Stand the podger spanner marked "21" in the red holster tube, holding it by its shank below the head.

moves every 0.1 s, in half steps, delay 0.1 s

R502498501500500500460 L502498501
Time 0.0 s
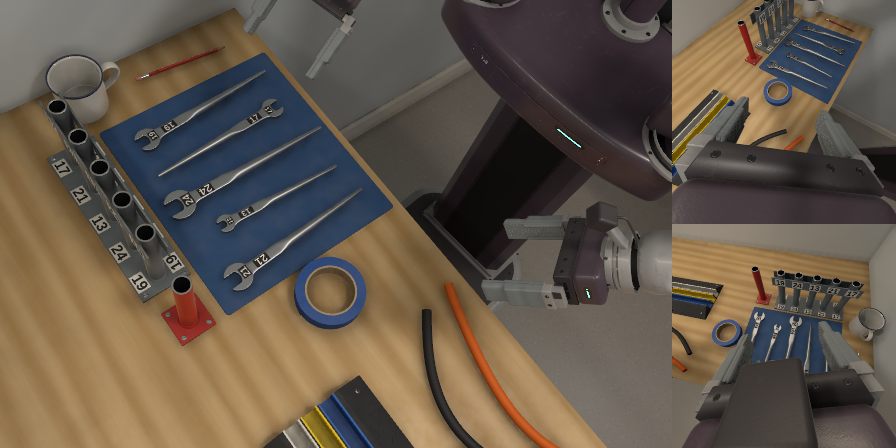C564 R505675392451560437416488553094e554574432 L576680326427564524544516588094e628578331

R503506490501502498460
R506518471503504495460
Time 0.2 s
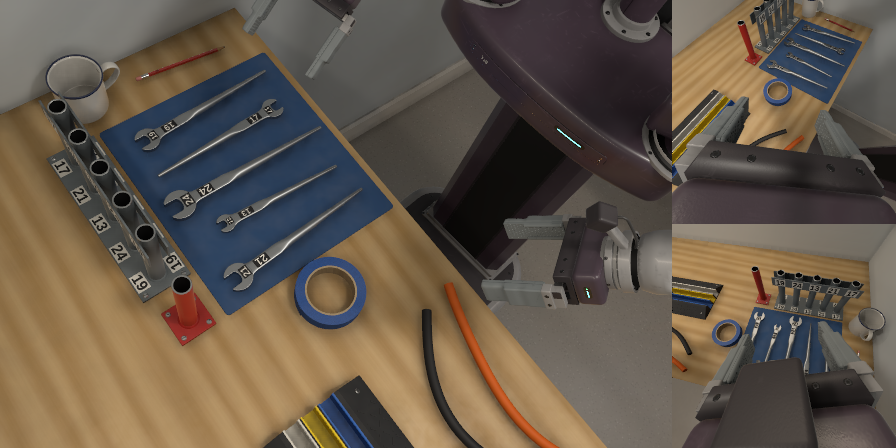C564 R505675392451560437416488554077e555574432 L576680326427564524544516588094e628578331

R509534450506508490484
R514548434511512486500
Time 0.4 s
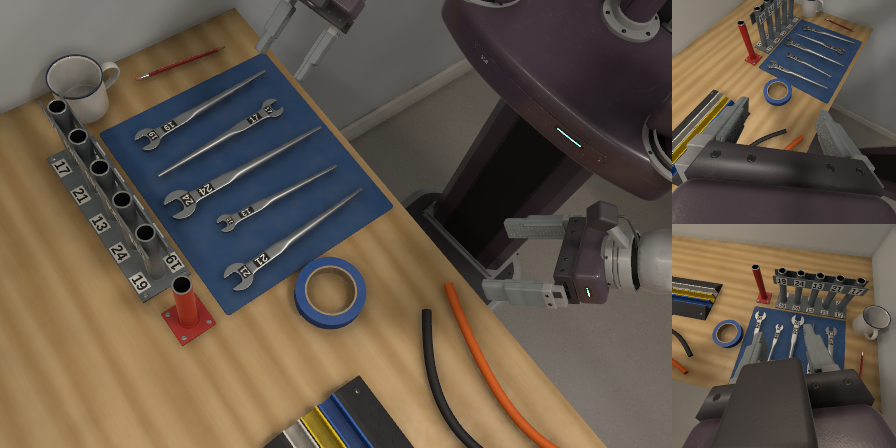C564 R505678388451562439417490555046e554575430 L576680326427564524544516588094e628578331

R517556429513512482500 L500500500
R517562429513512482500
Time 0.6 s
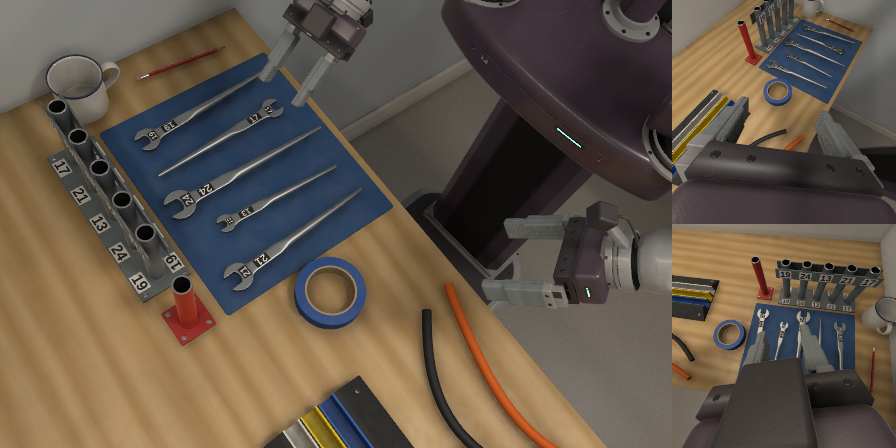C564 R507684380452568444419492559046e553577423 L576680326427564524544516589094e628578331

R518566431513514482500
R518570436512514479500
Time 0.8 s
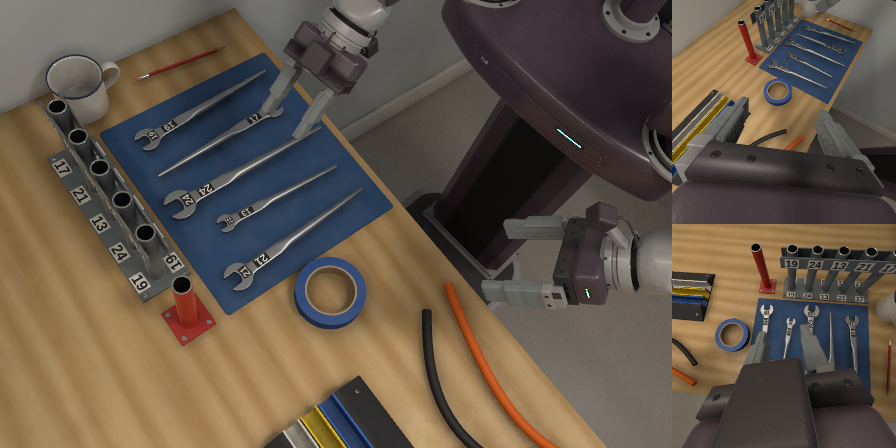C564 R508691372454574450422494562046e551580416 L576680326427564524544516589094e628578331

R517572440512514479500
R517578445514514480500
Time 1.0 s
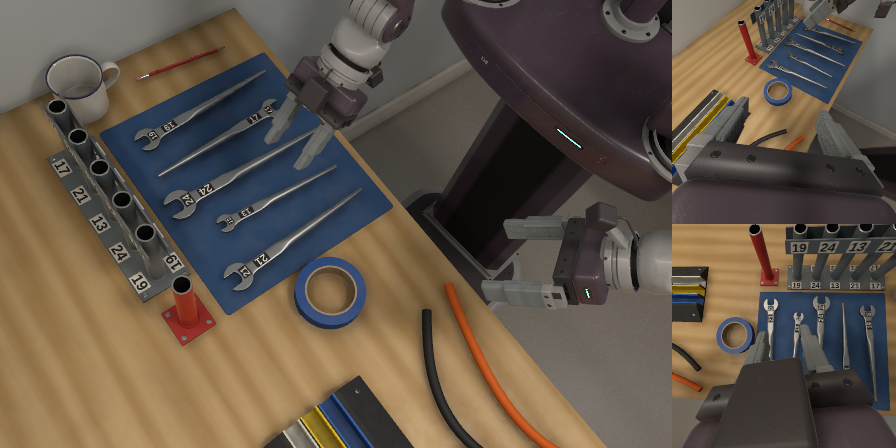C564 R510699366458579456425496566046e549585407 L576680325427564524544516589094e628578331

R514582450514514480500
R512584456512514479500
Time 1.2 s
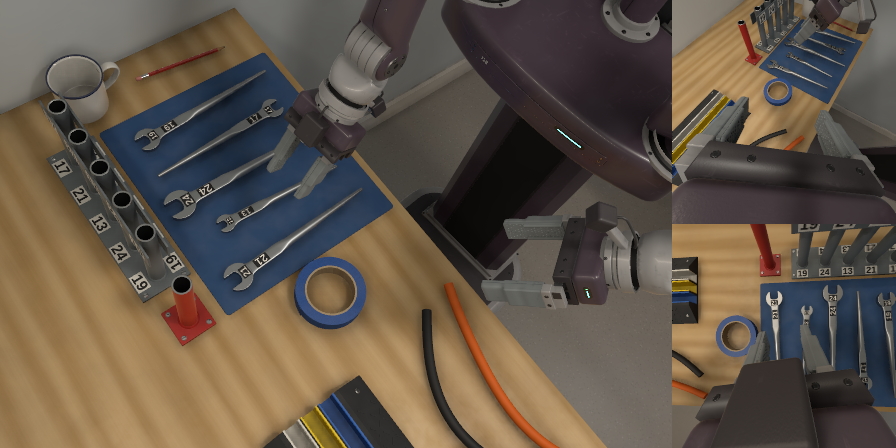C564 R511708360461585463429498570046e547591398 L576680325427564524544516589094e628578331

R512572468510512483500
R510550480507510488500
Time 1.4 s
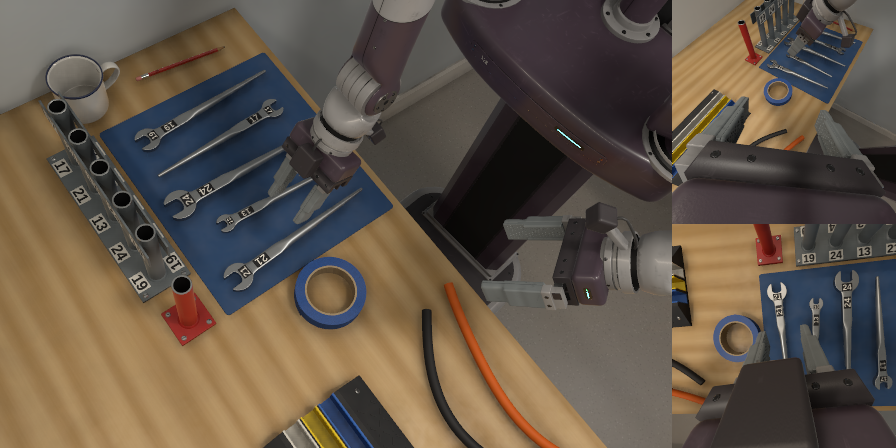C564 R513717355466589470432499574046e545597391 L576680325427564524544516589094e628578331

R505524491
R503506499501500498500
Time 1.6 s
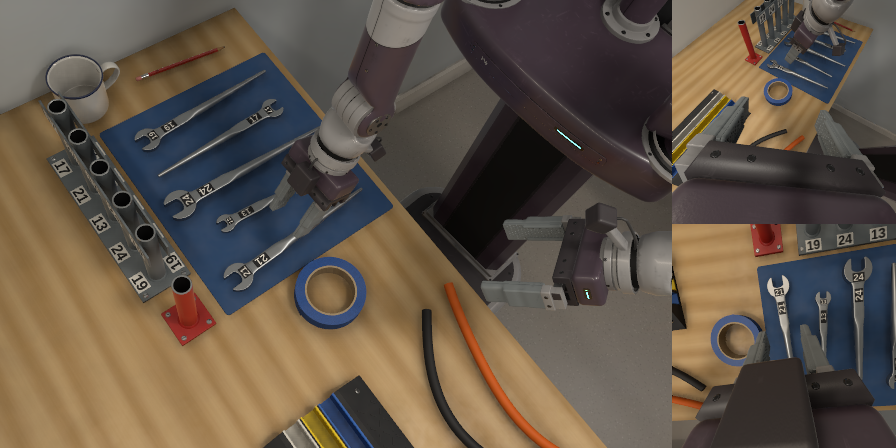C564 R513722353468591473435500576046e544602386 L576680325427564524544516589094e628578331

hold
hold
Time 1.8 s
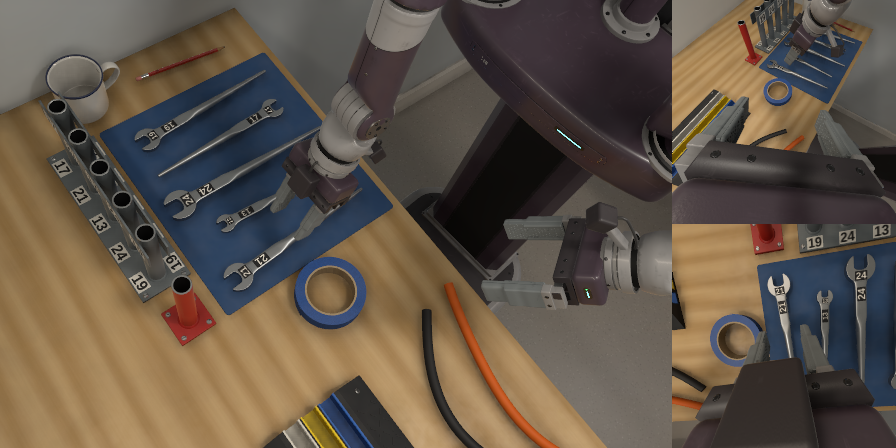C564 R514722353469591473435500576046e544603386 L576680326427564524544516588094e628578331

hold
R500500500
R497502498
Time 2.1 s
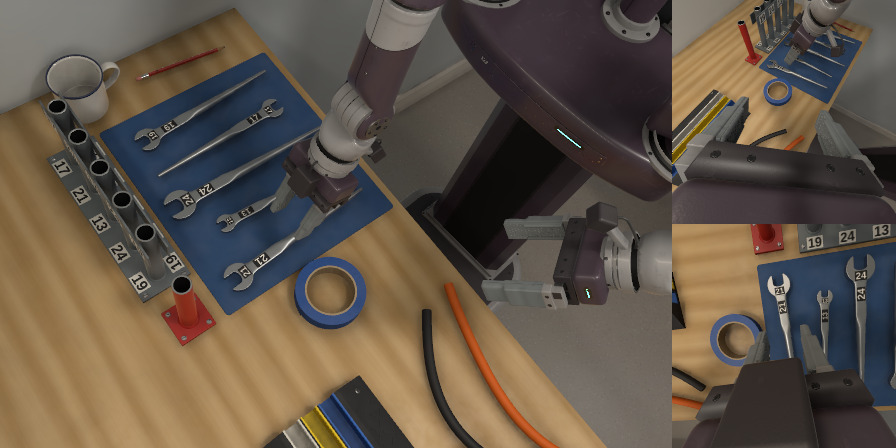C564 R513722353469591473435500576046e544603386 L576680325427564524544516589094e628578331

R482512487
R468528476
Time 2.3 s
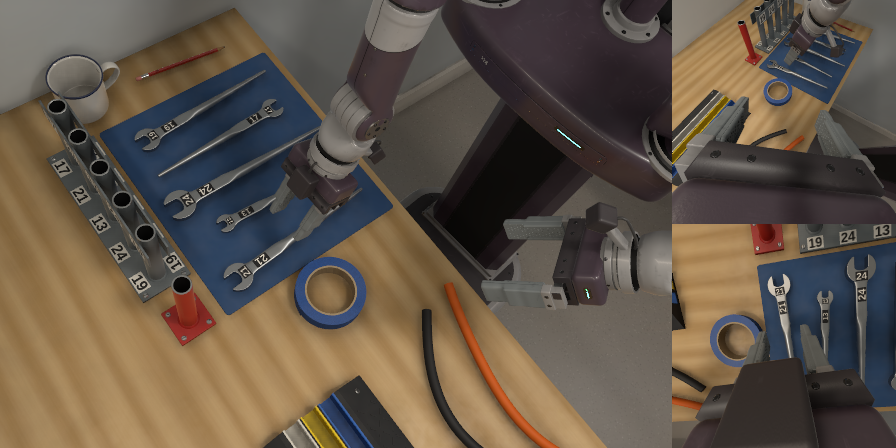C564 R513722353469591473434500576046e544603385 L576680325427564524544516588094e628578331

R462554470
R465570469
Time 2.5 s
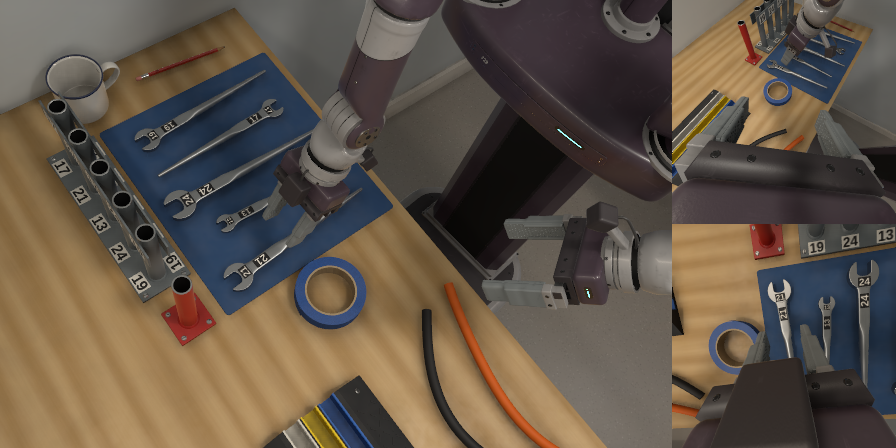C564 R510725350469591473435500576046e542607384 L576680326427564524544516589094e628578331

R478570482
R491556495
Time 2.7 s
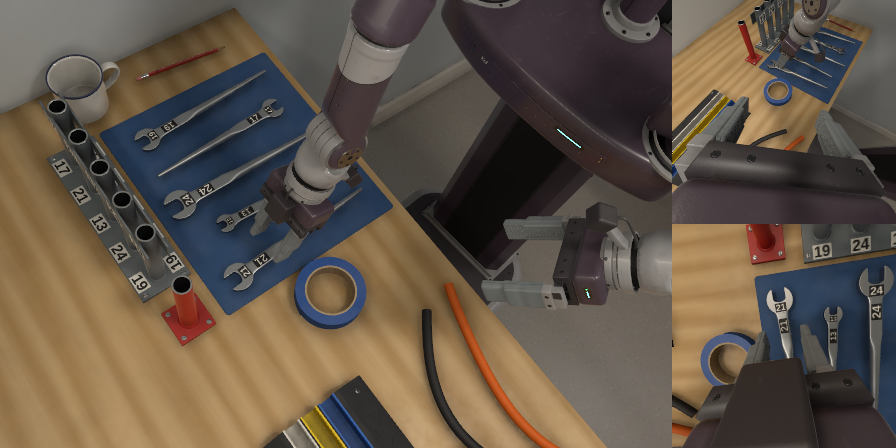C564 R505735346469591473435500576046e537618380 L576680325427564524544516589094e628578331

R500540500
R502526501
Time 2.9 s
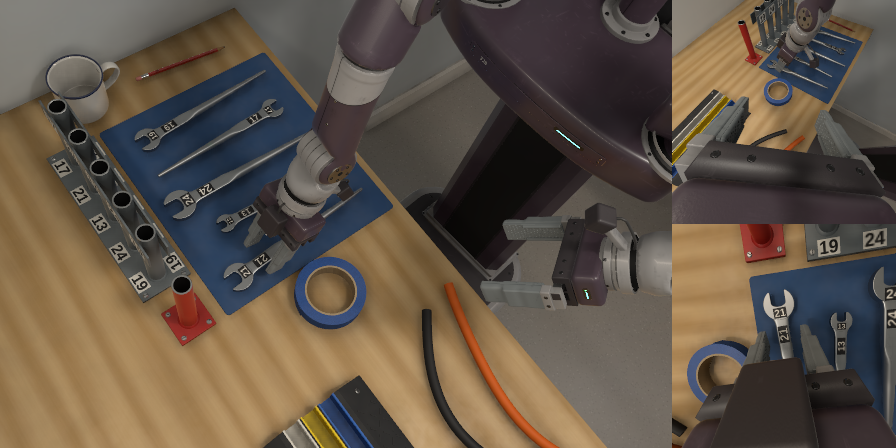C564 R504740345469591473435500576046e537621379 L576680325427564524544516589094e628578331

R502512501
hold
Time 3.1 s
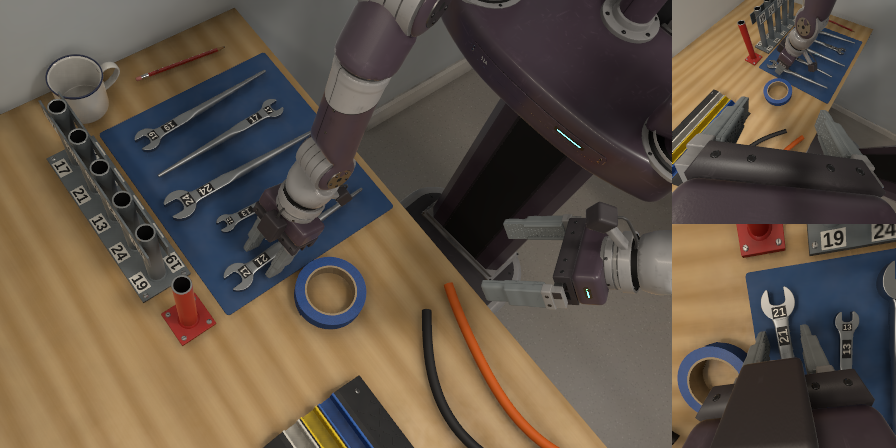C564 R505743345469591473435500576046e536624379 L576680326427564524544516588094e628578331

hold
R501506503500500500460
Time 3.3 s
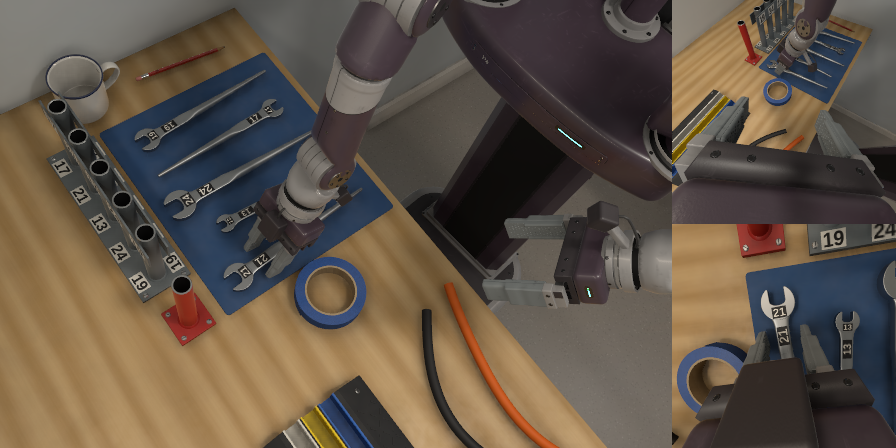C564 R505743345468591473435500576046e536624379 L576680326427564524544516588094e628578331

R501504503500500500460
R501506503500500500460
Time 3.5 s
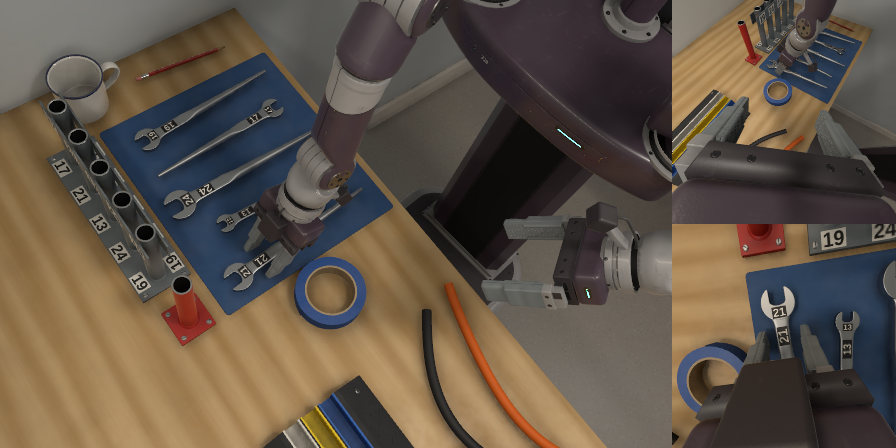C564 R505743345468591473435500576035e536624379 L576680325427564524544516588094e628578331

R499506502500500500481
hold
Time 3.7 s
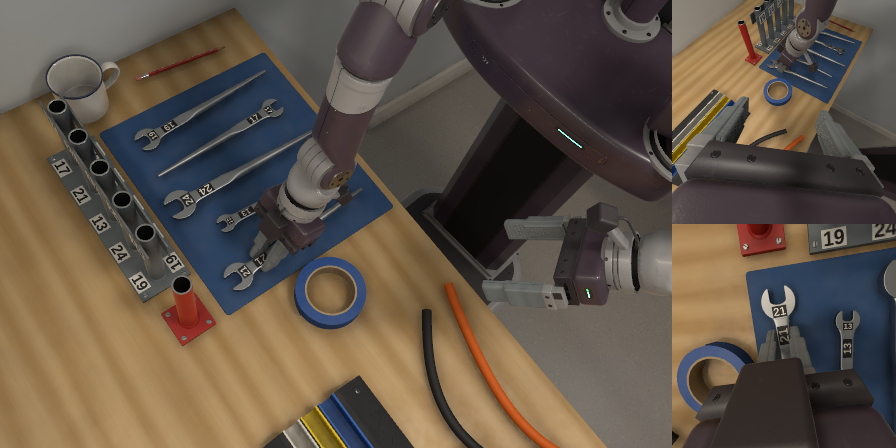C564 R505743345468591473435500576020e536624379 L576680325427564524544516588094e628578331

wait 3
R497488501
R497466501
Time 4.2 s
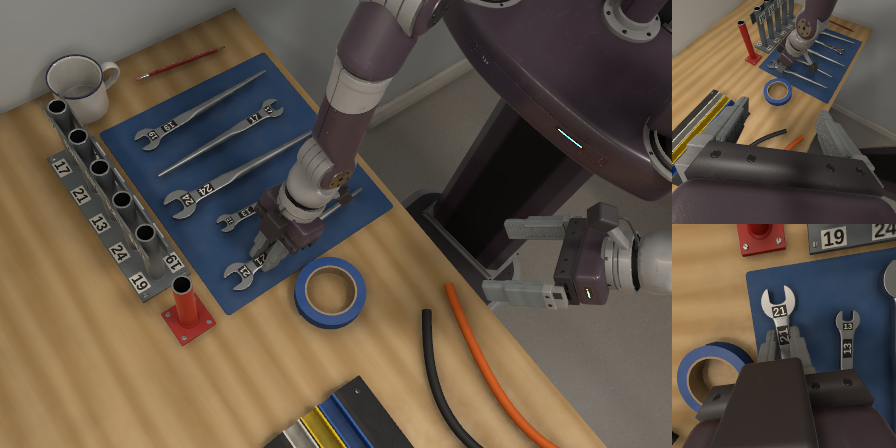C564 R505743345468591473435500576020e536624379 L576680326427564524544516588094e628578331

R497426498492498505500
R498398499487496511500
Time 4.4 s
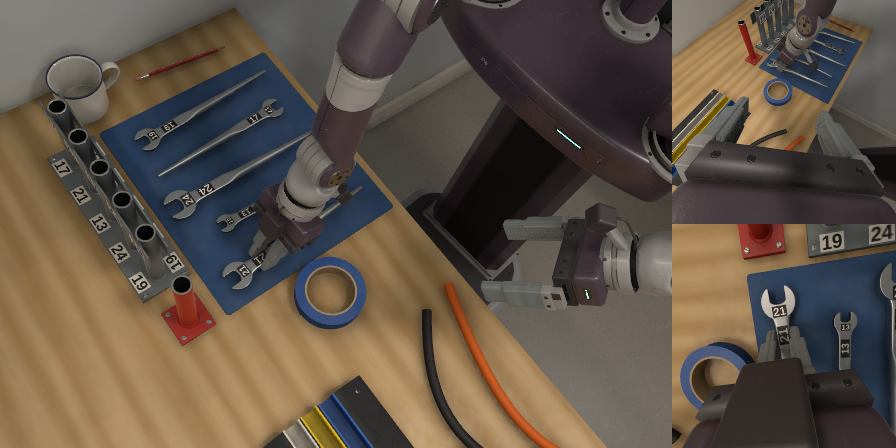C564 R504740345469591473435500576020e537621379 L576681325427564525544516589094e628578331

R496386495479494515500
R492386493475494518500
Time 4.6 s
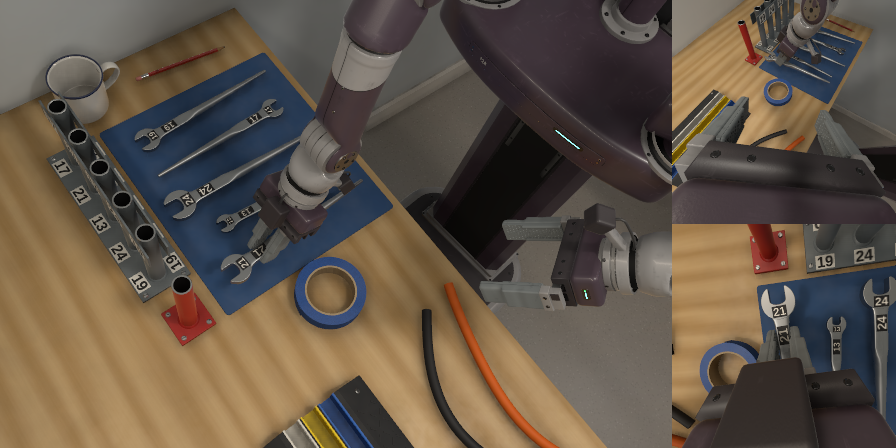C564 R504730345466588468433501575020e539613383 L576680325427564525544516588094e628578331

R488388488473492518500
R483388485471492520500
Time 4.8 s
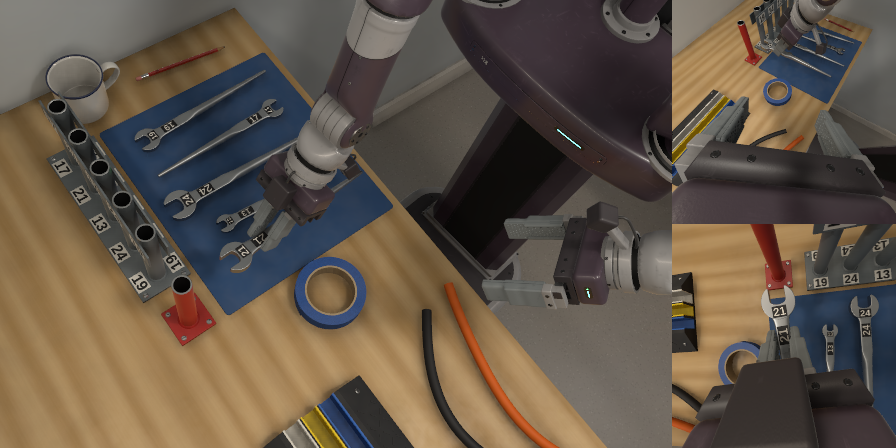C564 R503718344461582459432504573020e542605387 L576680326427564525544516588094e628578331

R481390481470492522500
R479392480470492522500
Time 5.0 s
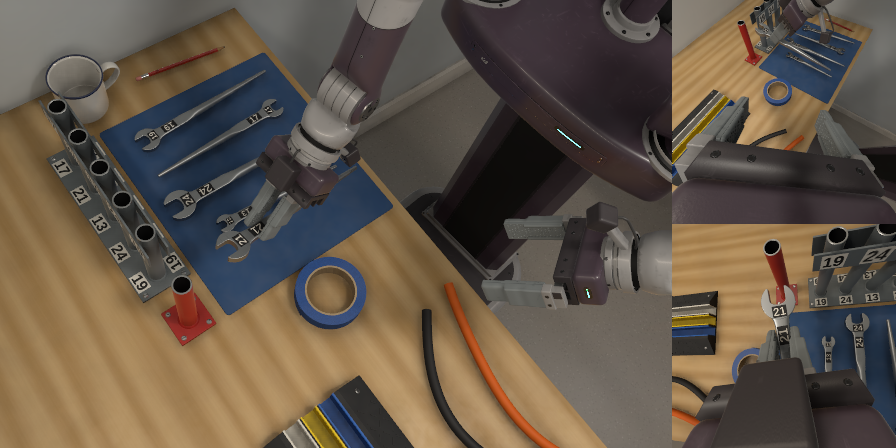C564 R501706342456575450429506570020e544599392 L576680325427564525544516588094e628578331

R479396480470492522500
R479402480471492520500
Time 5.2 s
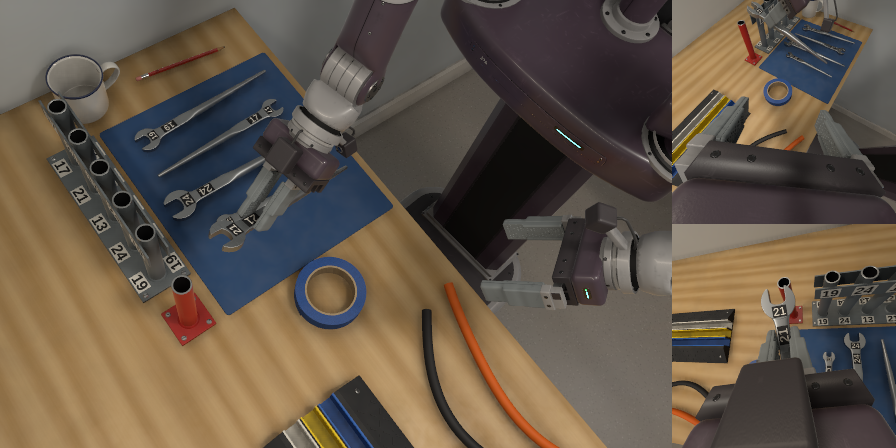C564 R498692339451562438426508566020e546592398 L576680325427564525544516588094e628578331

R477406477470492522500
R474410477470492522500
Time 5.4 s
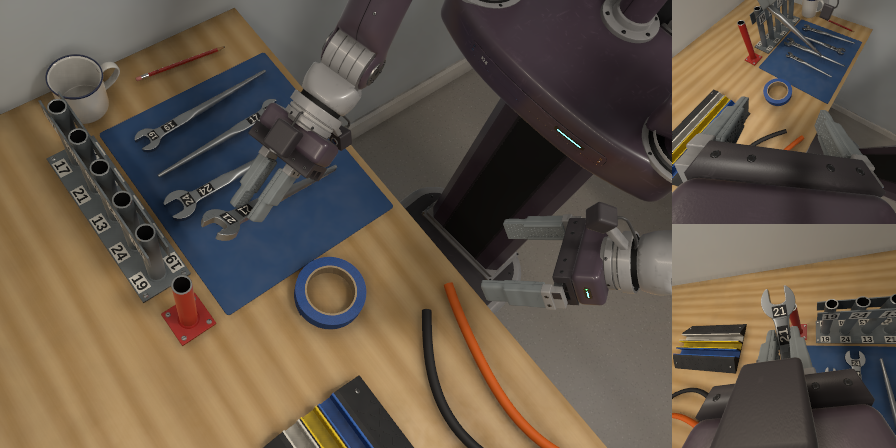C564 R497684338450554433424509564020e547591400 L576680326427564525544516588094e628578331

R474418477470492522500
R474420477470492522500
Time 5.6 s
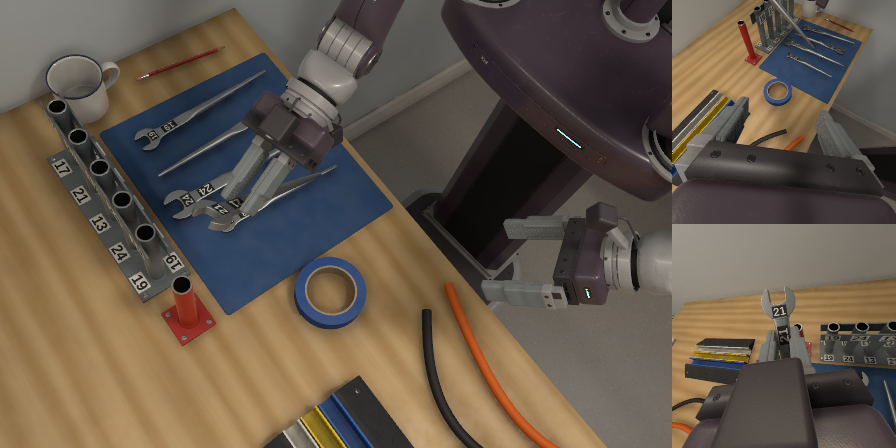C564 R494675335448542426421510561020e547589402 L576680326427564524544516588094e628578331

R476428478470492522500
R477434477470492522500
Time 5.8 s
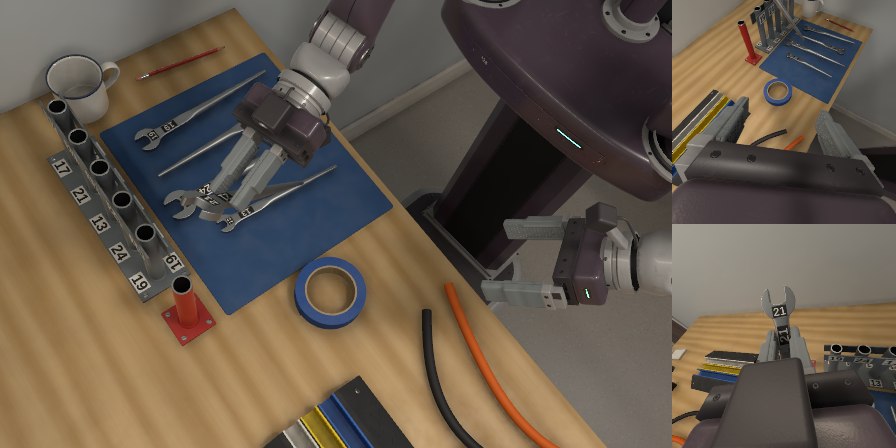C564 R491667332447529420419510557020e546589403 L576680325427564524544516588094e628578331

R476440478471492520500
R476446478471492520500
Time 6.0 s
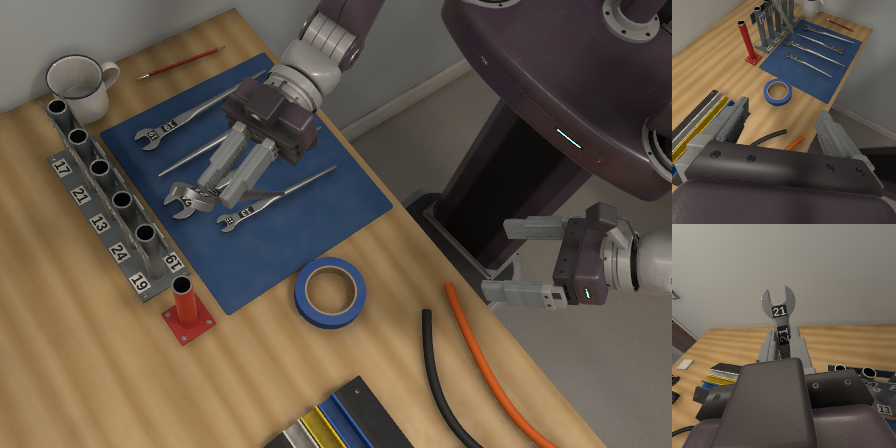C564 R488660329448516416416509554020e545591403 L576680326427564524544516588094e628578331

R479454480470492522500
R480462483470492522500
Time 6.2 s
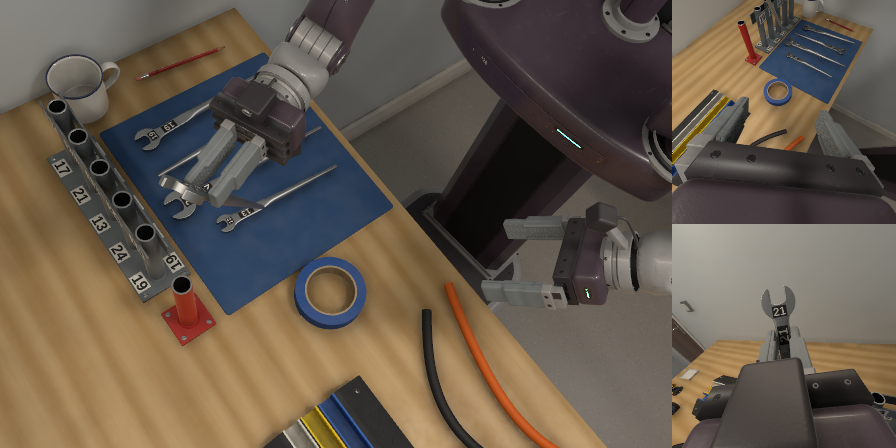C564 R485654326450503414414508550020e542594402 L576680325427564524544516589094e628578331

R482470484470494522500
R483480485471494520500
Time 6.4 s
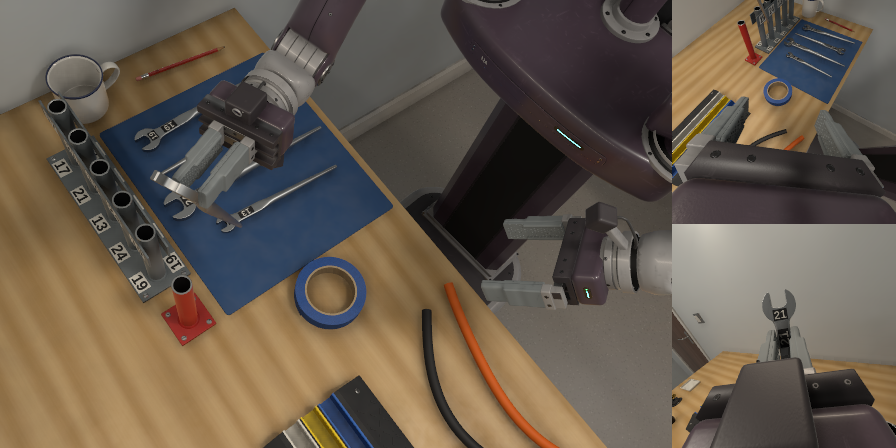C564 R482649324453489412412506547020e539598400 L576680325427564524544516589094e628578331

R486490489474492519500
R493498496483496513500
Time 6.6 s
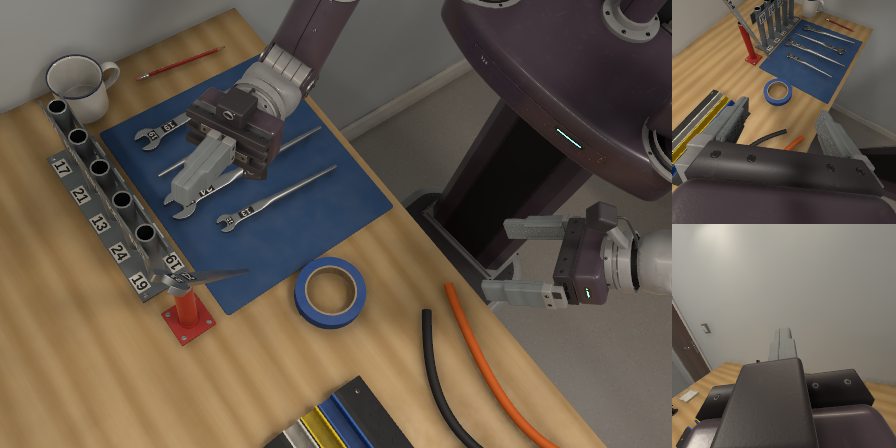C564 R480647322456476413410504544000e535603398 L576680326427564524544516589094e628578331

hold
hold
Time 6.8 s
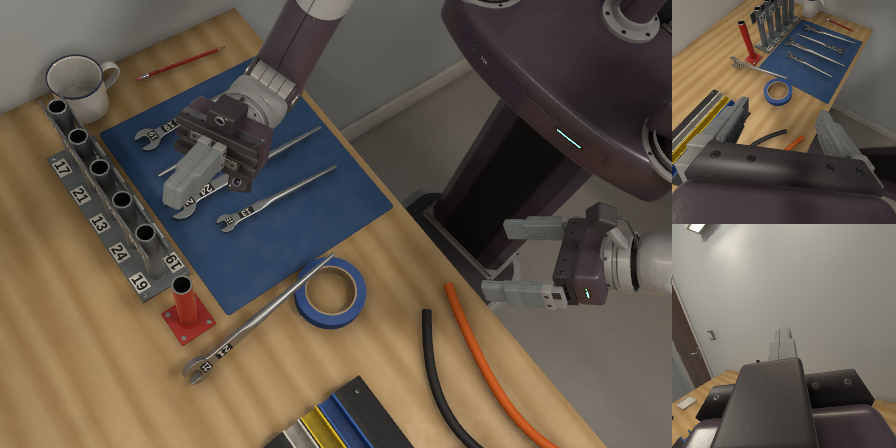C564 R479647321460468414409503542000e533608396 L576680325427564524544516589094e628578331

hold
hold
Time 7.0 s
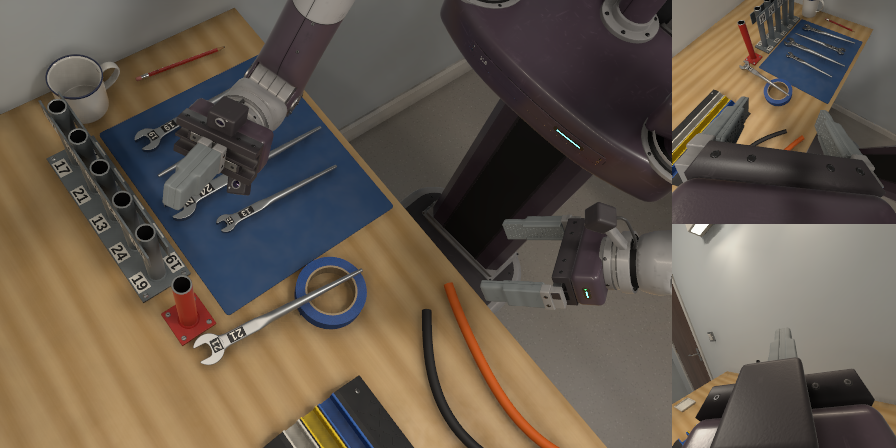C564 R479647321460467415409503542000e533608396 L576680326427564524544516588094e628578331

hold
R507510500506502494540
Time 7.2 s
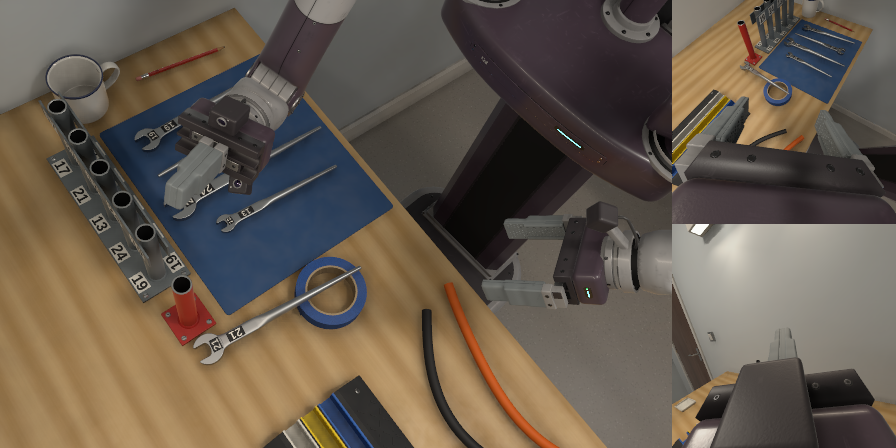C564 R480647321460467415409503542000e533608396 L576680326427564524544516588094e628578331

R513522498512504488540
R519534495519508484537
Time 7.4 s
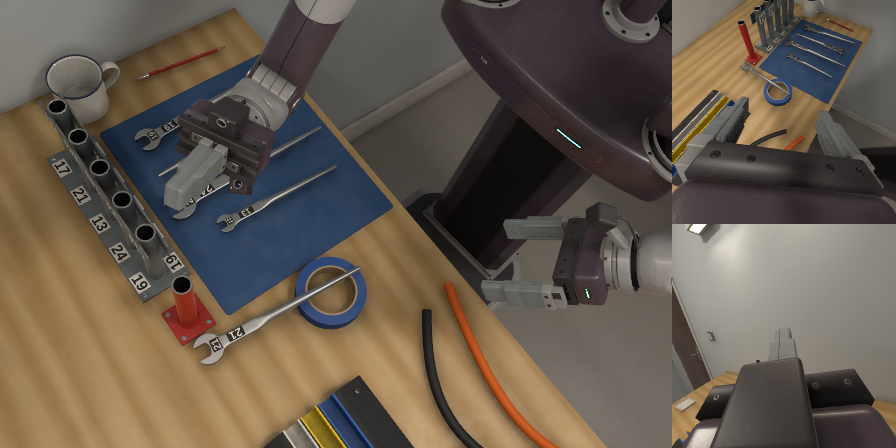C564 R480648321459469414410503543006e533608396 L576680325427564524544516588094e628578331

R525546494524510479500
R526550495526510476500
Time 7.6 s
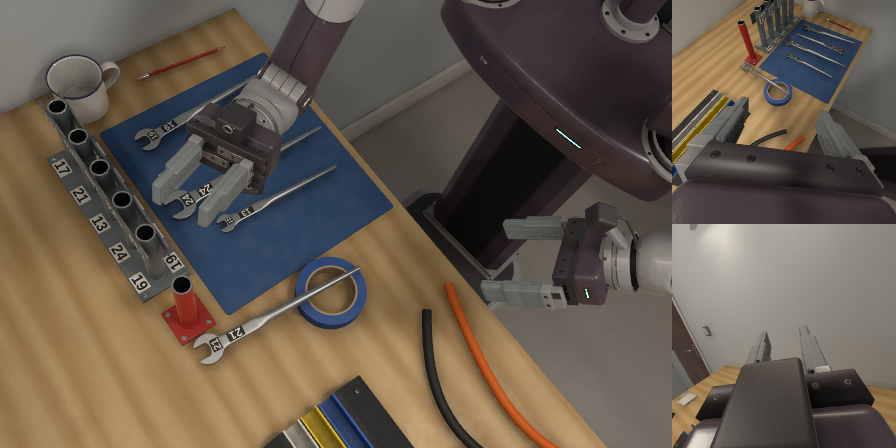C564 R482652321455478414411506545043e535606395 L576680326427564524544516588094e628578331

R525552494526510476500
R524554496529510475500
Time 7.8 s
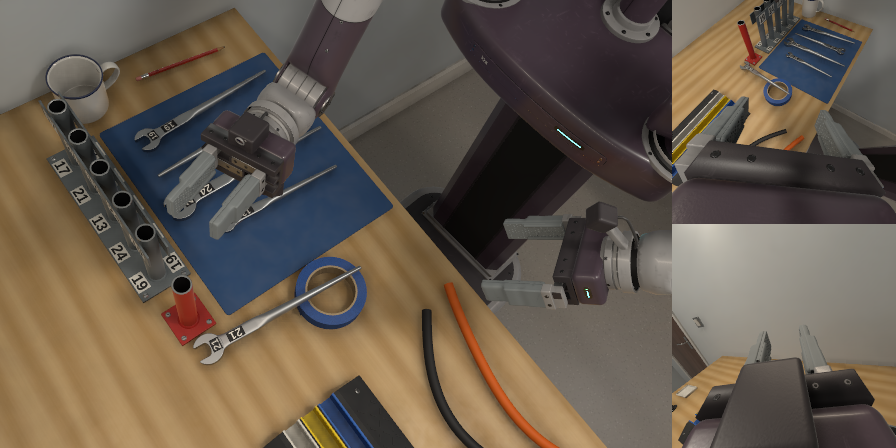C564 R485659320449493414414510550043e540602394 L576680326427564524544516588094e628578331

R523554497529510475500
R523554497526510476500
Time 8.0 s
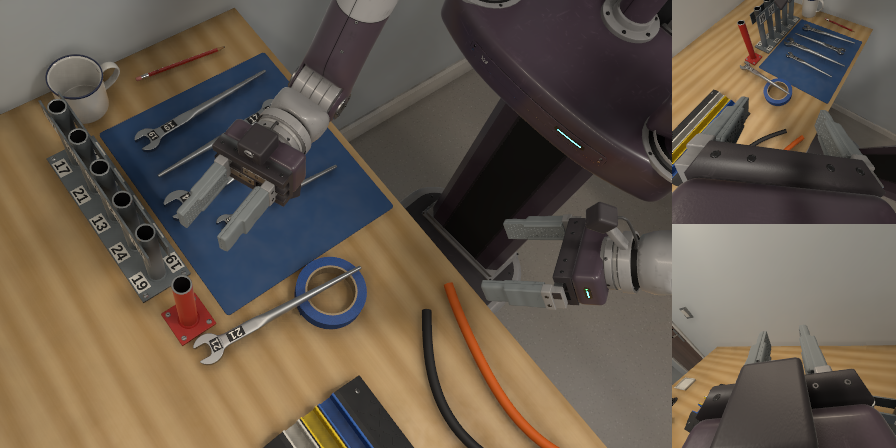C564 R487663319447503416416511554043e541601394 L576680325427564524544516588094e628578331

R523554497526510476500
R523556497528510477500
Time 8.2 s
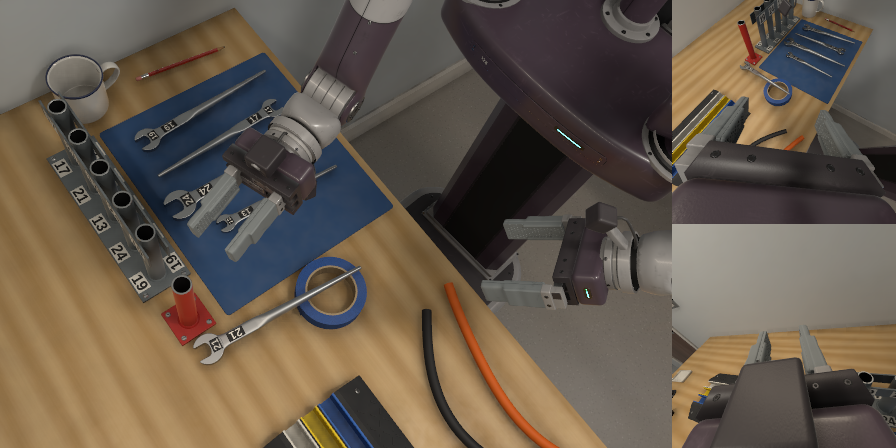C564 R489669319444517419419513558043e544600392 L576680325427564524544516588094e628578331

R523556500528510477500
R522558502527512474500
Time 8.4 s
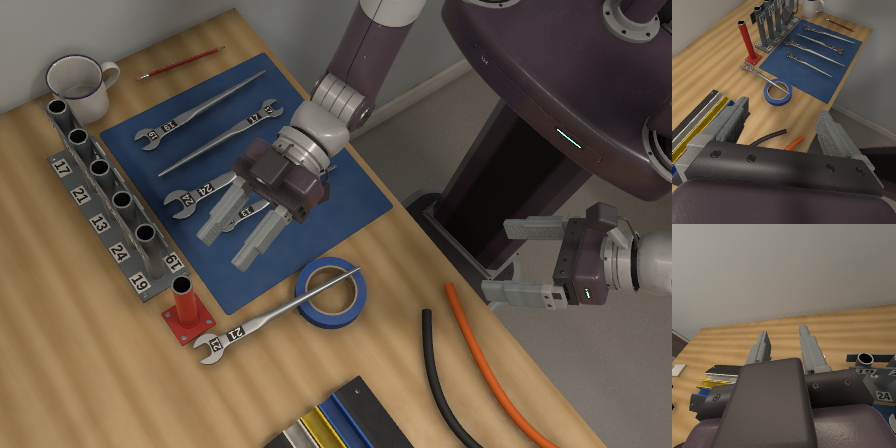C564 R491676318443529423423514562043e546599391 L576680325427564524544516588094e628578331

R522558502527510474500
R521558503526510476500
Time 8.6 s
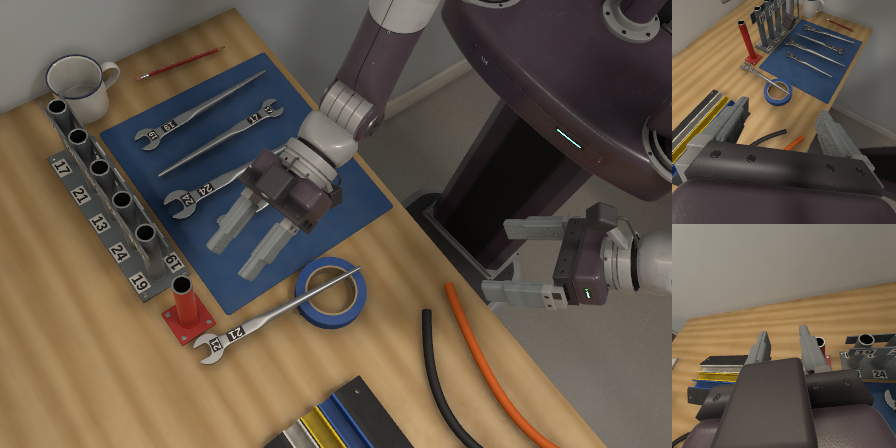C564 R494682318443542429427514567043e548598389 L576680325427564524544516588094e628578331

R520558502528510477500
R520560502528510477500
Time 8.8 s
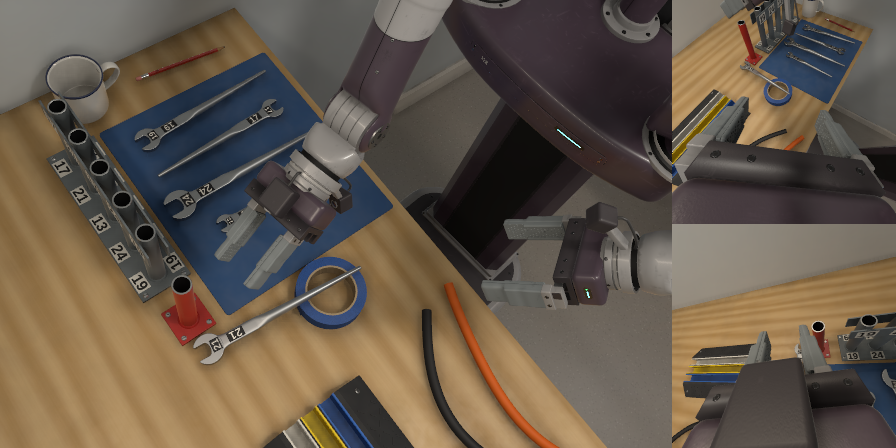C564 R497691318446557438432513572043e549599385 L576680325427564524544516589094e628578331

R520560505526510476500
R520560505526510476500
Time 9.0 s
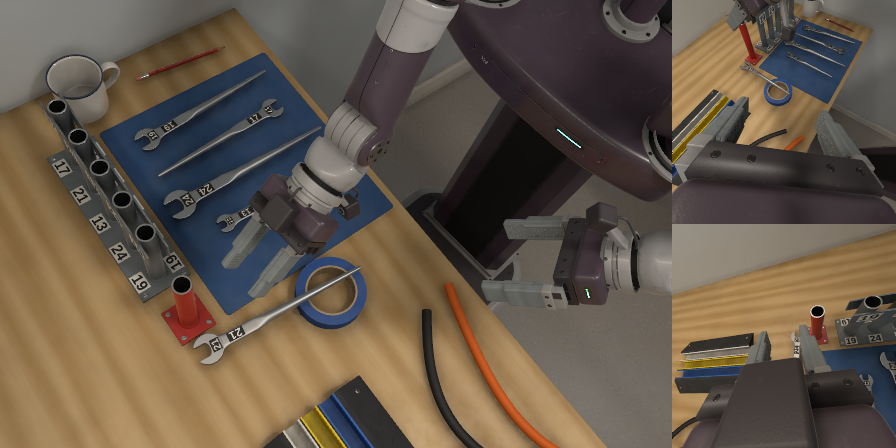C564 R498696318448565444435512575043e549600384 L576680325427564524544516589094e628578331

R519560504526510476500
R516552505522510478500
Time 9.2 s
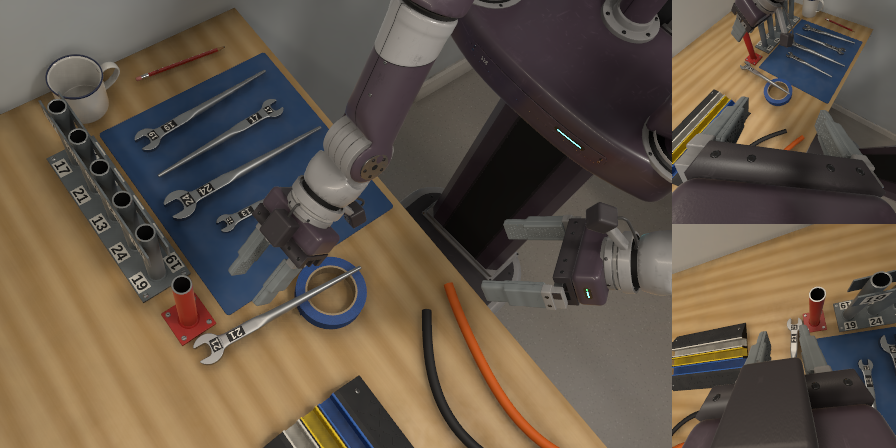C564 R500702319452574453438510578043e548602380 L576680325427564524544516589094e628578331

R513546506520508482500
R512542507518506485500
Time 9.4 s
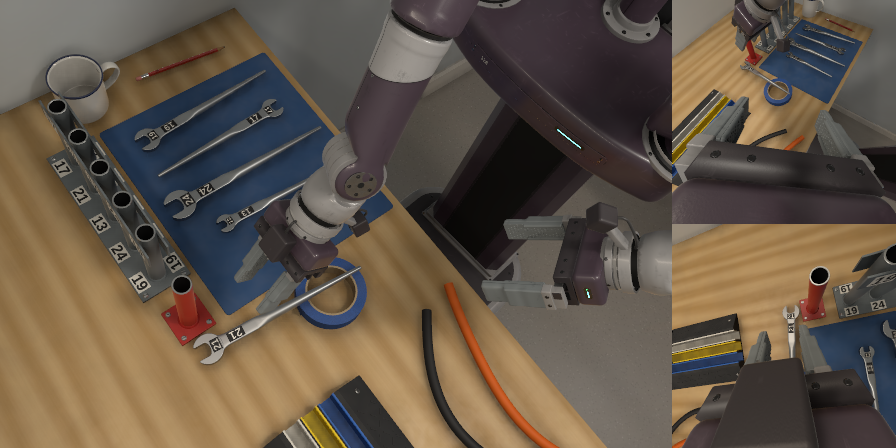C564 R502710319458583463443507582043e546605374 L576680325427564524544516589094e628578331

R510538506515506486500
R510536506515506486500
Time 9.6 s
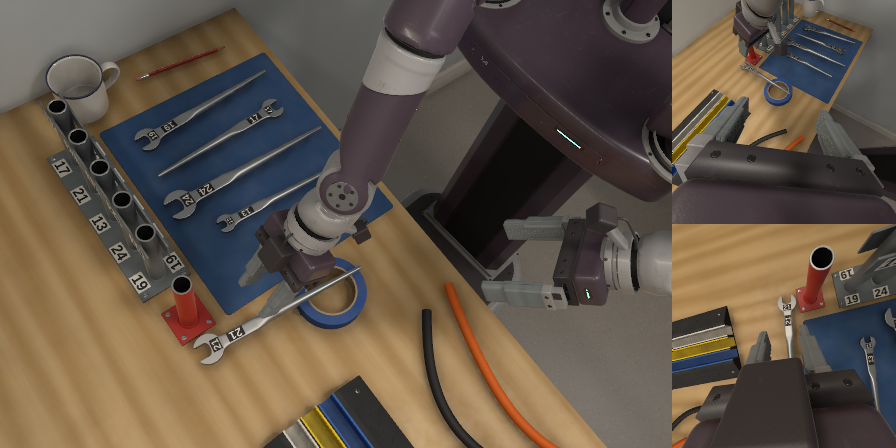C564 R503713319461587469444505583043e545606373 L576680325427564524544516589094e628578331

R511536504516506484500
R511532504514506488500
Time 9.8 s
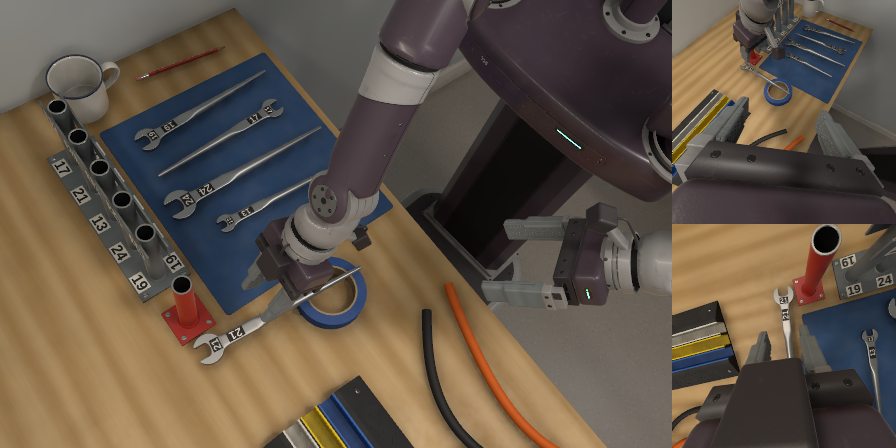C564 R504719319466591476447502585043e544611370 L576680325427564524544516589094e628578331

R510526503511504490500
R507514504507502492500
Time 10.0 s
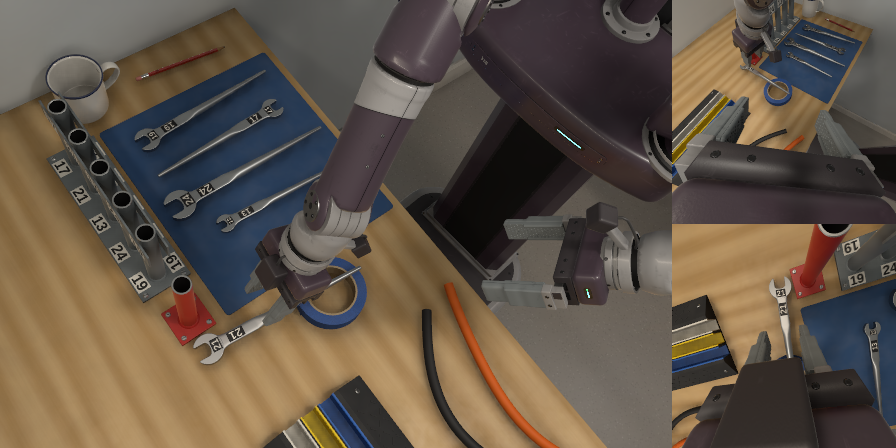C564 R505721319469593481449501586043e544613369 L576680325427564524544516589094e628578331

R502504504
hold
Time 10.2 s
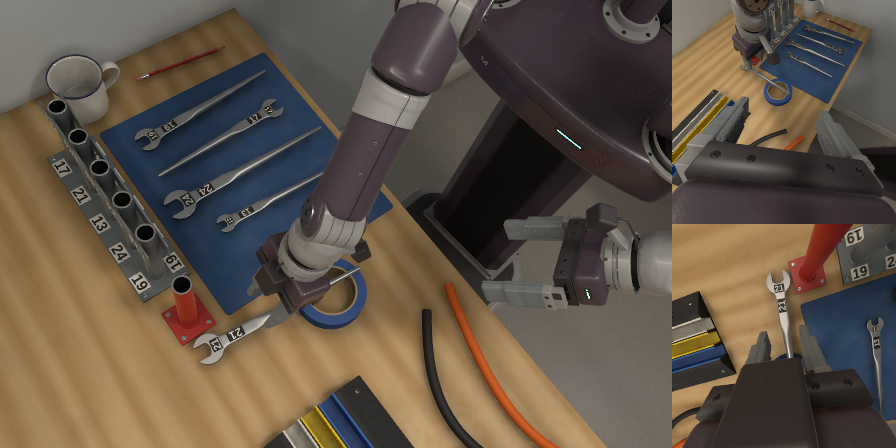C564 R506723320472595484449500586043e544615369 L576680325427564524544516589094e628578331

hold
hold
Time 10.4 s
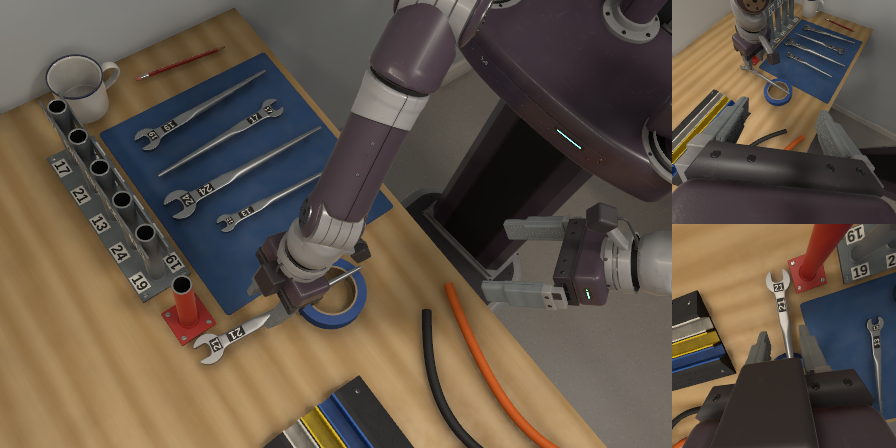C564 R506724320472595484449500586043e544615369 L576680325427564524544516588094e628578331

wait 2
R501496505
hold
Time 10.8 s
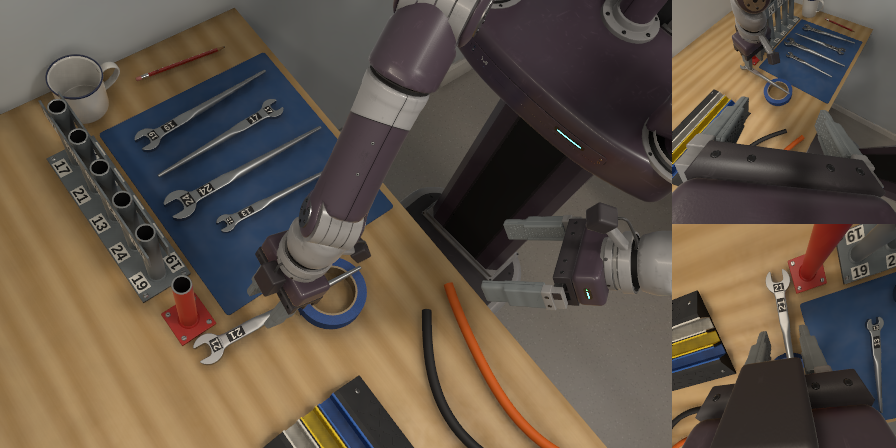C564 R506724320472595484449500586043e544615369 L576680325427564524544516588094e628578331

hold
hold
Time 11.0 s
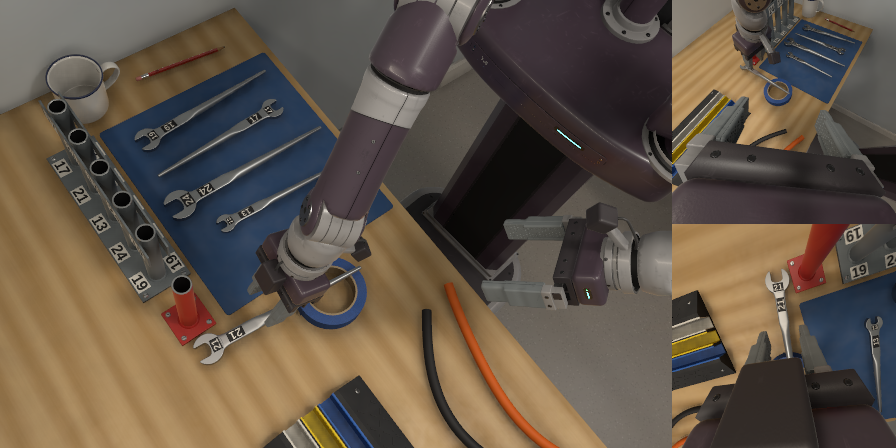C564 R506723320472595484450500586043e544615369 L576680325427564524544516588094e628578331

R485512493
R472528485
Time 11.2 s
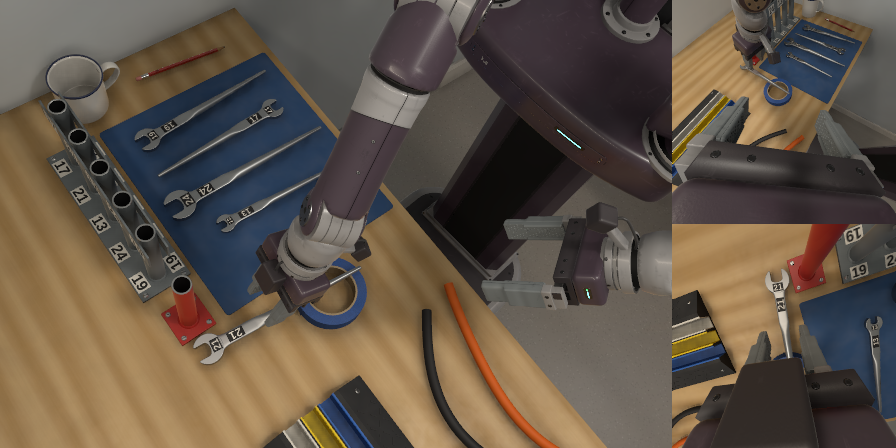C564 R506723320472595484449500586043e544615369 L576680325427564524544516588094e628578331

R466548482
R468564483
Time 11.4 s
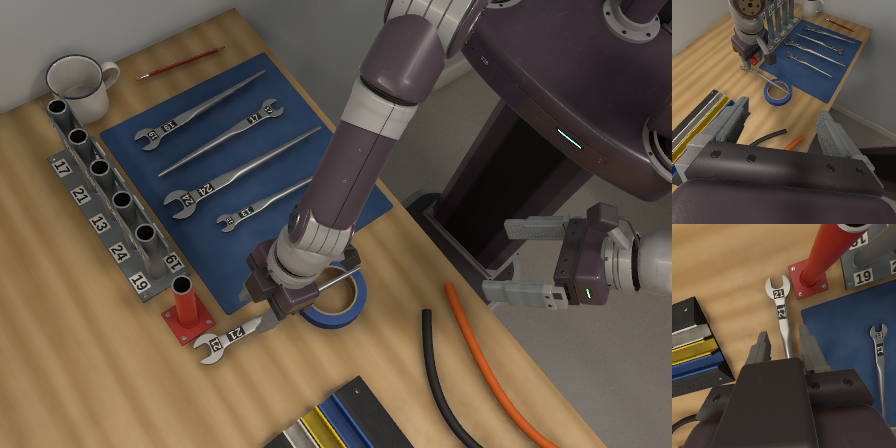C564 R502728318472595484450500586043e542619368 L576680325427564524544516589094e628578331

R480562490
R492552498
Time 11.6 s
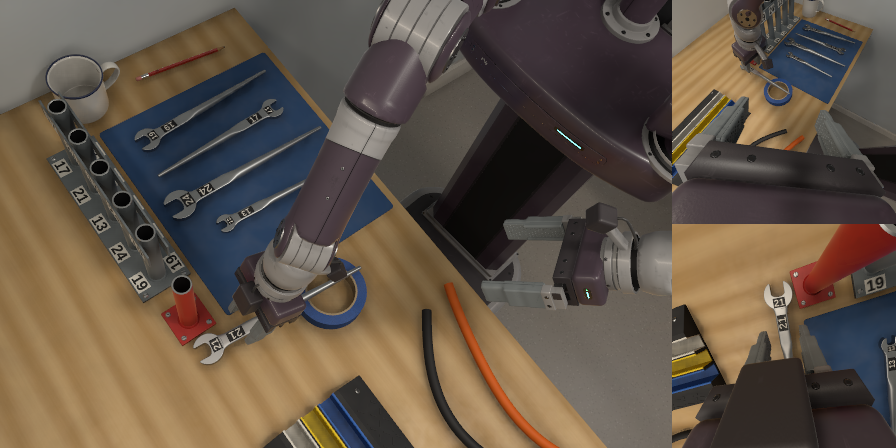C564 R499735316472595485450499586043e540628367 L576680325427564524544516589094e628578331

R498536499
R502524501
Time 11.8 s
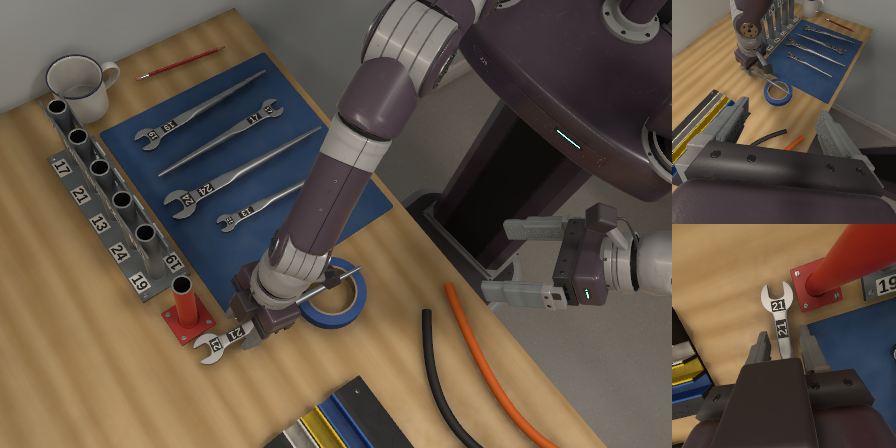C564 R498740316472595484450499586043e539634366 L576680325427564524544516589094e628578331

R501512503
hold
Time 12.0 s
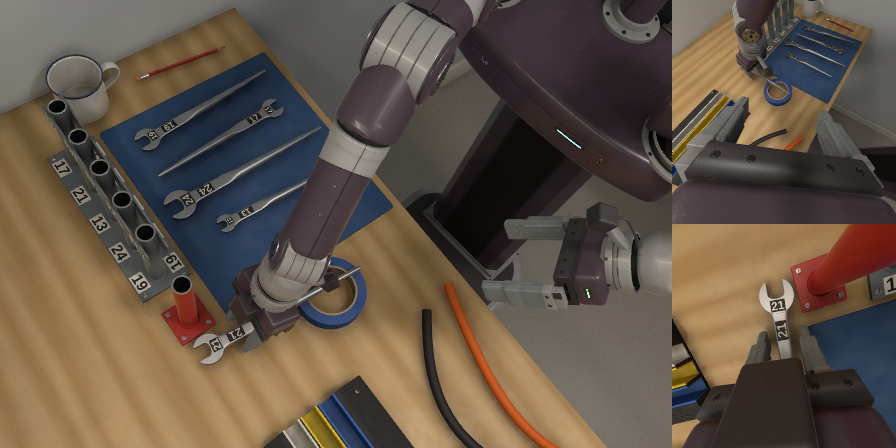C564 R498743316472595484450500586043e539637366 L576680325427564524544516589094e628578331

hold
R502496501497500501460
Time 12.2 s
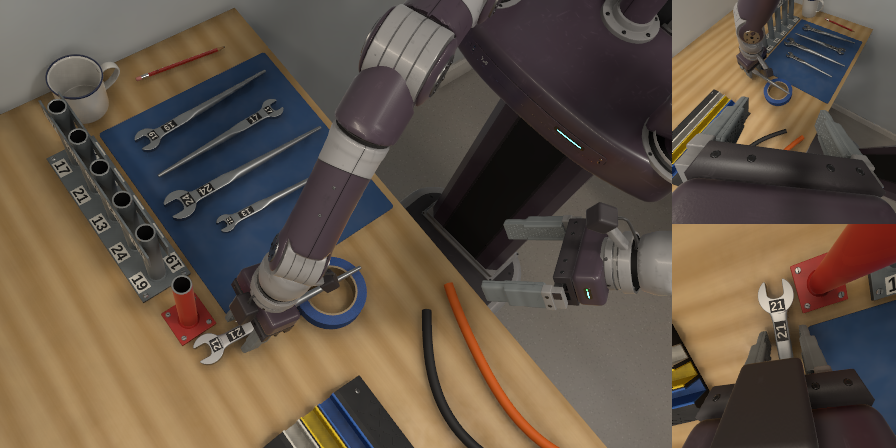C564 R498743316472595484450500586043e539637366 L576680325427564524544516588094e628578331

R502496501499500502460
R501498503500500500465
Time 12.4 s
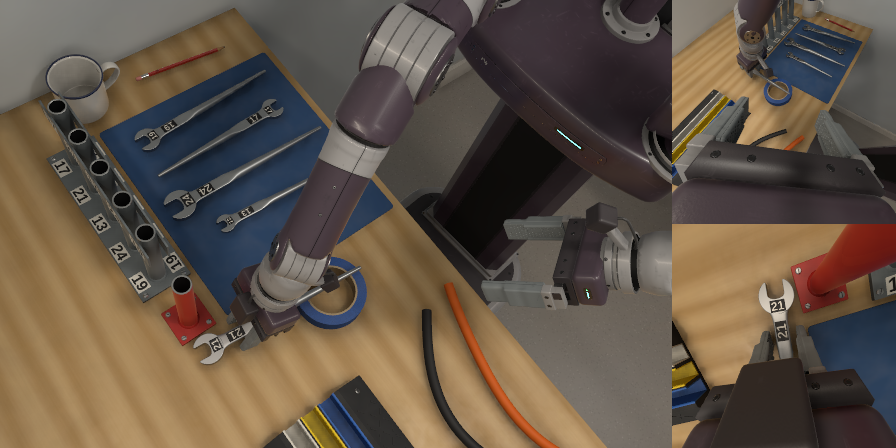C564 R498743315472594483450500586021e539637366 L576680325427564524544516588094e628578331

hold
hold
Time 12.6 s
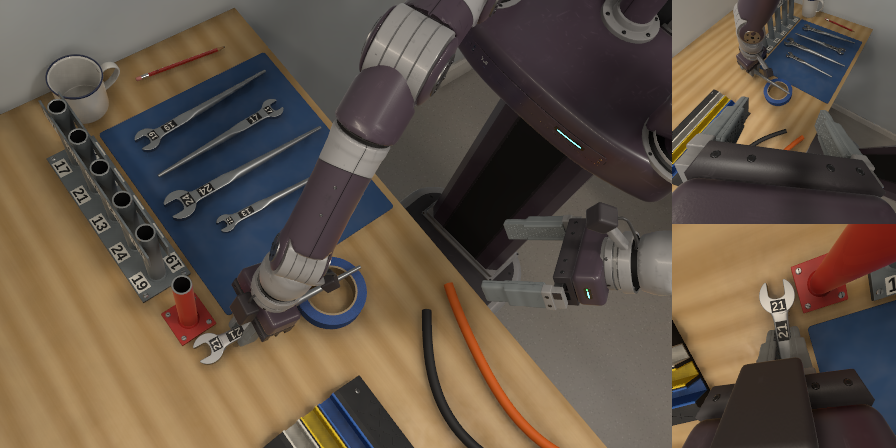C564 R498743315472594483450500586020e539637366 L576680325427564524544516588094e628578331

hold
R501482503
R501460503499500502500
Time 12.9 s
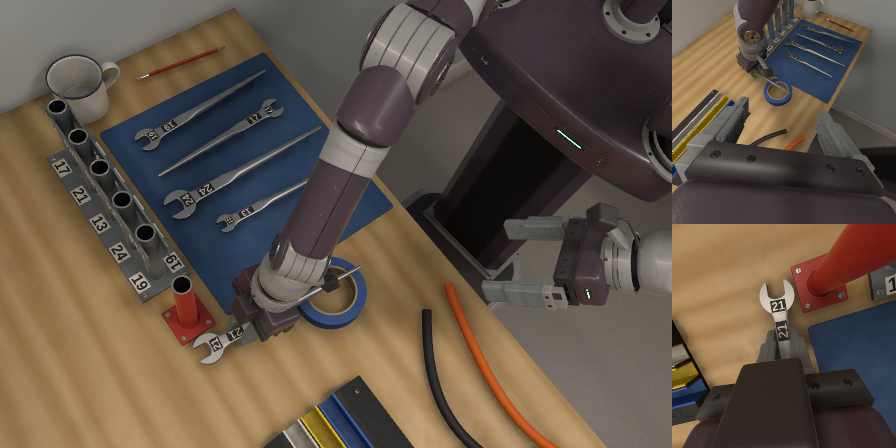C564 R498743316472595484450500586020e539637366 L576680325427564524544516589094e628578331

R497424501493498508500
R498402503487496511500
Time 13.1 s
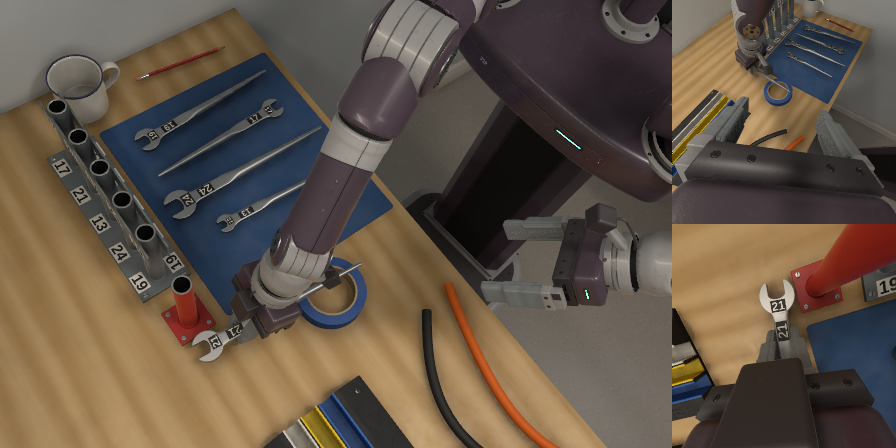C564 R498738316471594483449500586020e539633366 L576680325427564525544516588094e628578331

R495404504485496514500
R495424504485496514500
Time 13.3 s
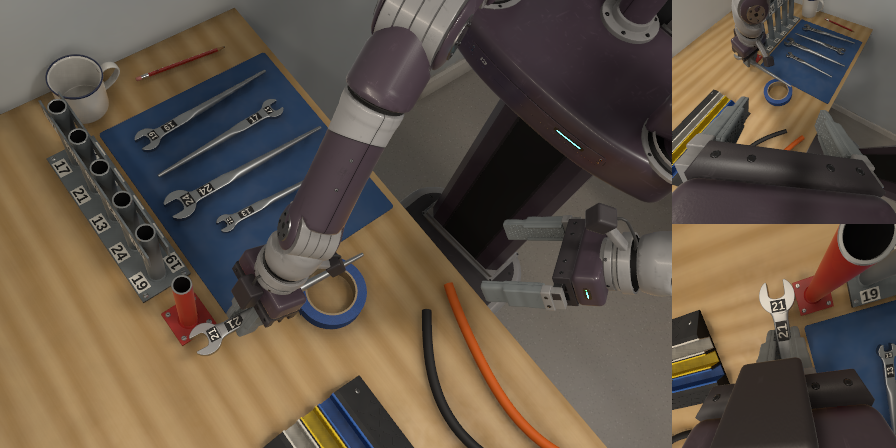C564 R497725316465590475447503585020e541619369 L576680325427564525544516588094e628578331

R495432501484494516500
R495438504485494514500
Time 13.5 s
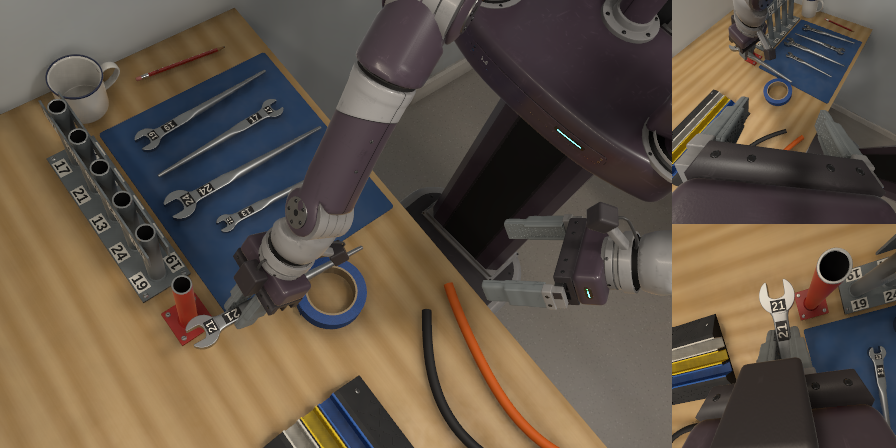C564 R497720315462588470446505584020e541616370 L576680326427564525544516588094e628578331

R497440505485494514500e509454520
R497440505485496514500e508456519
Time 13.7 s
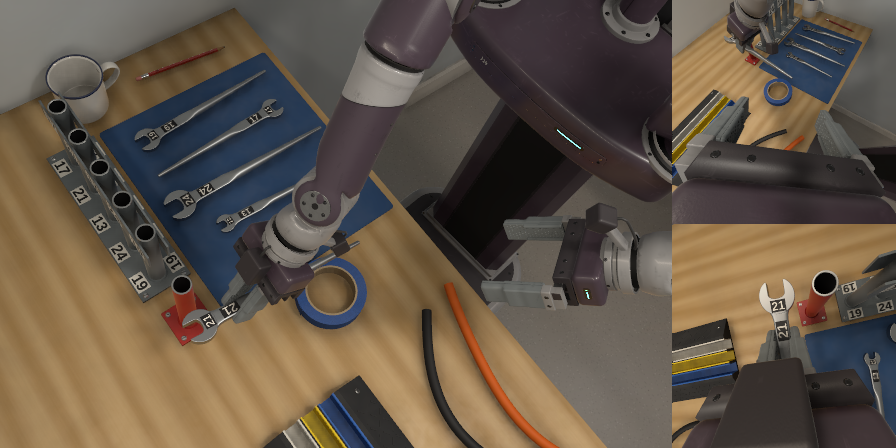C564 R496713315458583464444507582020e542611372 L576680325427564525544516588094e628578331

R495434504484494516500
R490422505480492518500
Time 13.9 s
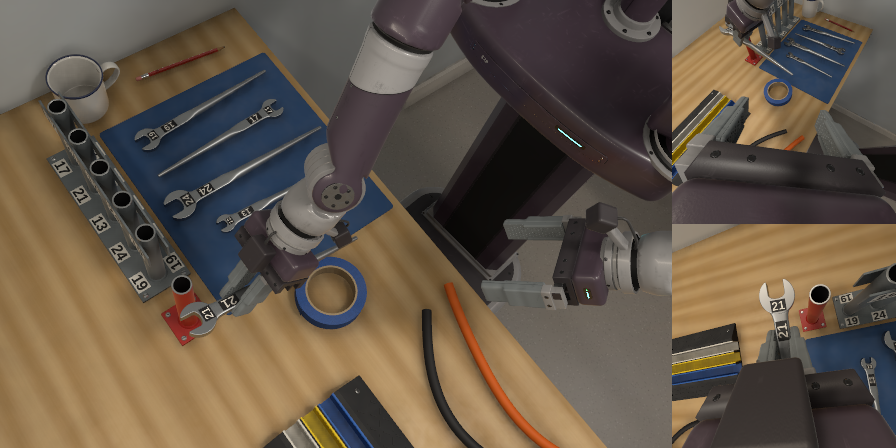C564 R495705316453577457441508580020e544603375 L576680325427564525544516588094e628577331

R485410505475492522500
R485410505474492524500
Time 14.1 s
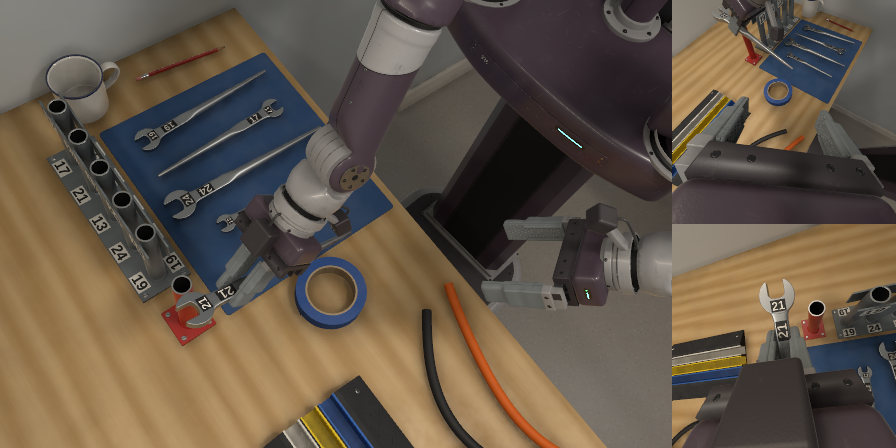C564 R494698316450571451438510578020e544601378 L576680325427564525544516588094e628577331

R484412504474490524500
R484416504475490522500
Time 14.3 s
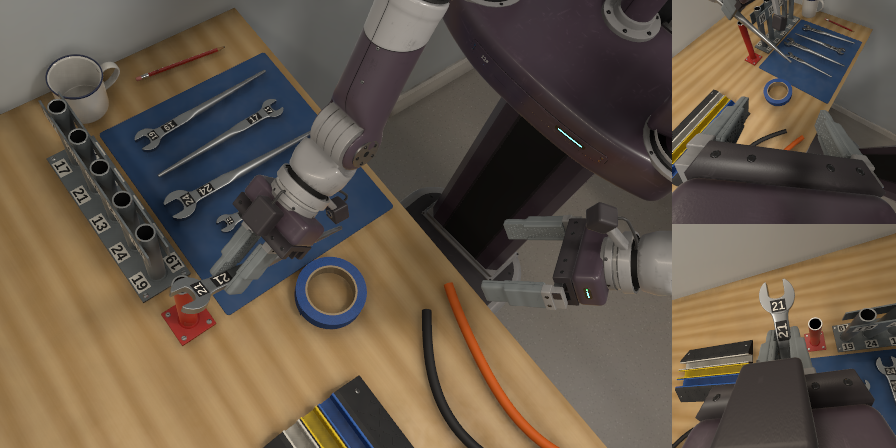C564 R492689316445561443435512575020e545596381 L576680325427564525544516588094e628577331

R484420504472490523500
R482424503474492524500
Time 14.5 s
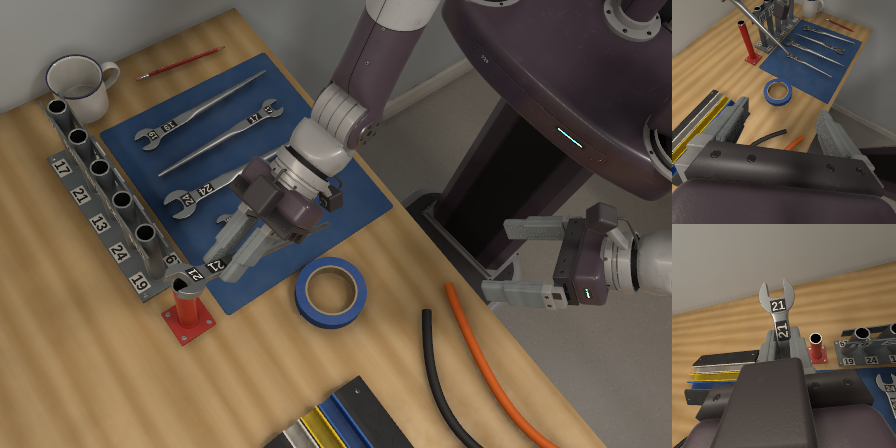C564 R490680316443550435431513571020e546593385 L576680325427564525544516588094e628577331

R481428505474492524500
R481430505474492524500
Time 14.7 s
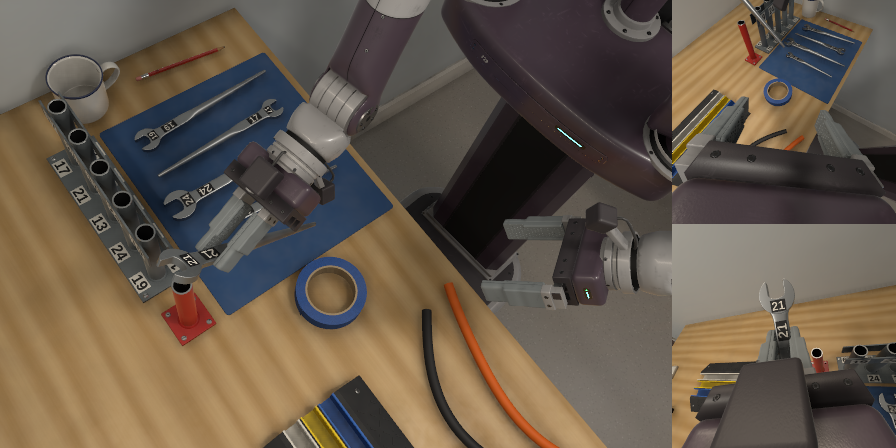C564 R488672316441538429427514567020e545591388 L576680325427564525544516588094e628578331

R482438506474490524500
R482440506474490524500
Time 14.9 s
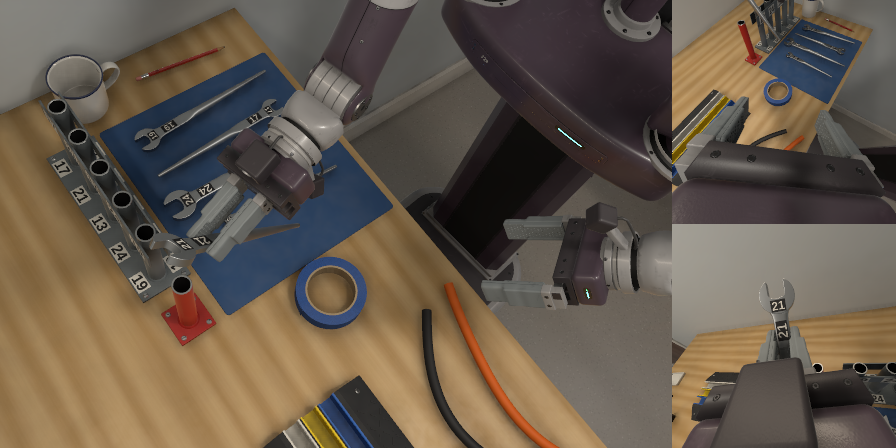C564 R486665317441526424424514564020e544591389 L576680325427564524544516588094e628577331

R482446506474492524500
R482452506473492526500
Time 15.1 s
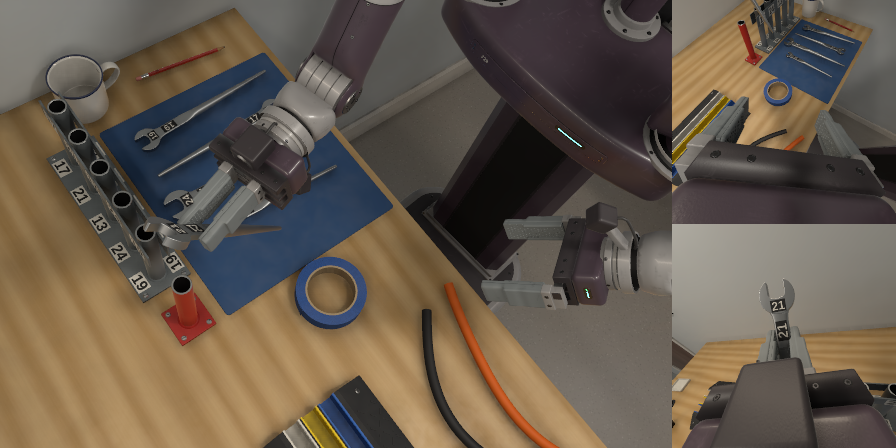C564 R484659317442513420421513559020e542591391 L576680325427564524544516588094e628577331

R484458507474492524500
R487464506474490524500
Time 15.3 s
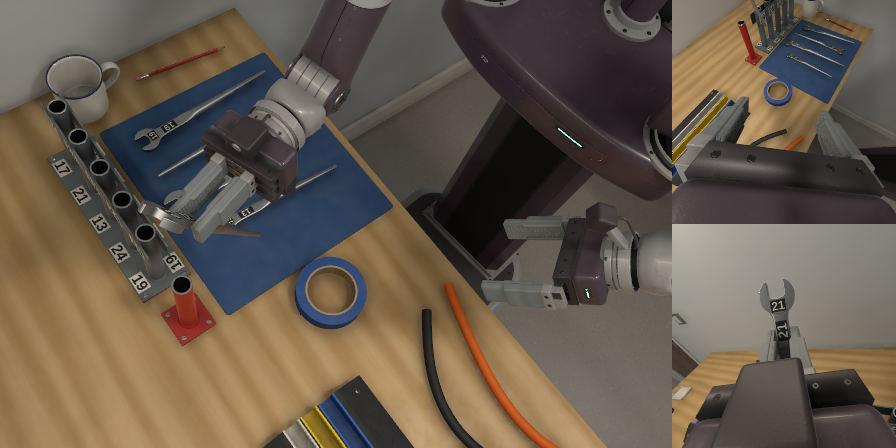C564 R482654317444500417418511556020e539594391 L576680325427564524544516588094e628577331

R488466504473490526500
R487476506474492524500
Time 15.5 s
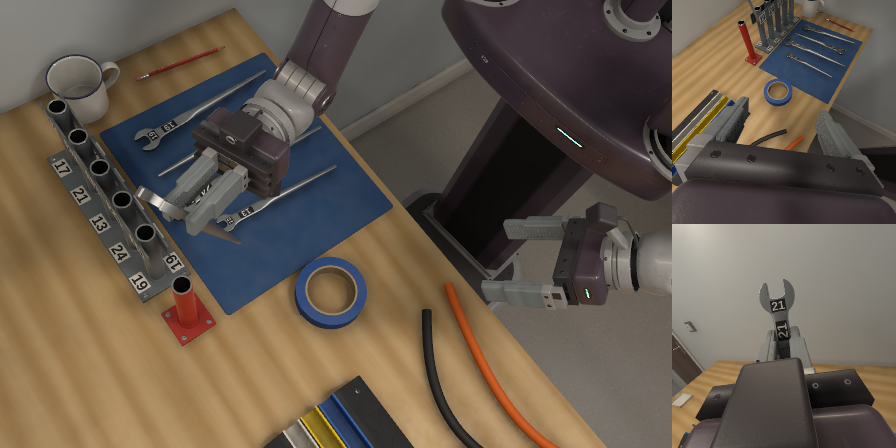C564 R480651318448486416415509551020e536597391 L576680325427564524544516588094e628577331

R490482505474492524500
R491488507474490524500
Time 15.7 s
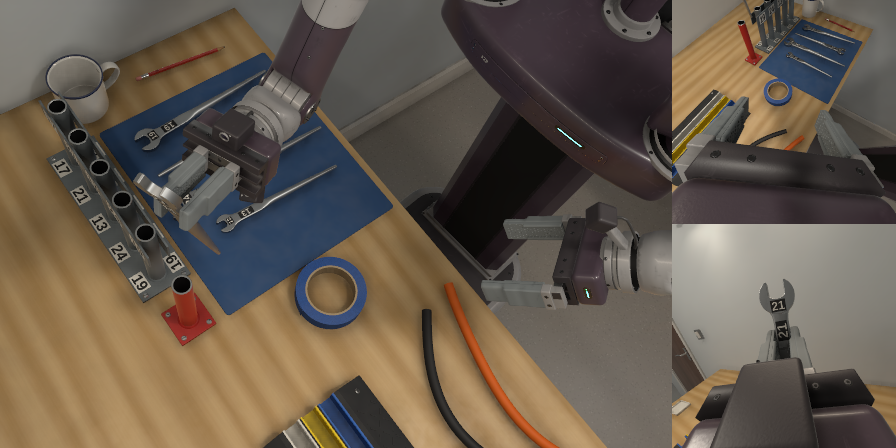C564 R479648318452474416413506548020e532602390 L576680325427564524544516589094e628577331

R494494506476492521500
R495500504482494515500
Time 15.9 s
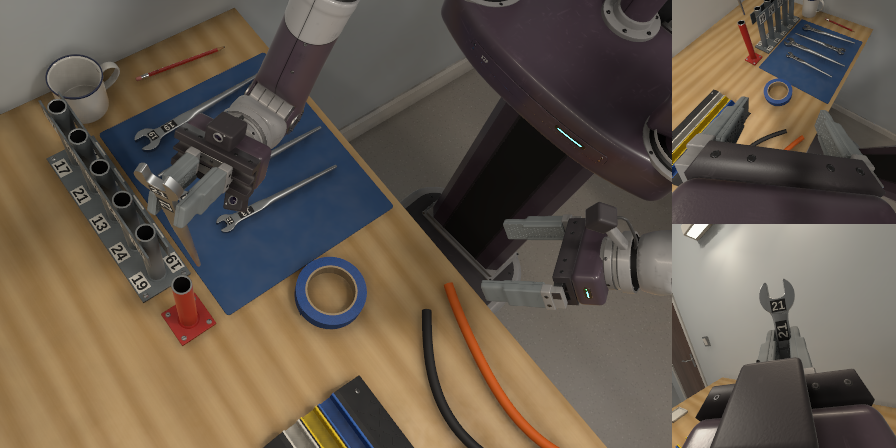C564 R478648318459459418410502544020e527611389 L576680325427564524544516589094e628577331

R498502503489496510500
Re482510487
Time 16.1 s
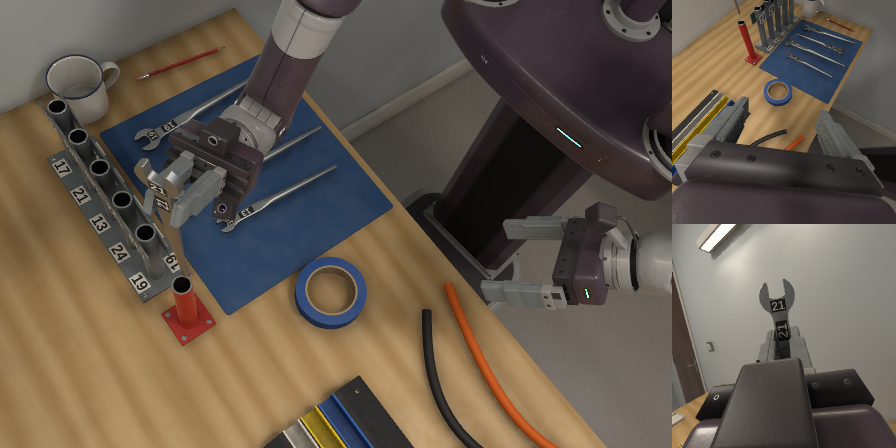C564 R477648318462455419409501542020e526614388 L576680325427564524544516589094e628577331

Re487498487
Re488496488
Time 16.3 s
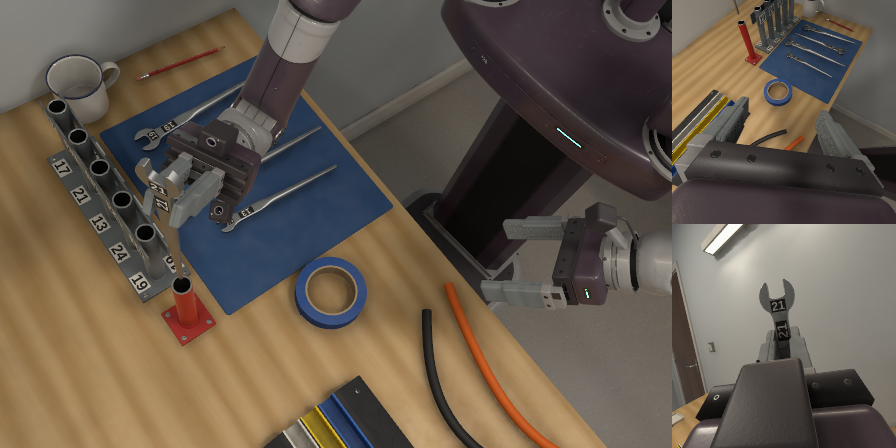C564 R477648318463454420409500542020e525616388 L576680325427564524544516588094e628577331

Re487496487
Re487496487
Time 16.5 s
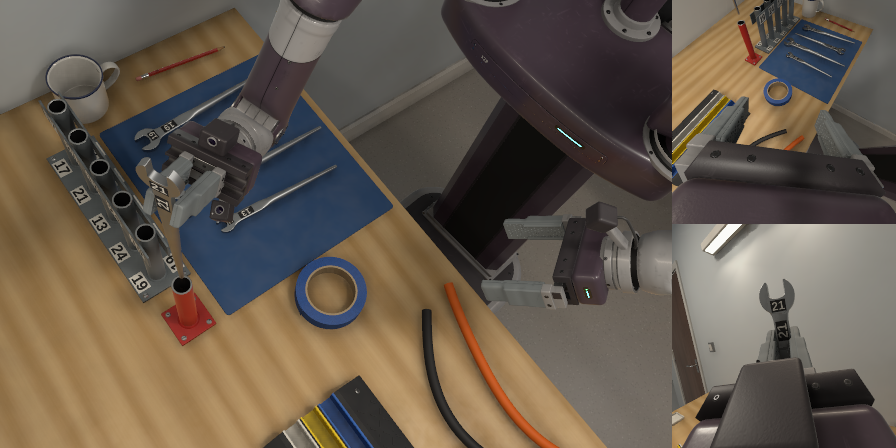C564 R477648318463454420409500542020e525616388 L576680325427564524544516588094e628577331

Re487496487
Re487496487
Re487496487
Re487496487
Re487496487
Re487496487
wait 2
R503508499
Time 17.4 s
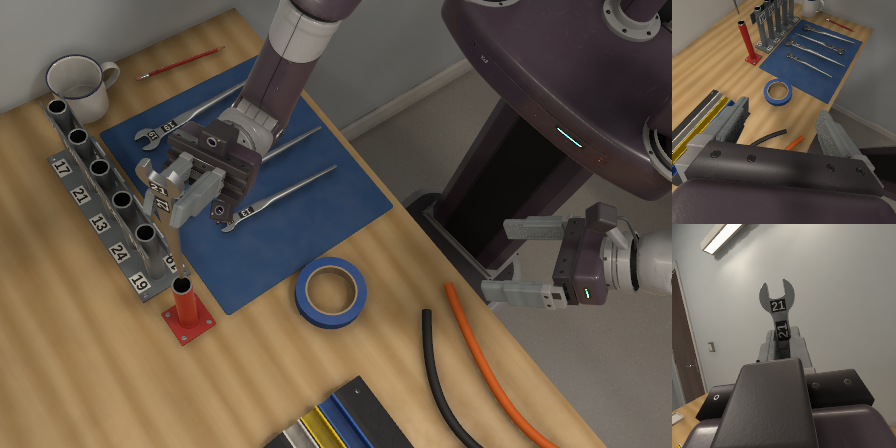C564 R477648318462454420409500542020e526616388 L576680325427564524544516588094e628577331

R503520499
R502532501
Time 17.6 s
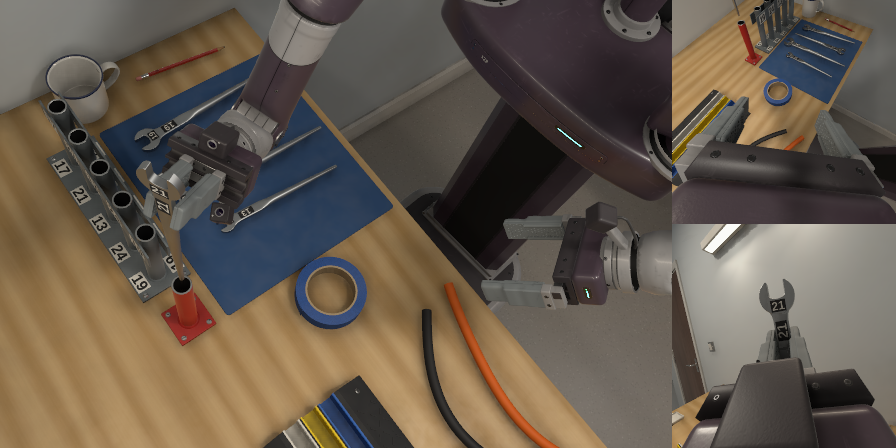C564 R477650318463454420409500542020e525616388 L576680326427564524544516588094e628577331

R502544501
R501564503
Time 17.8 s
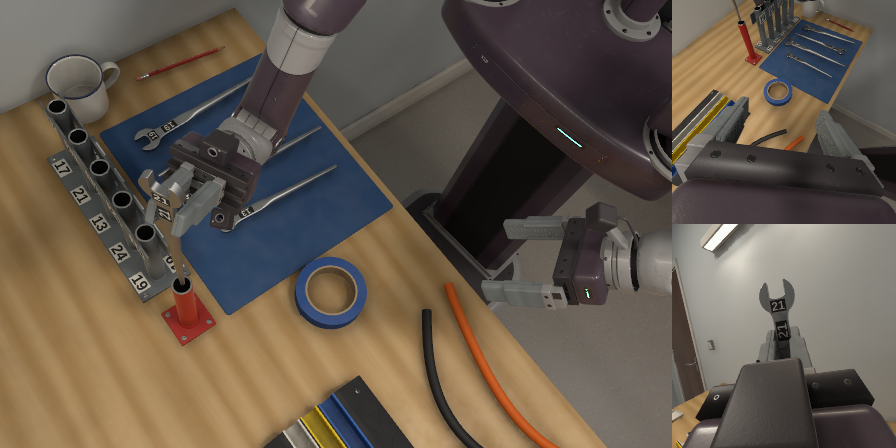C564 R477654318463454420409500542020e525620387 L576680325427564524544516588094e628577331

R501582503
R501590503
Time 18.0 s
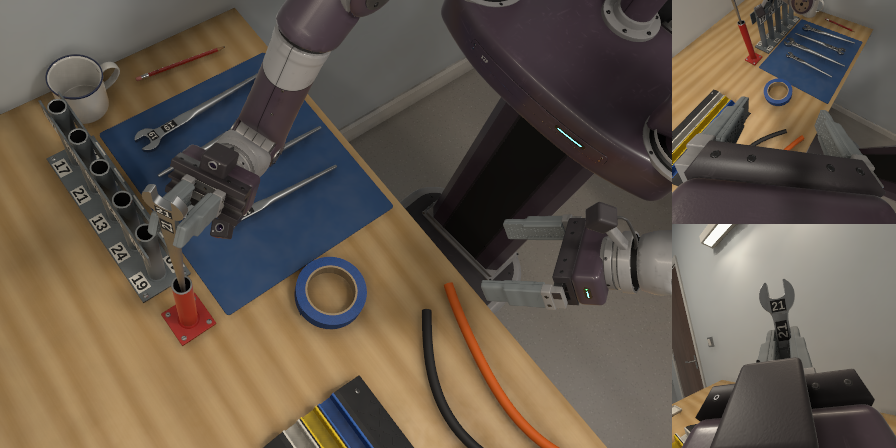C564 R477662318463454420409500542020e523626386 L576680325427564524544516589094e628577331

R502590501
R503592502
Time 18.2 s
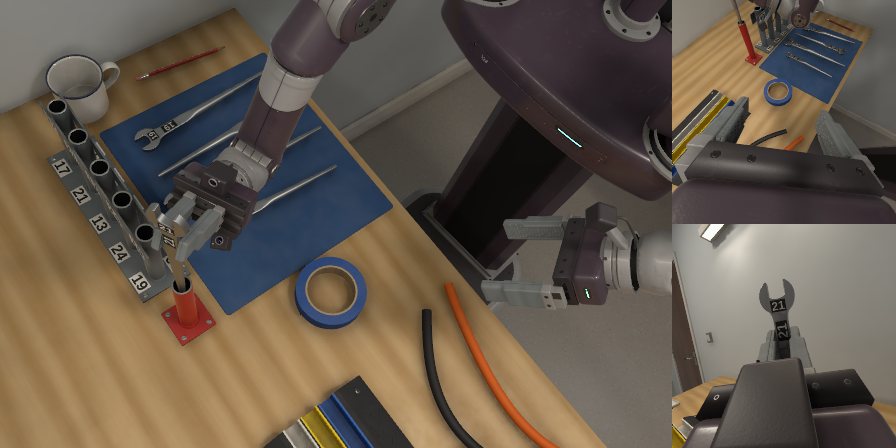C564 R477672318463453420409500542020e522635385 L576680325427564524544516589094e628577331

R503586502
R502564504
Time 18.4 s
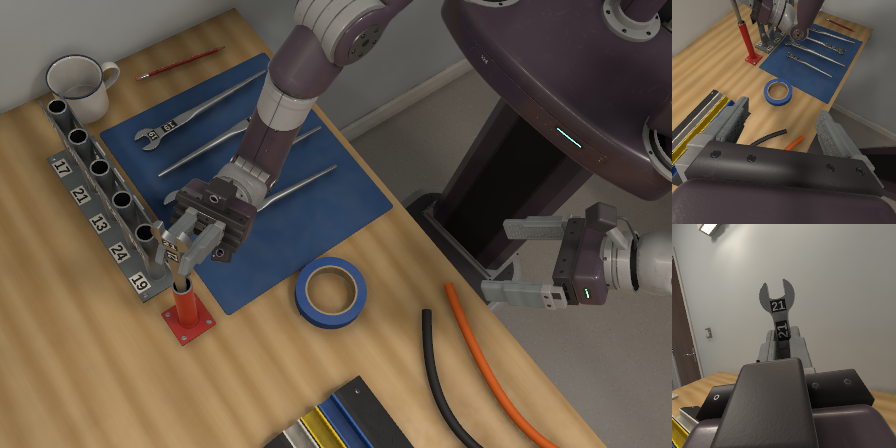C564 R477683318463453420409500542020e522645385 L576680325427564524544516589094e628577331

R501538503
R501518503
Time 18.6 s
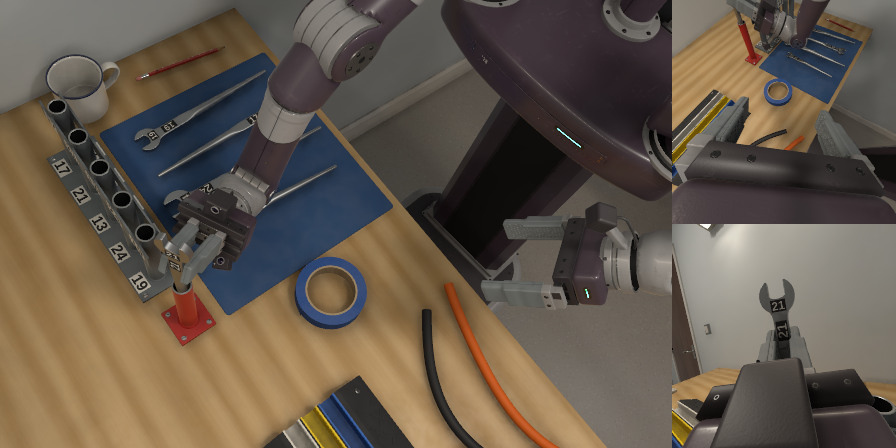C564 R477689318463454420409500542020e522653385 L576680325427564524544516589094e628577331

R502508501
R502502501
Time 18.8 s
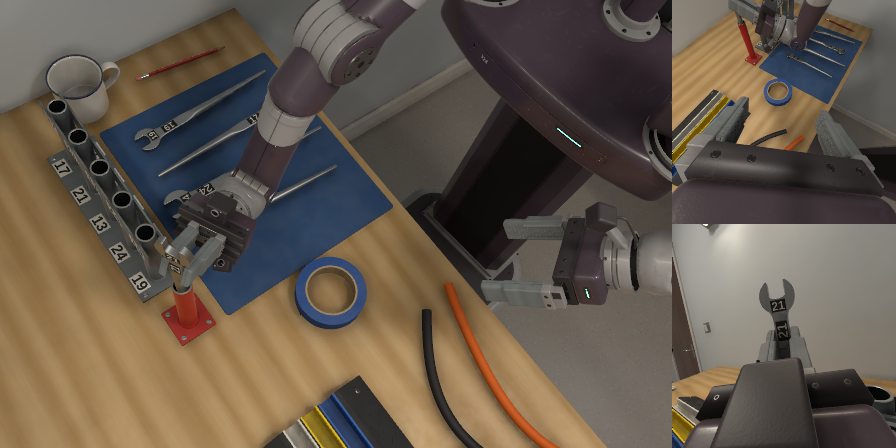C564 R477691318463454420409500542020e523656386 L576680326427564524544516588094e628577331

hold
R502496501499500502500
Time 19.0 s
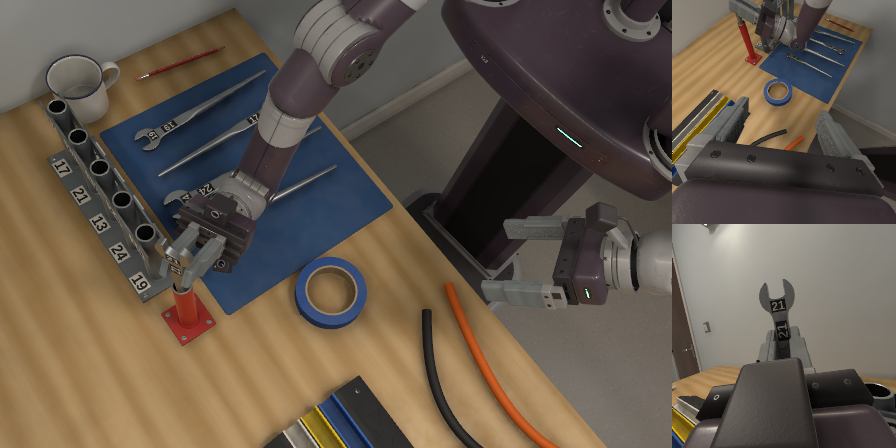C564 R477691318462454420409500542020e523657386 L576680325427564524544516588094e628577331

hold
hold
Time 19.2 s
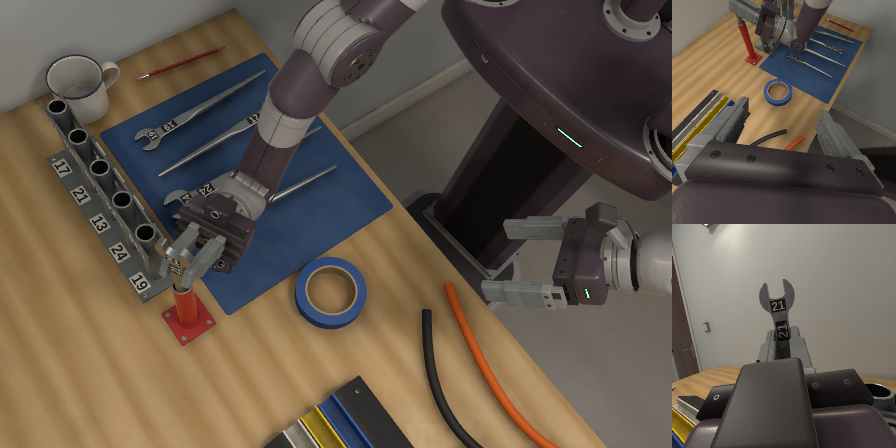C564 R477691318463454420409500542020e523657386 L576680325427564524544516588094e628577331

R502496504498500499523
hold
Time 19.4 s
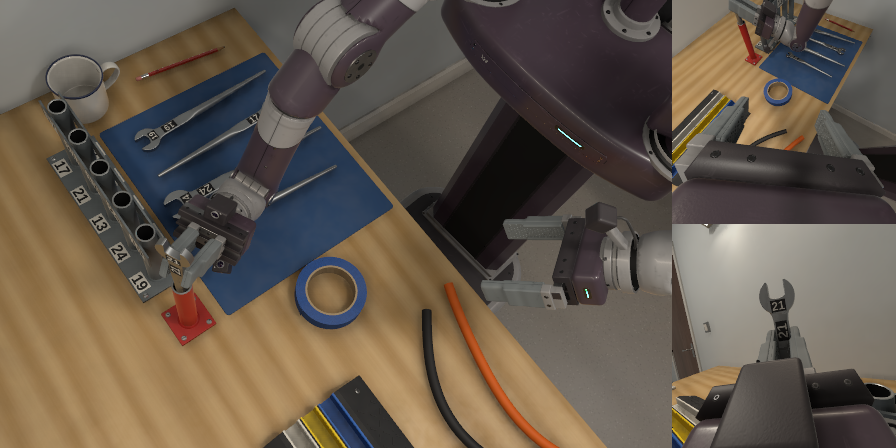C564 R477691318463453420409500542022e523657386 L576680325427564524544516588094e628577331

R502498501500500500500
hold
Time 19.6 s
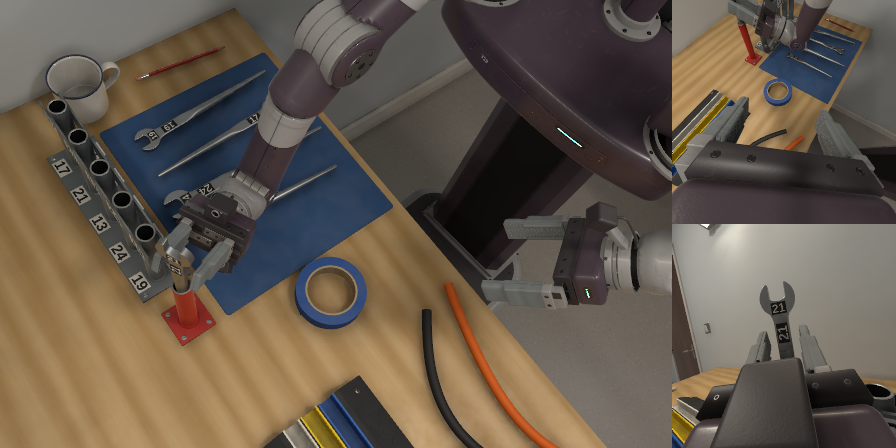C564 R477691318463453420409500542043e523657386 L576680326427564524544516588094e628577331

R502500504500500500540
R511496521500500500540
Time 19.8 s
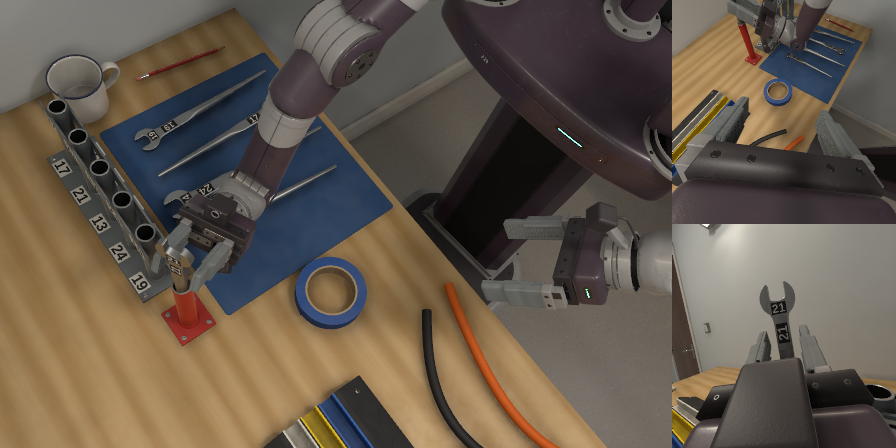C564 R477691318463453420409500542057e523657385 L576680326427564524544516588094e628577331

R519490542500500500522
R530482562
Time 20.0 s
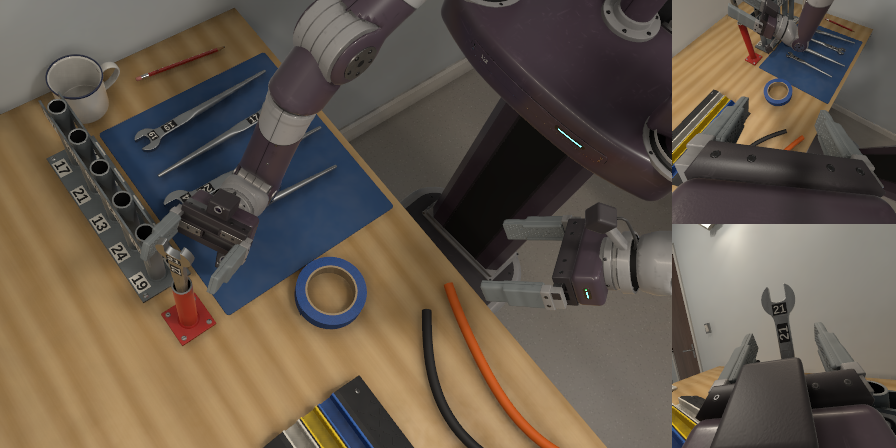C564 R479691321462454420409500542094e522656386 L576680325427564525544516588094e628577331

R536474576
R535468570
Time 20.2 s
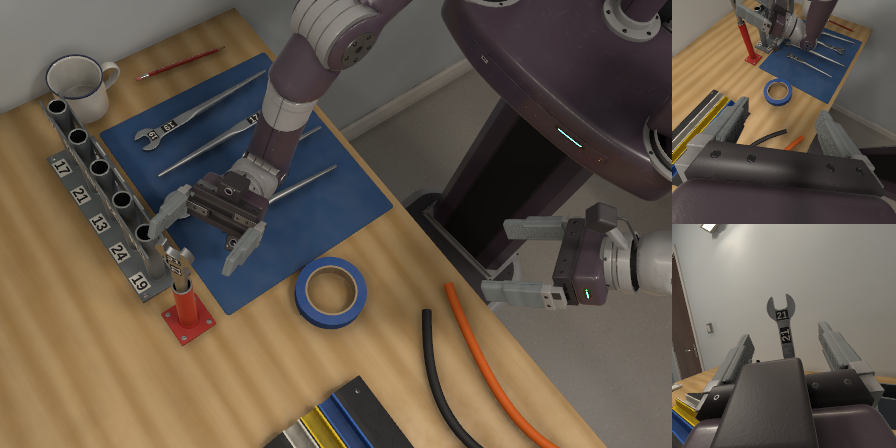C564 R482689328462454420409500542094e521652388 L576680325427564525544516588094e628577331

R525466555
R514478532
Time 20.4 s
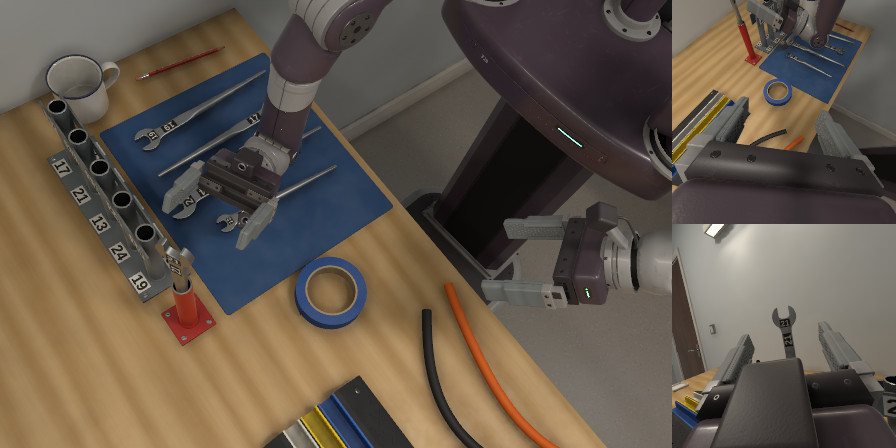C564 R485685335462454420409500542094e520646391 L576680326427564525544516588094e628578331

hold
R503498502
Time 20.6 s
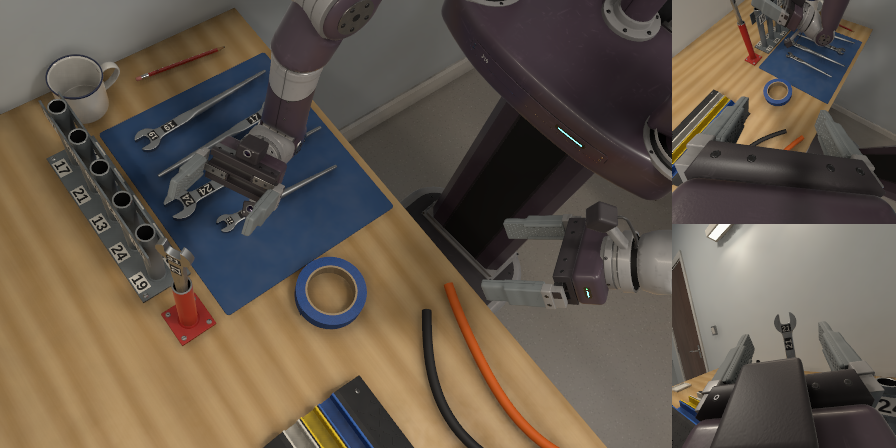C564 R486684337462454420409500542094e519643392 L576680326427564524544516588094e628578331

hold
hold
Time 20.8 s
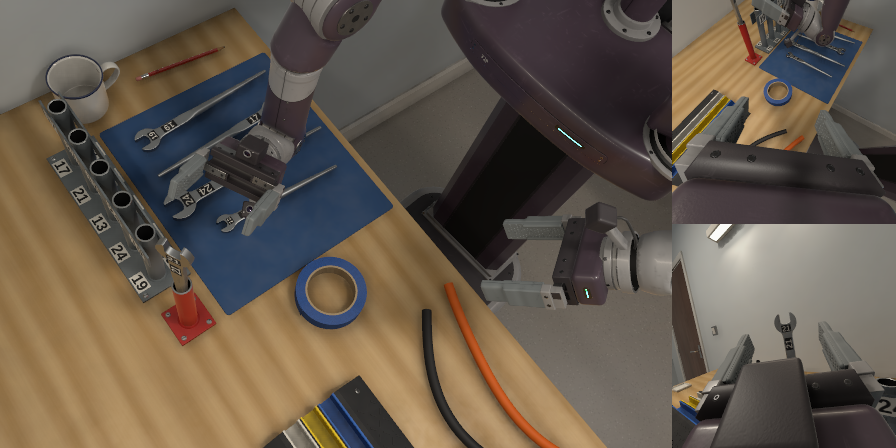C564 R486684337462454420409500542094e519643392 L576680325427564524544516588094e628578331

hold
hold
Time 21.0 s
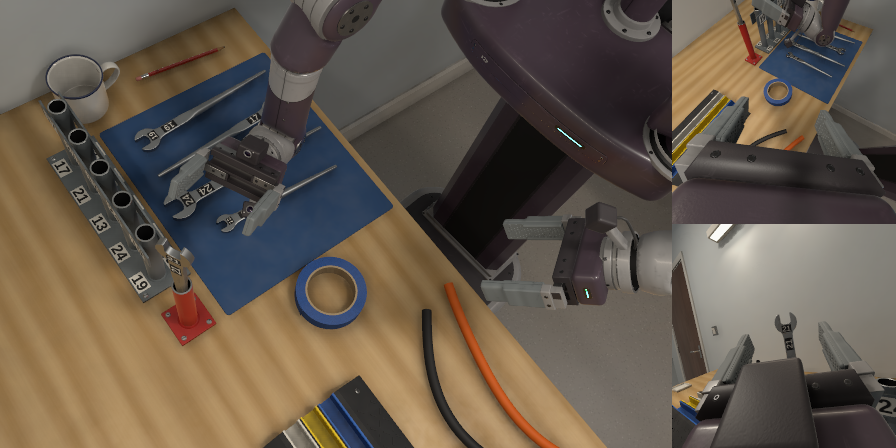C564 R486684337463453420409500542094e519643392 L576680326427564524544516588094e628577331

hold
hold
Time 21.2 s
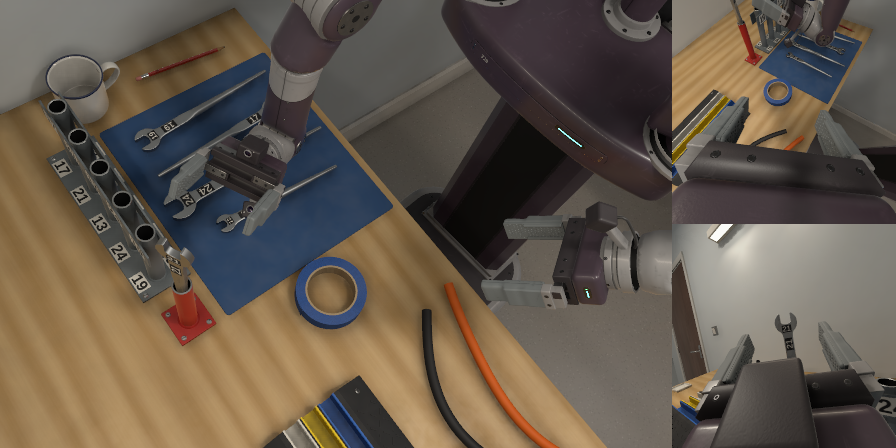C564 R486684337463453420409500542094e519644392 L576680326427564524544516588094e628577331

hold
hold
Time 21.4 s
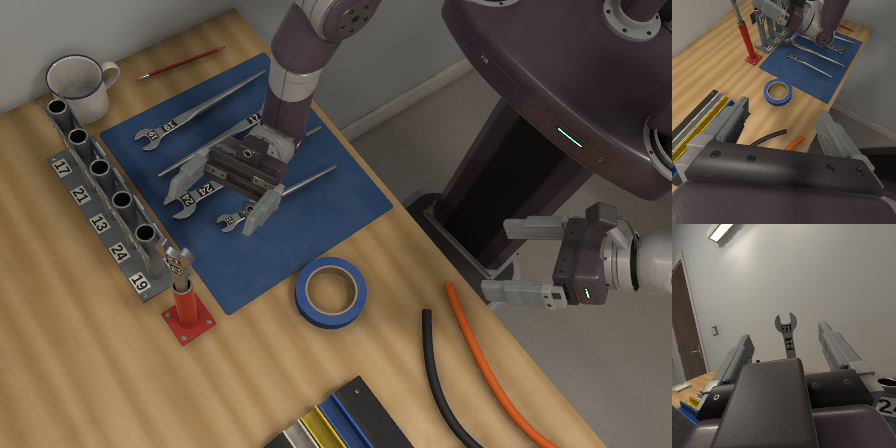C564 R486684337463453420409500542094e519644392 L576680326427564524544516588094e628577331

hold
hold
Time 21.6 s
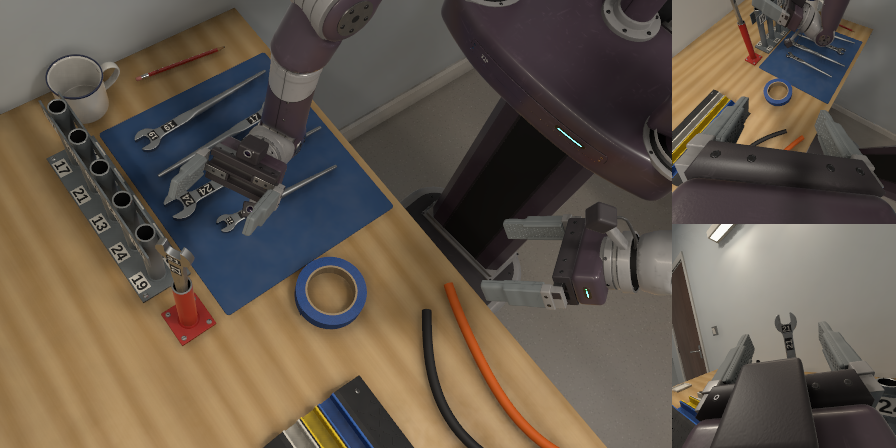C564 R486684337463453420409500542094e519644392 L576680326427564524544516588094e628577331

done
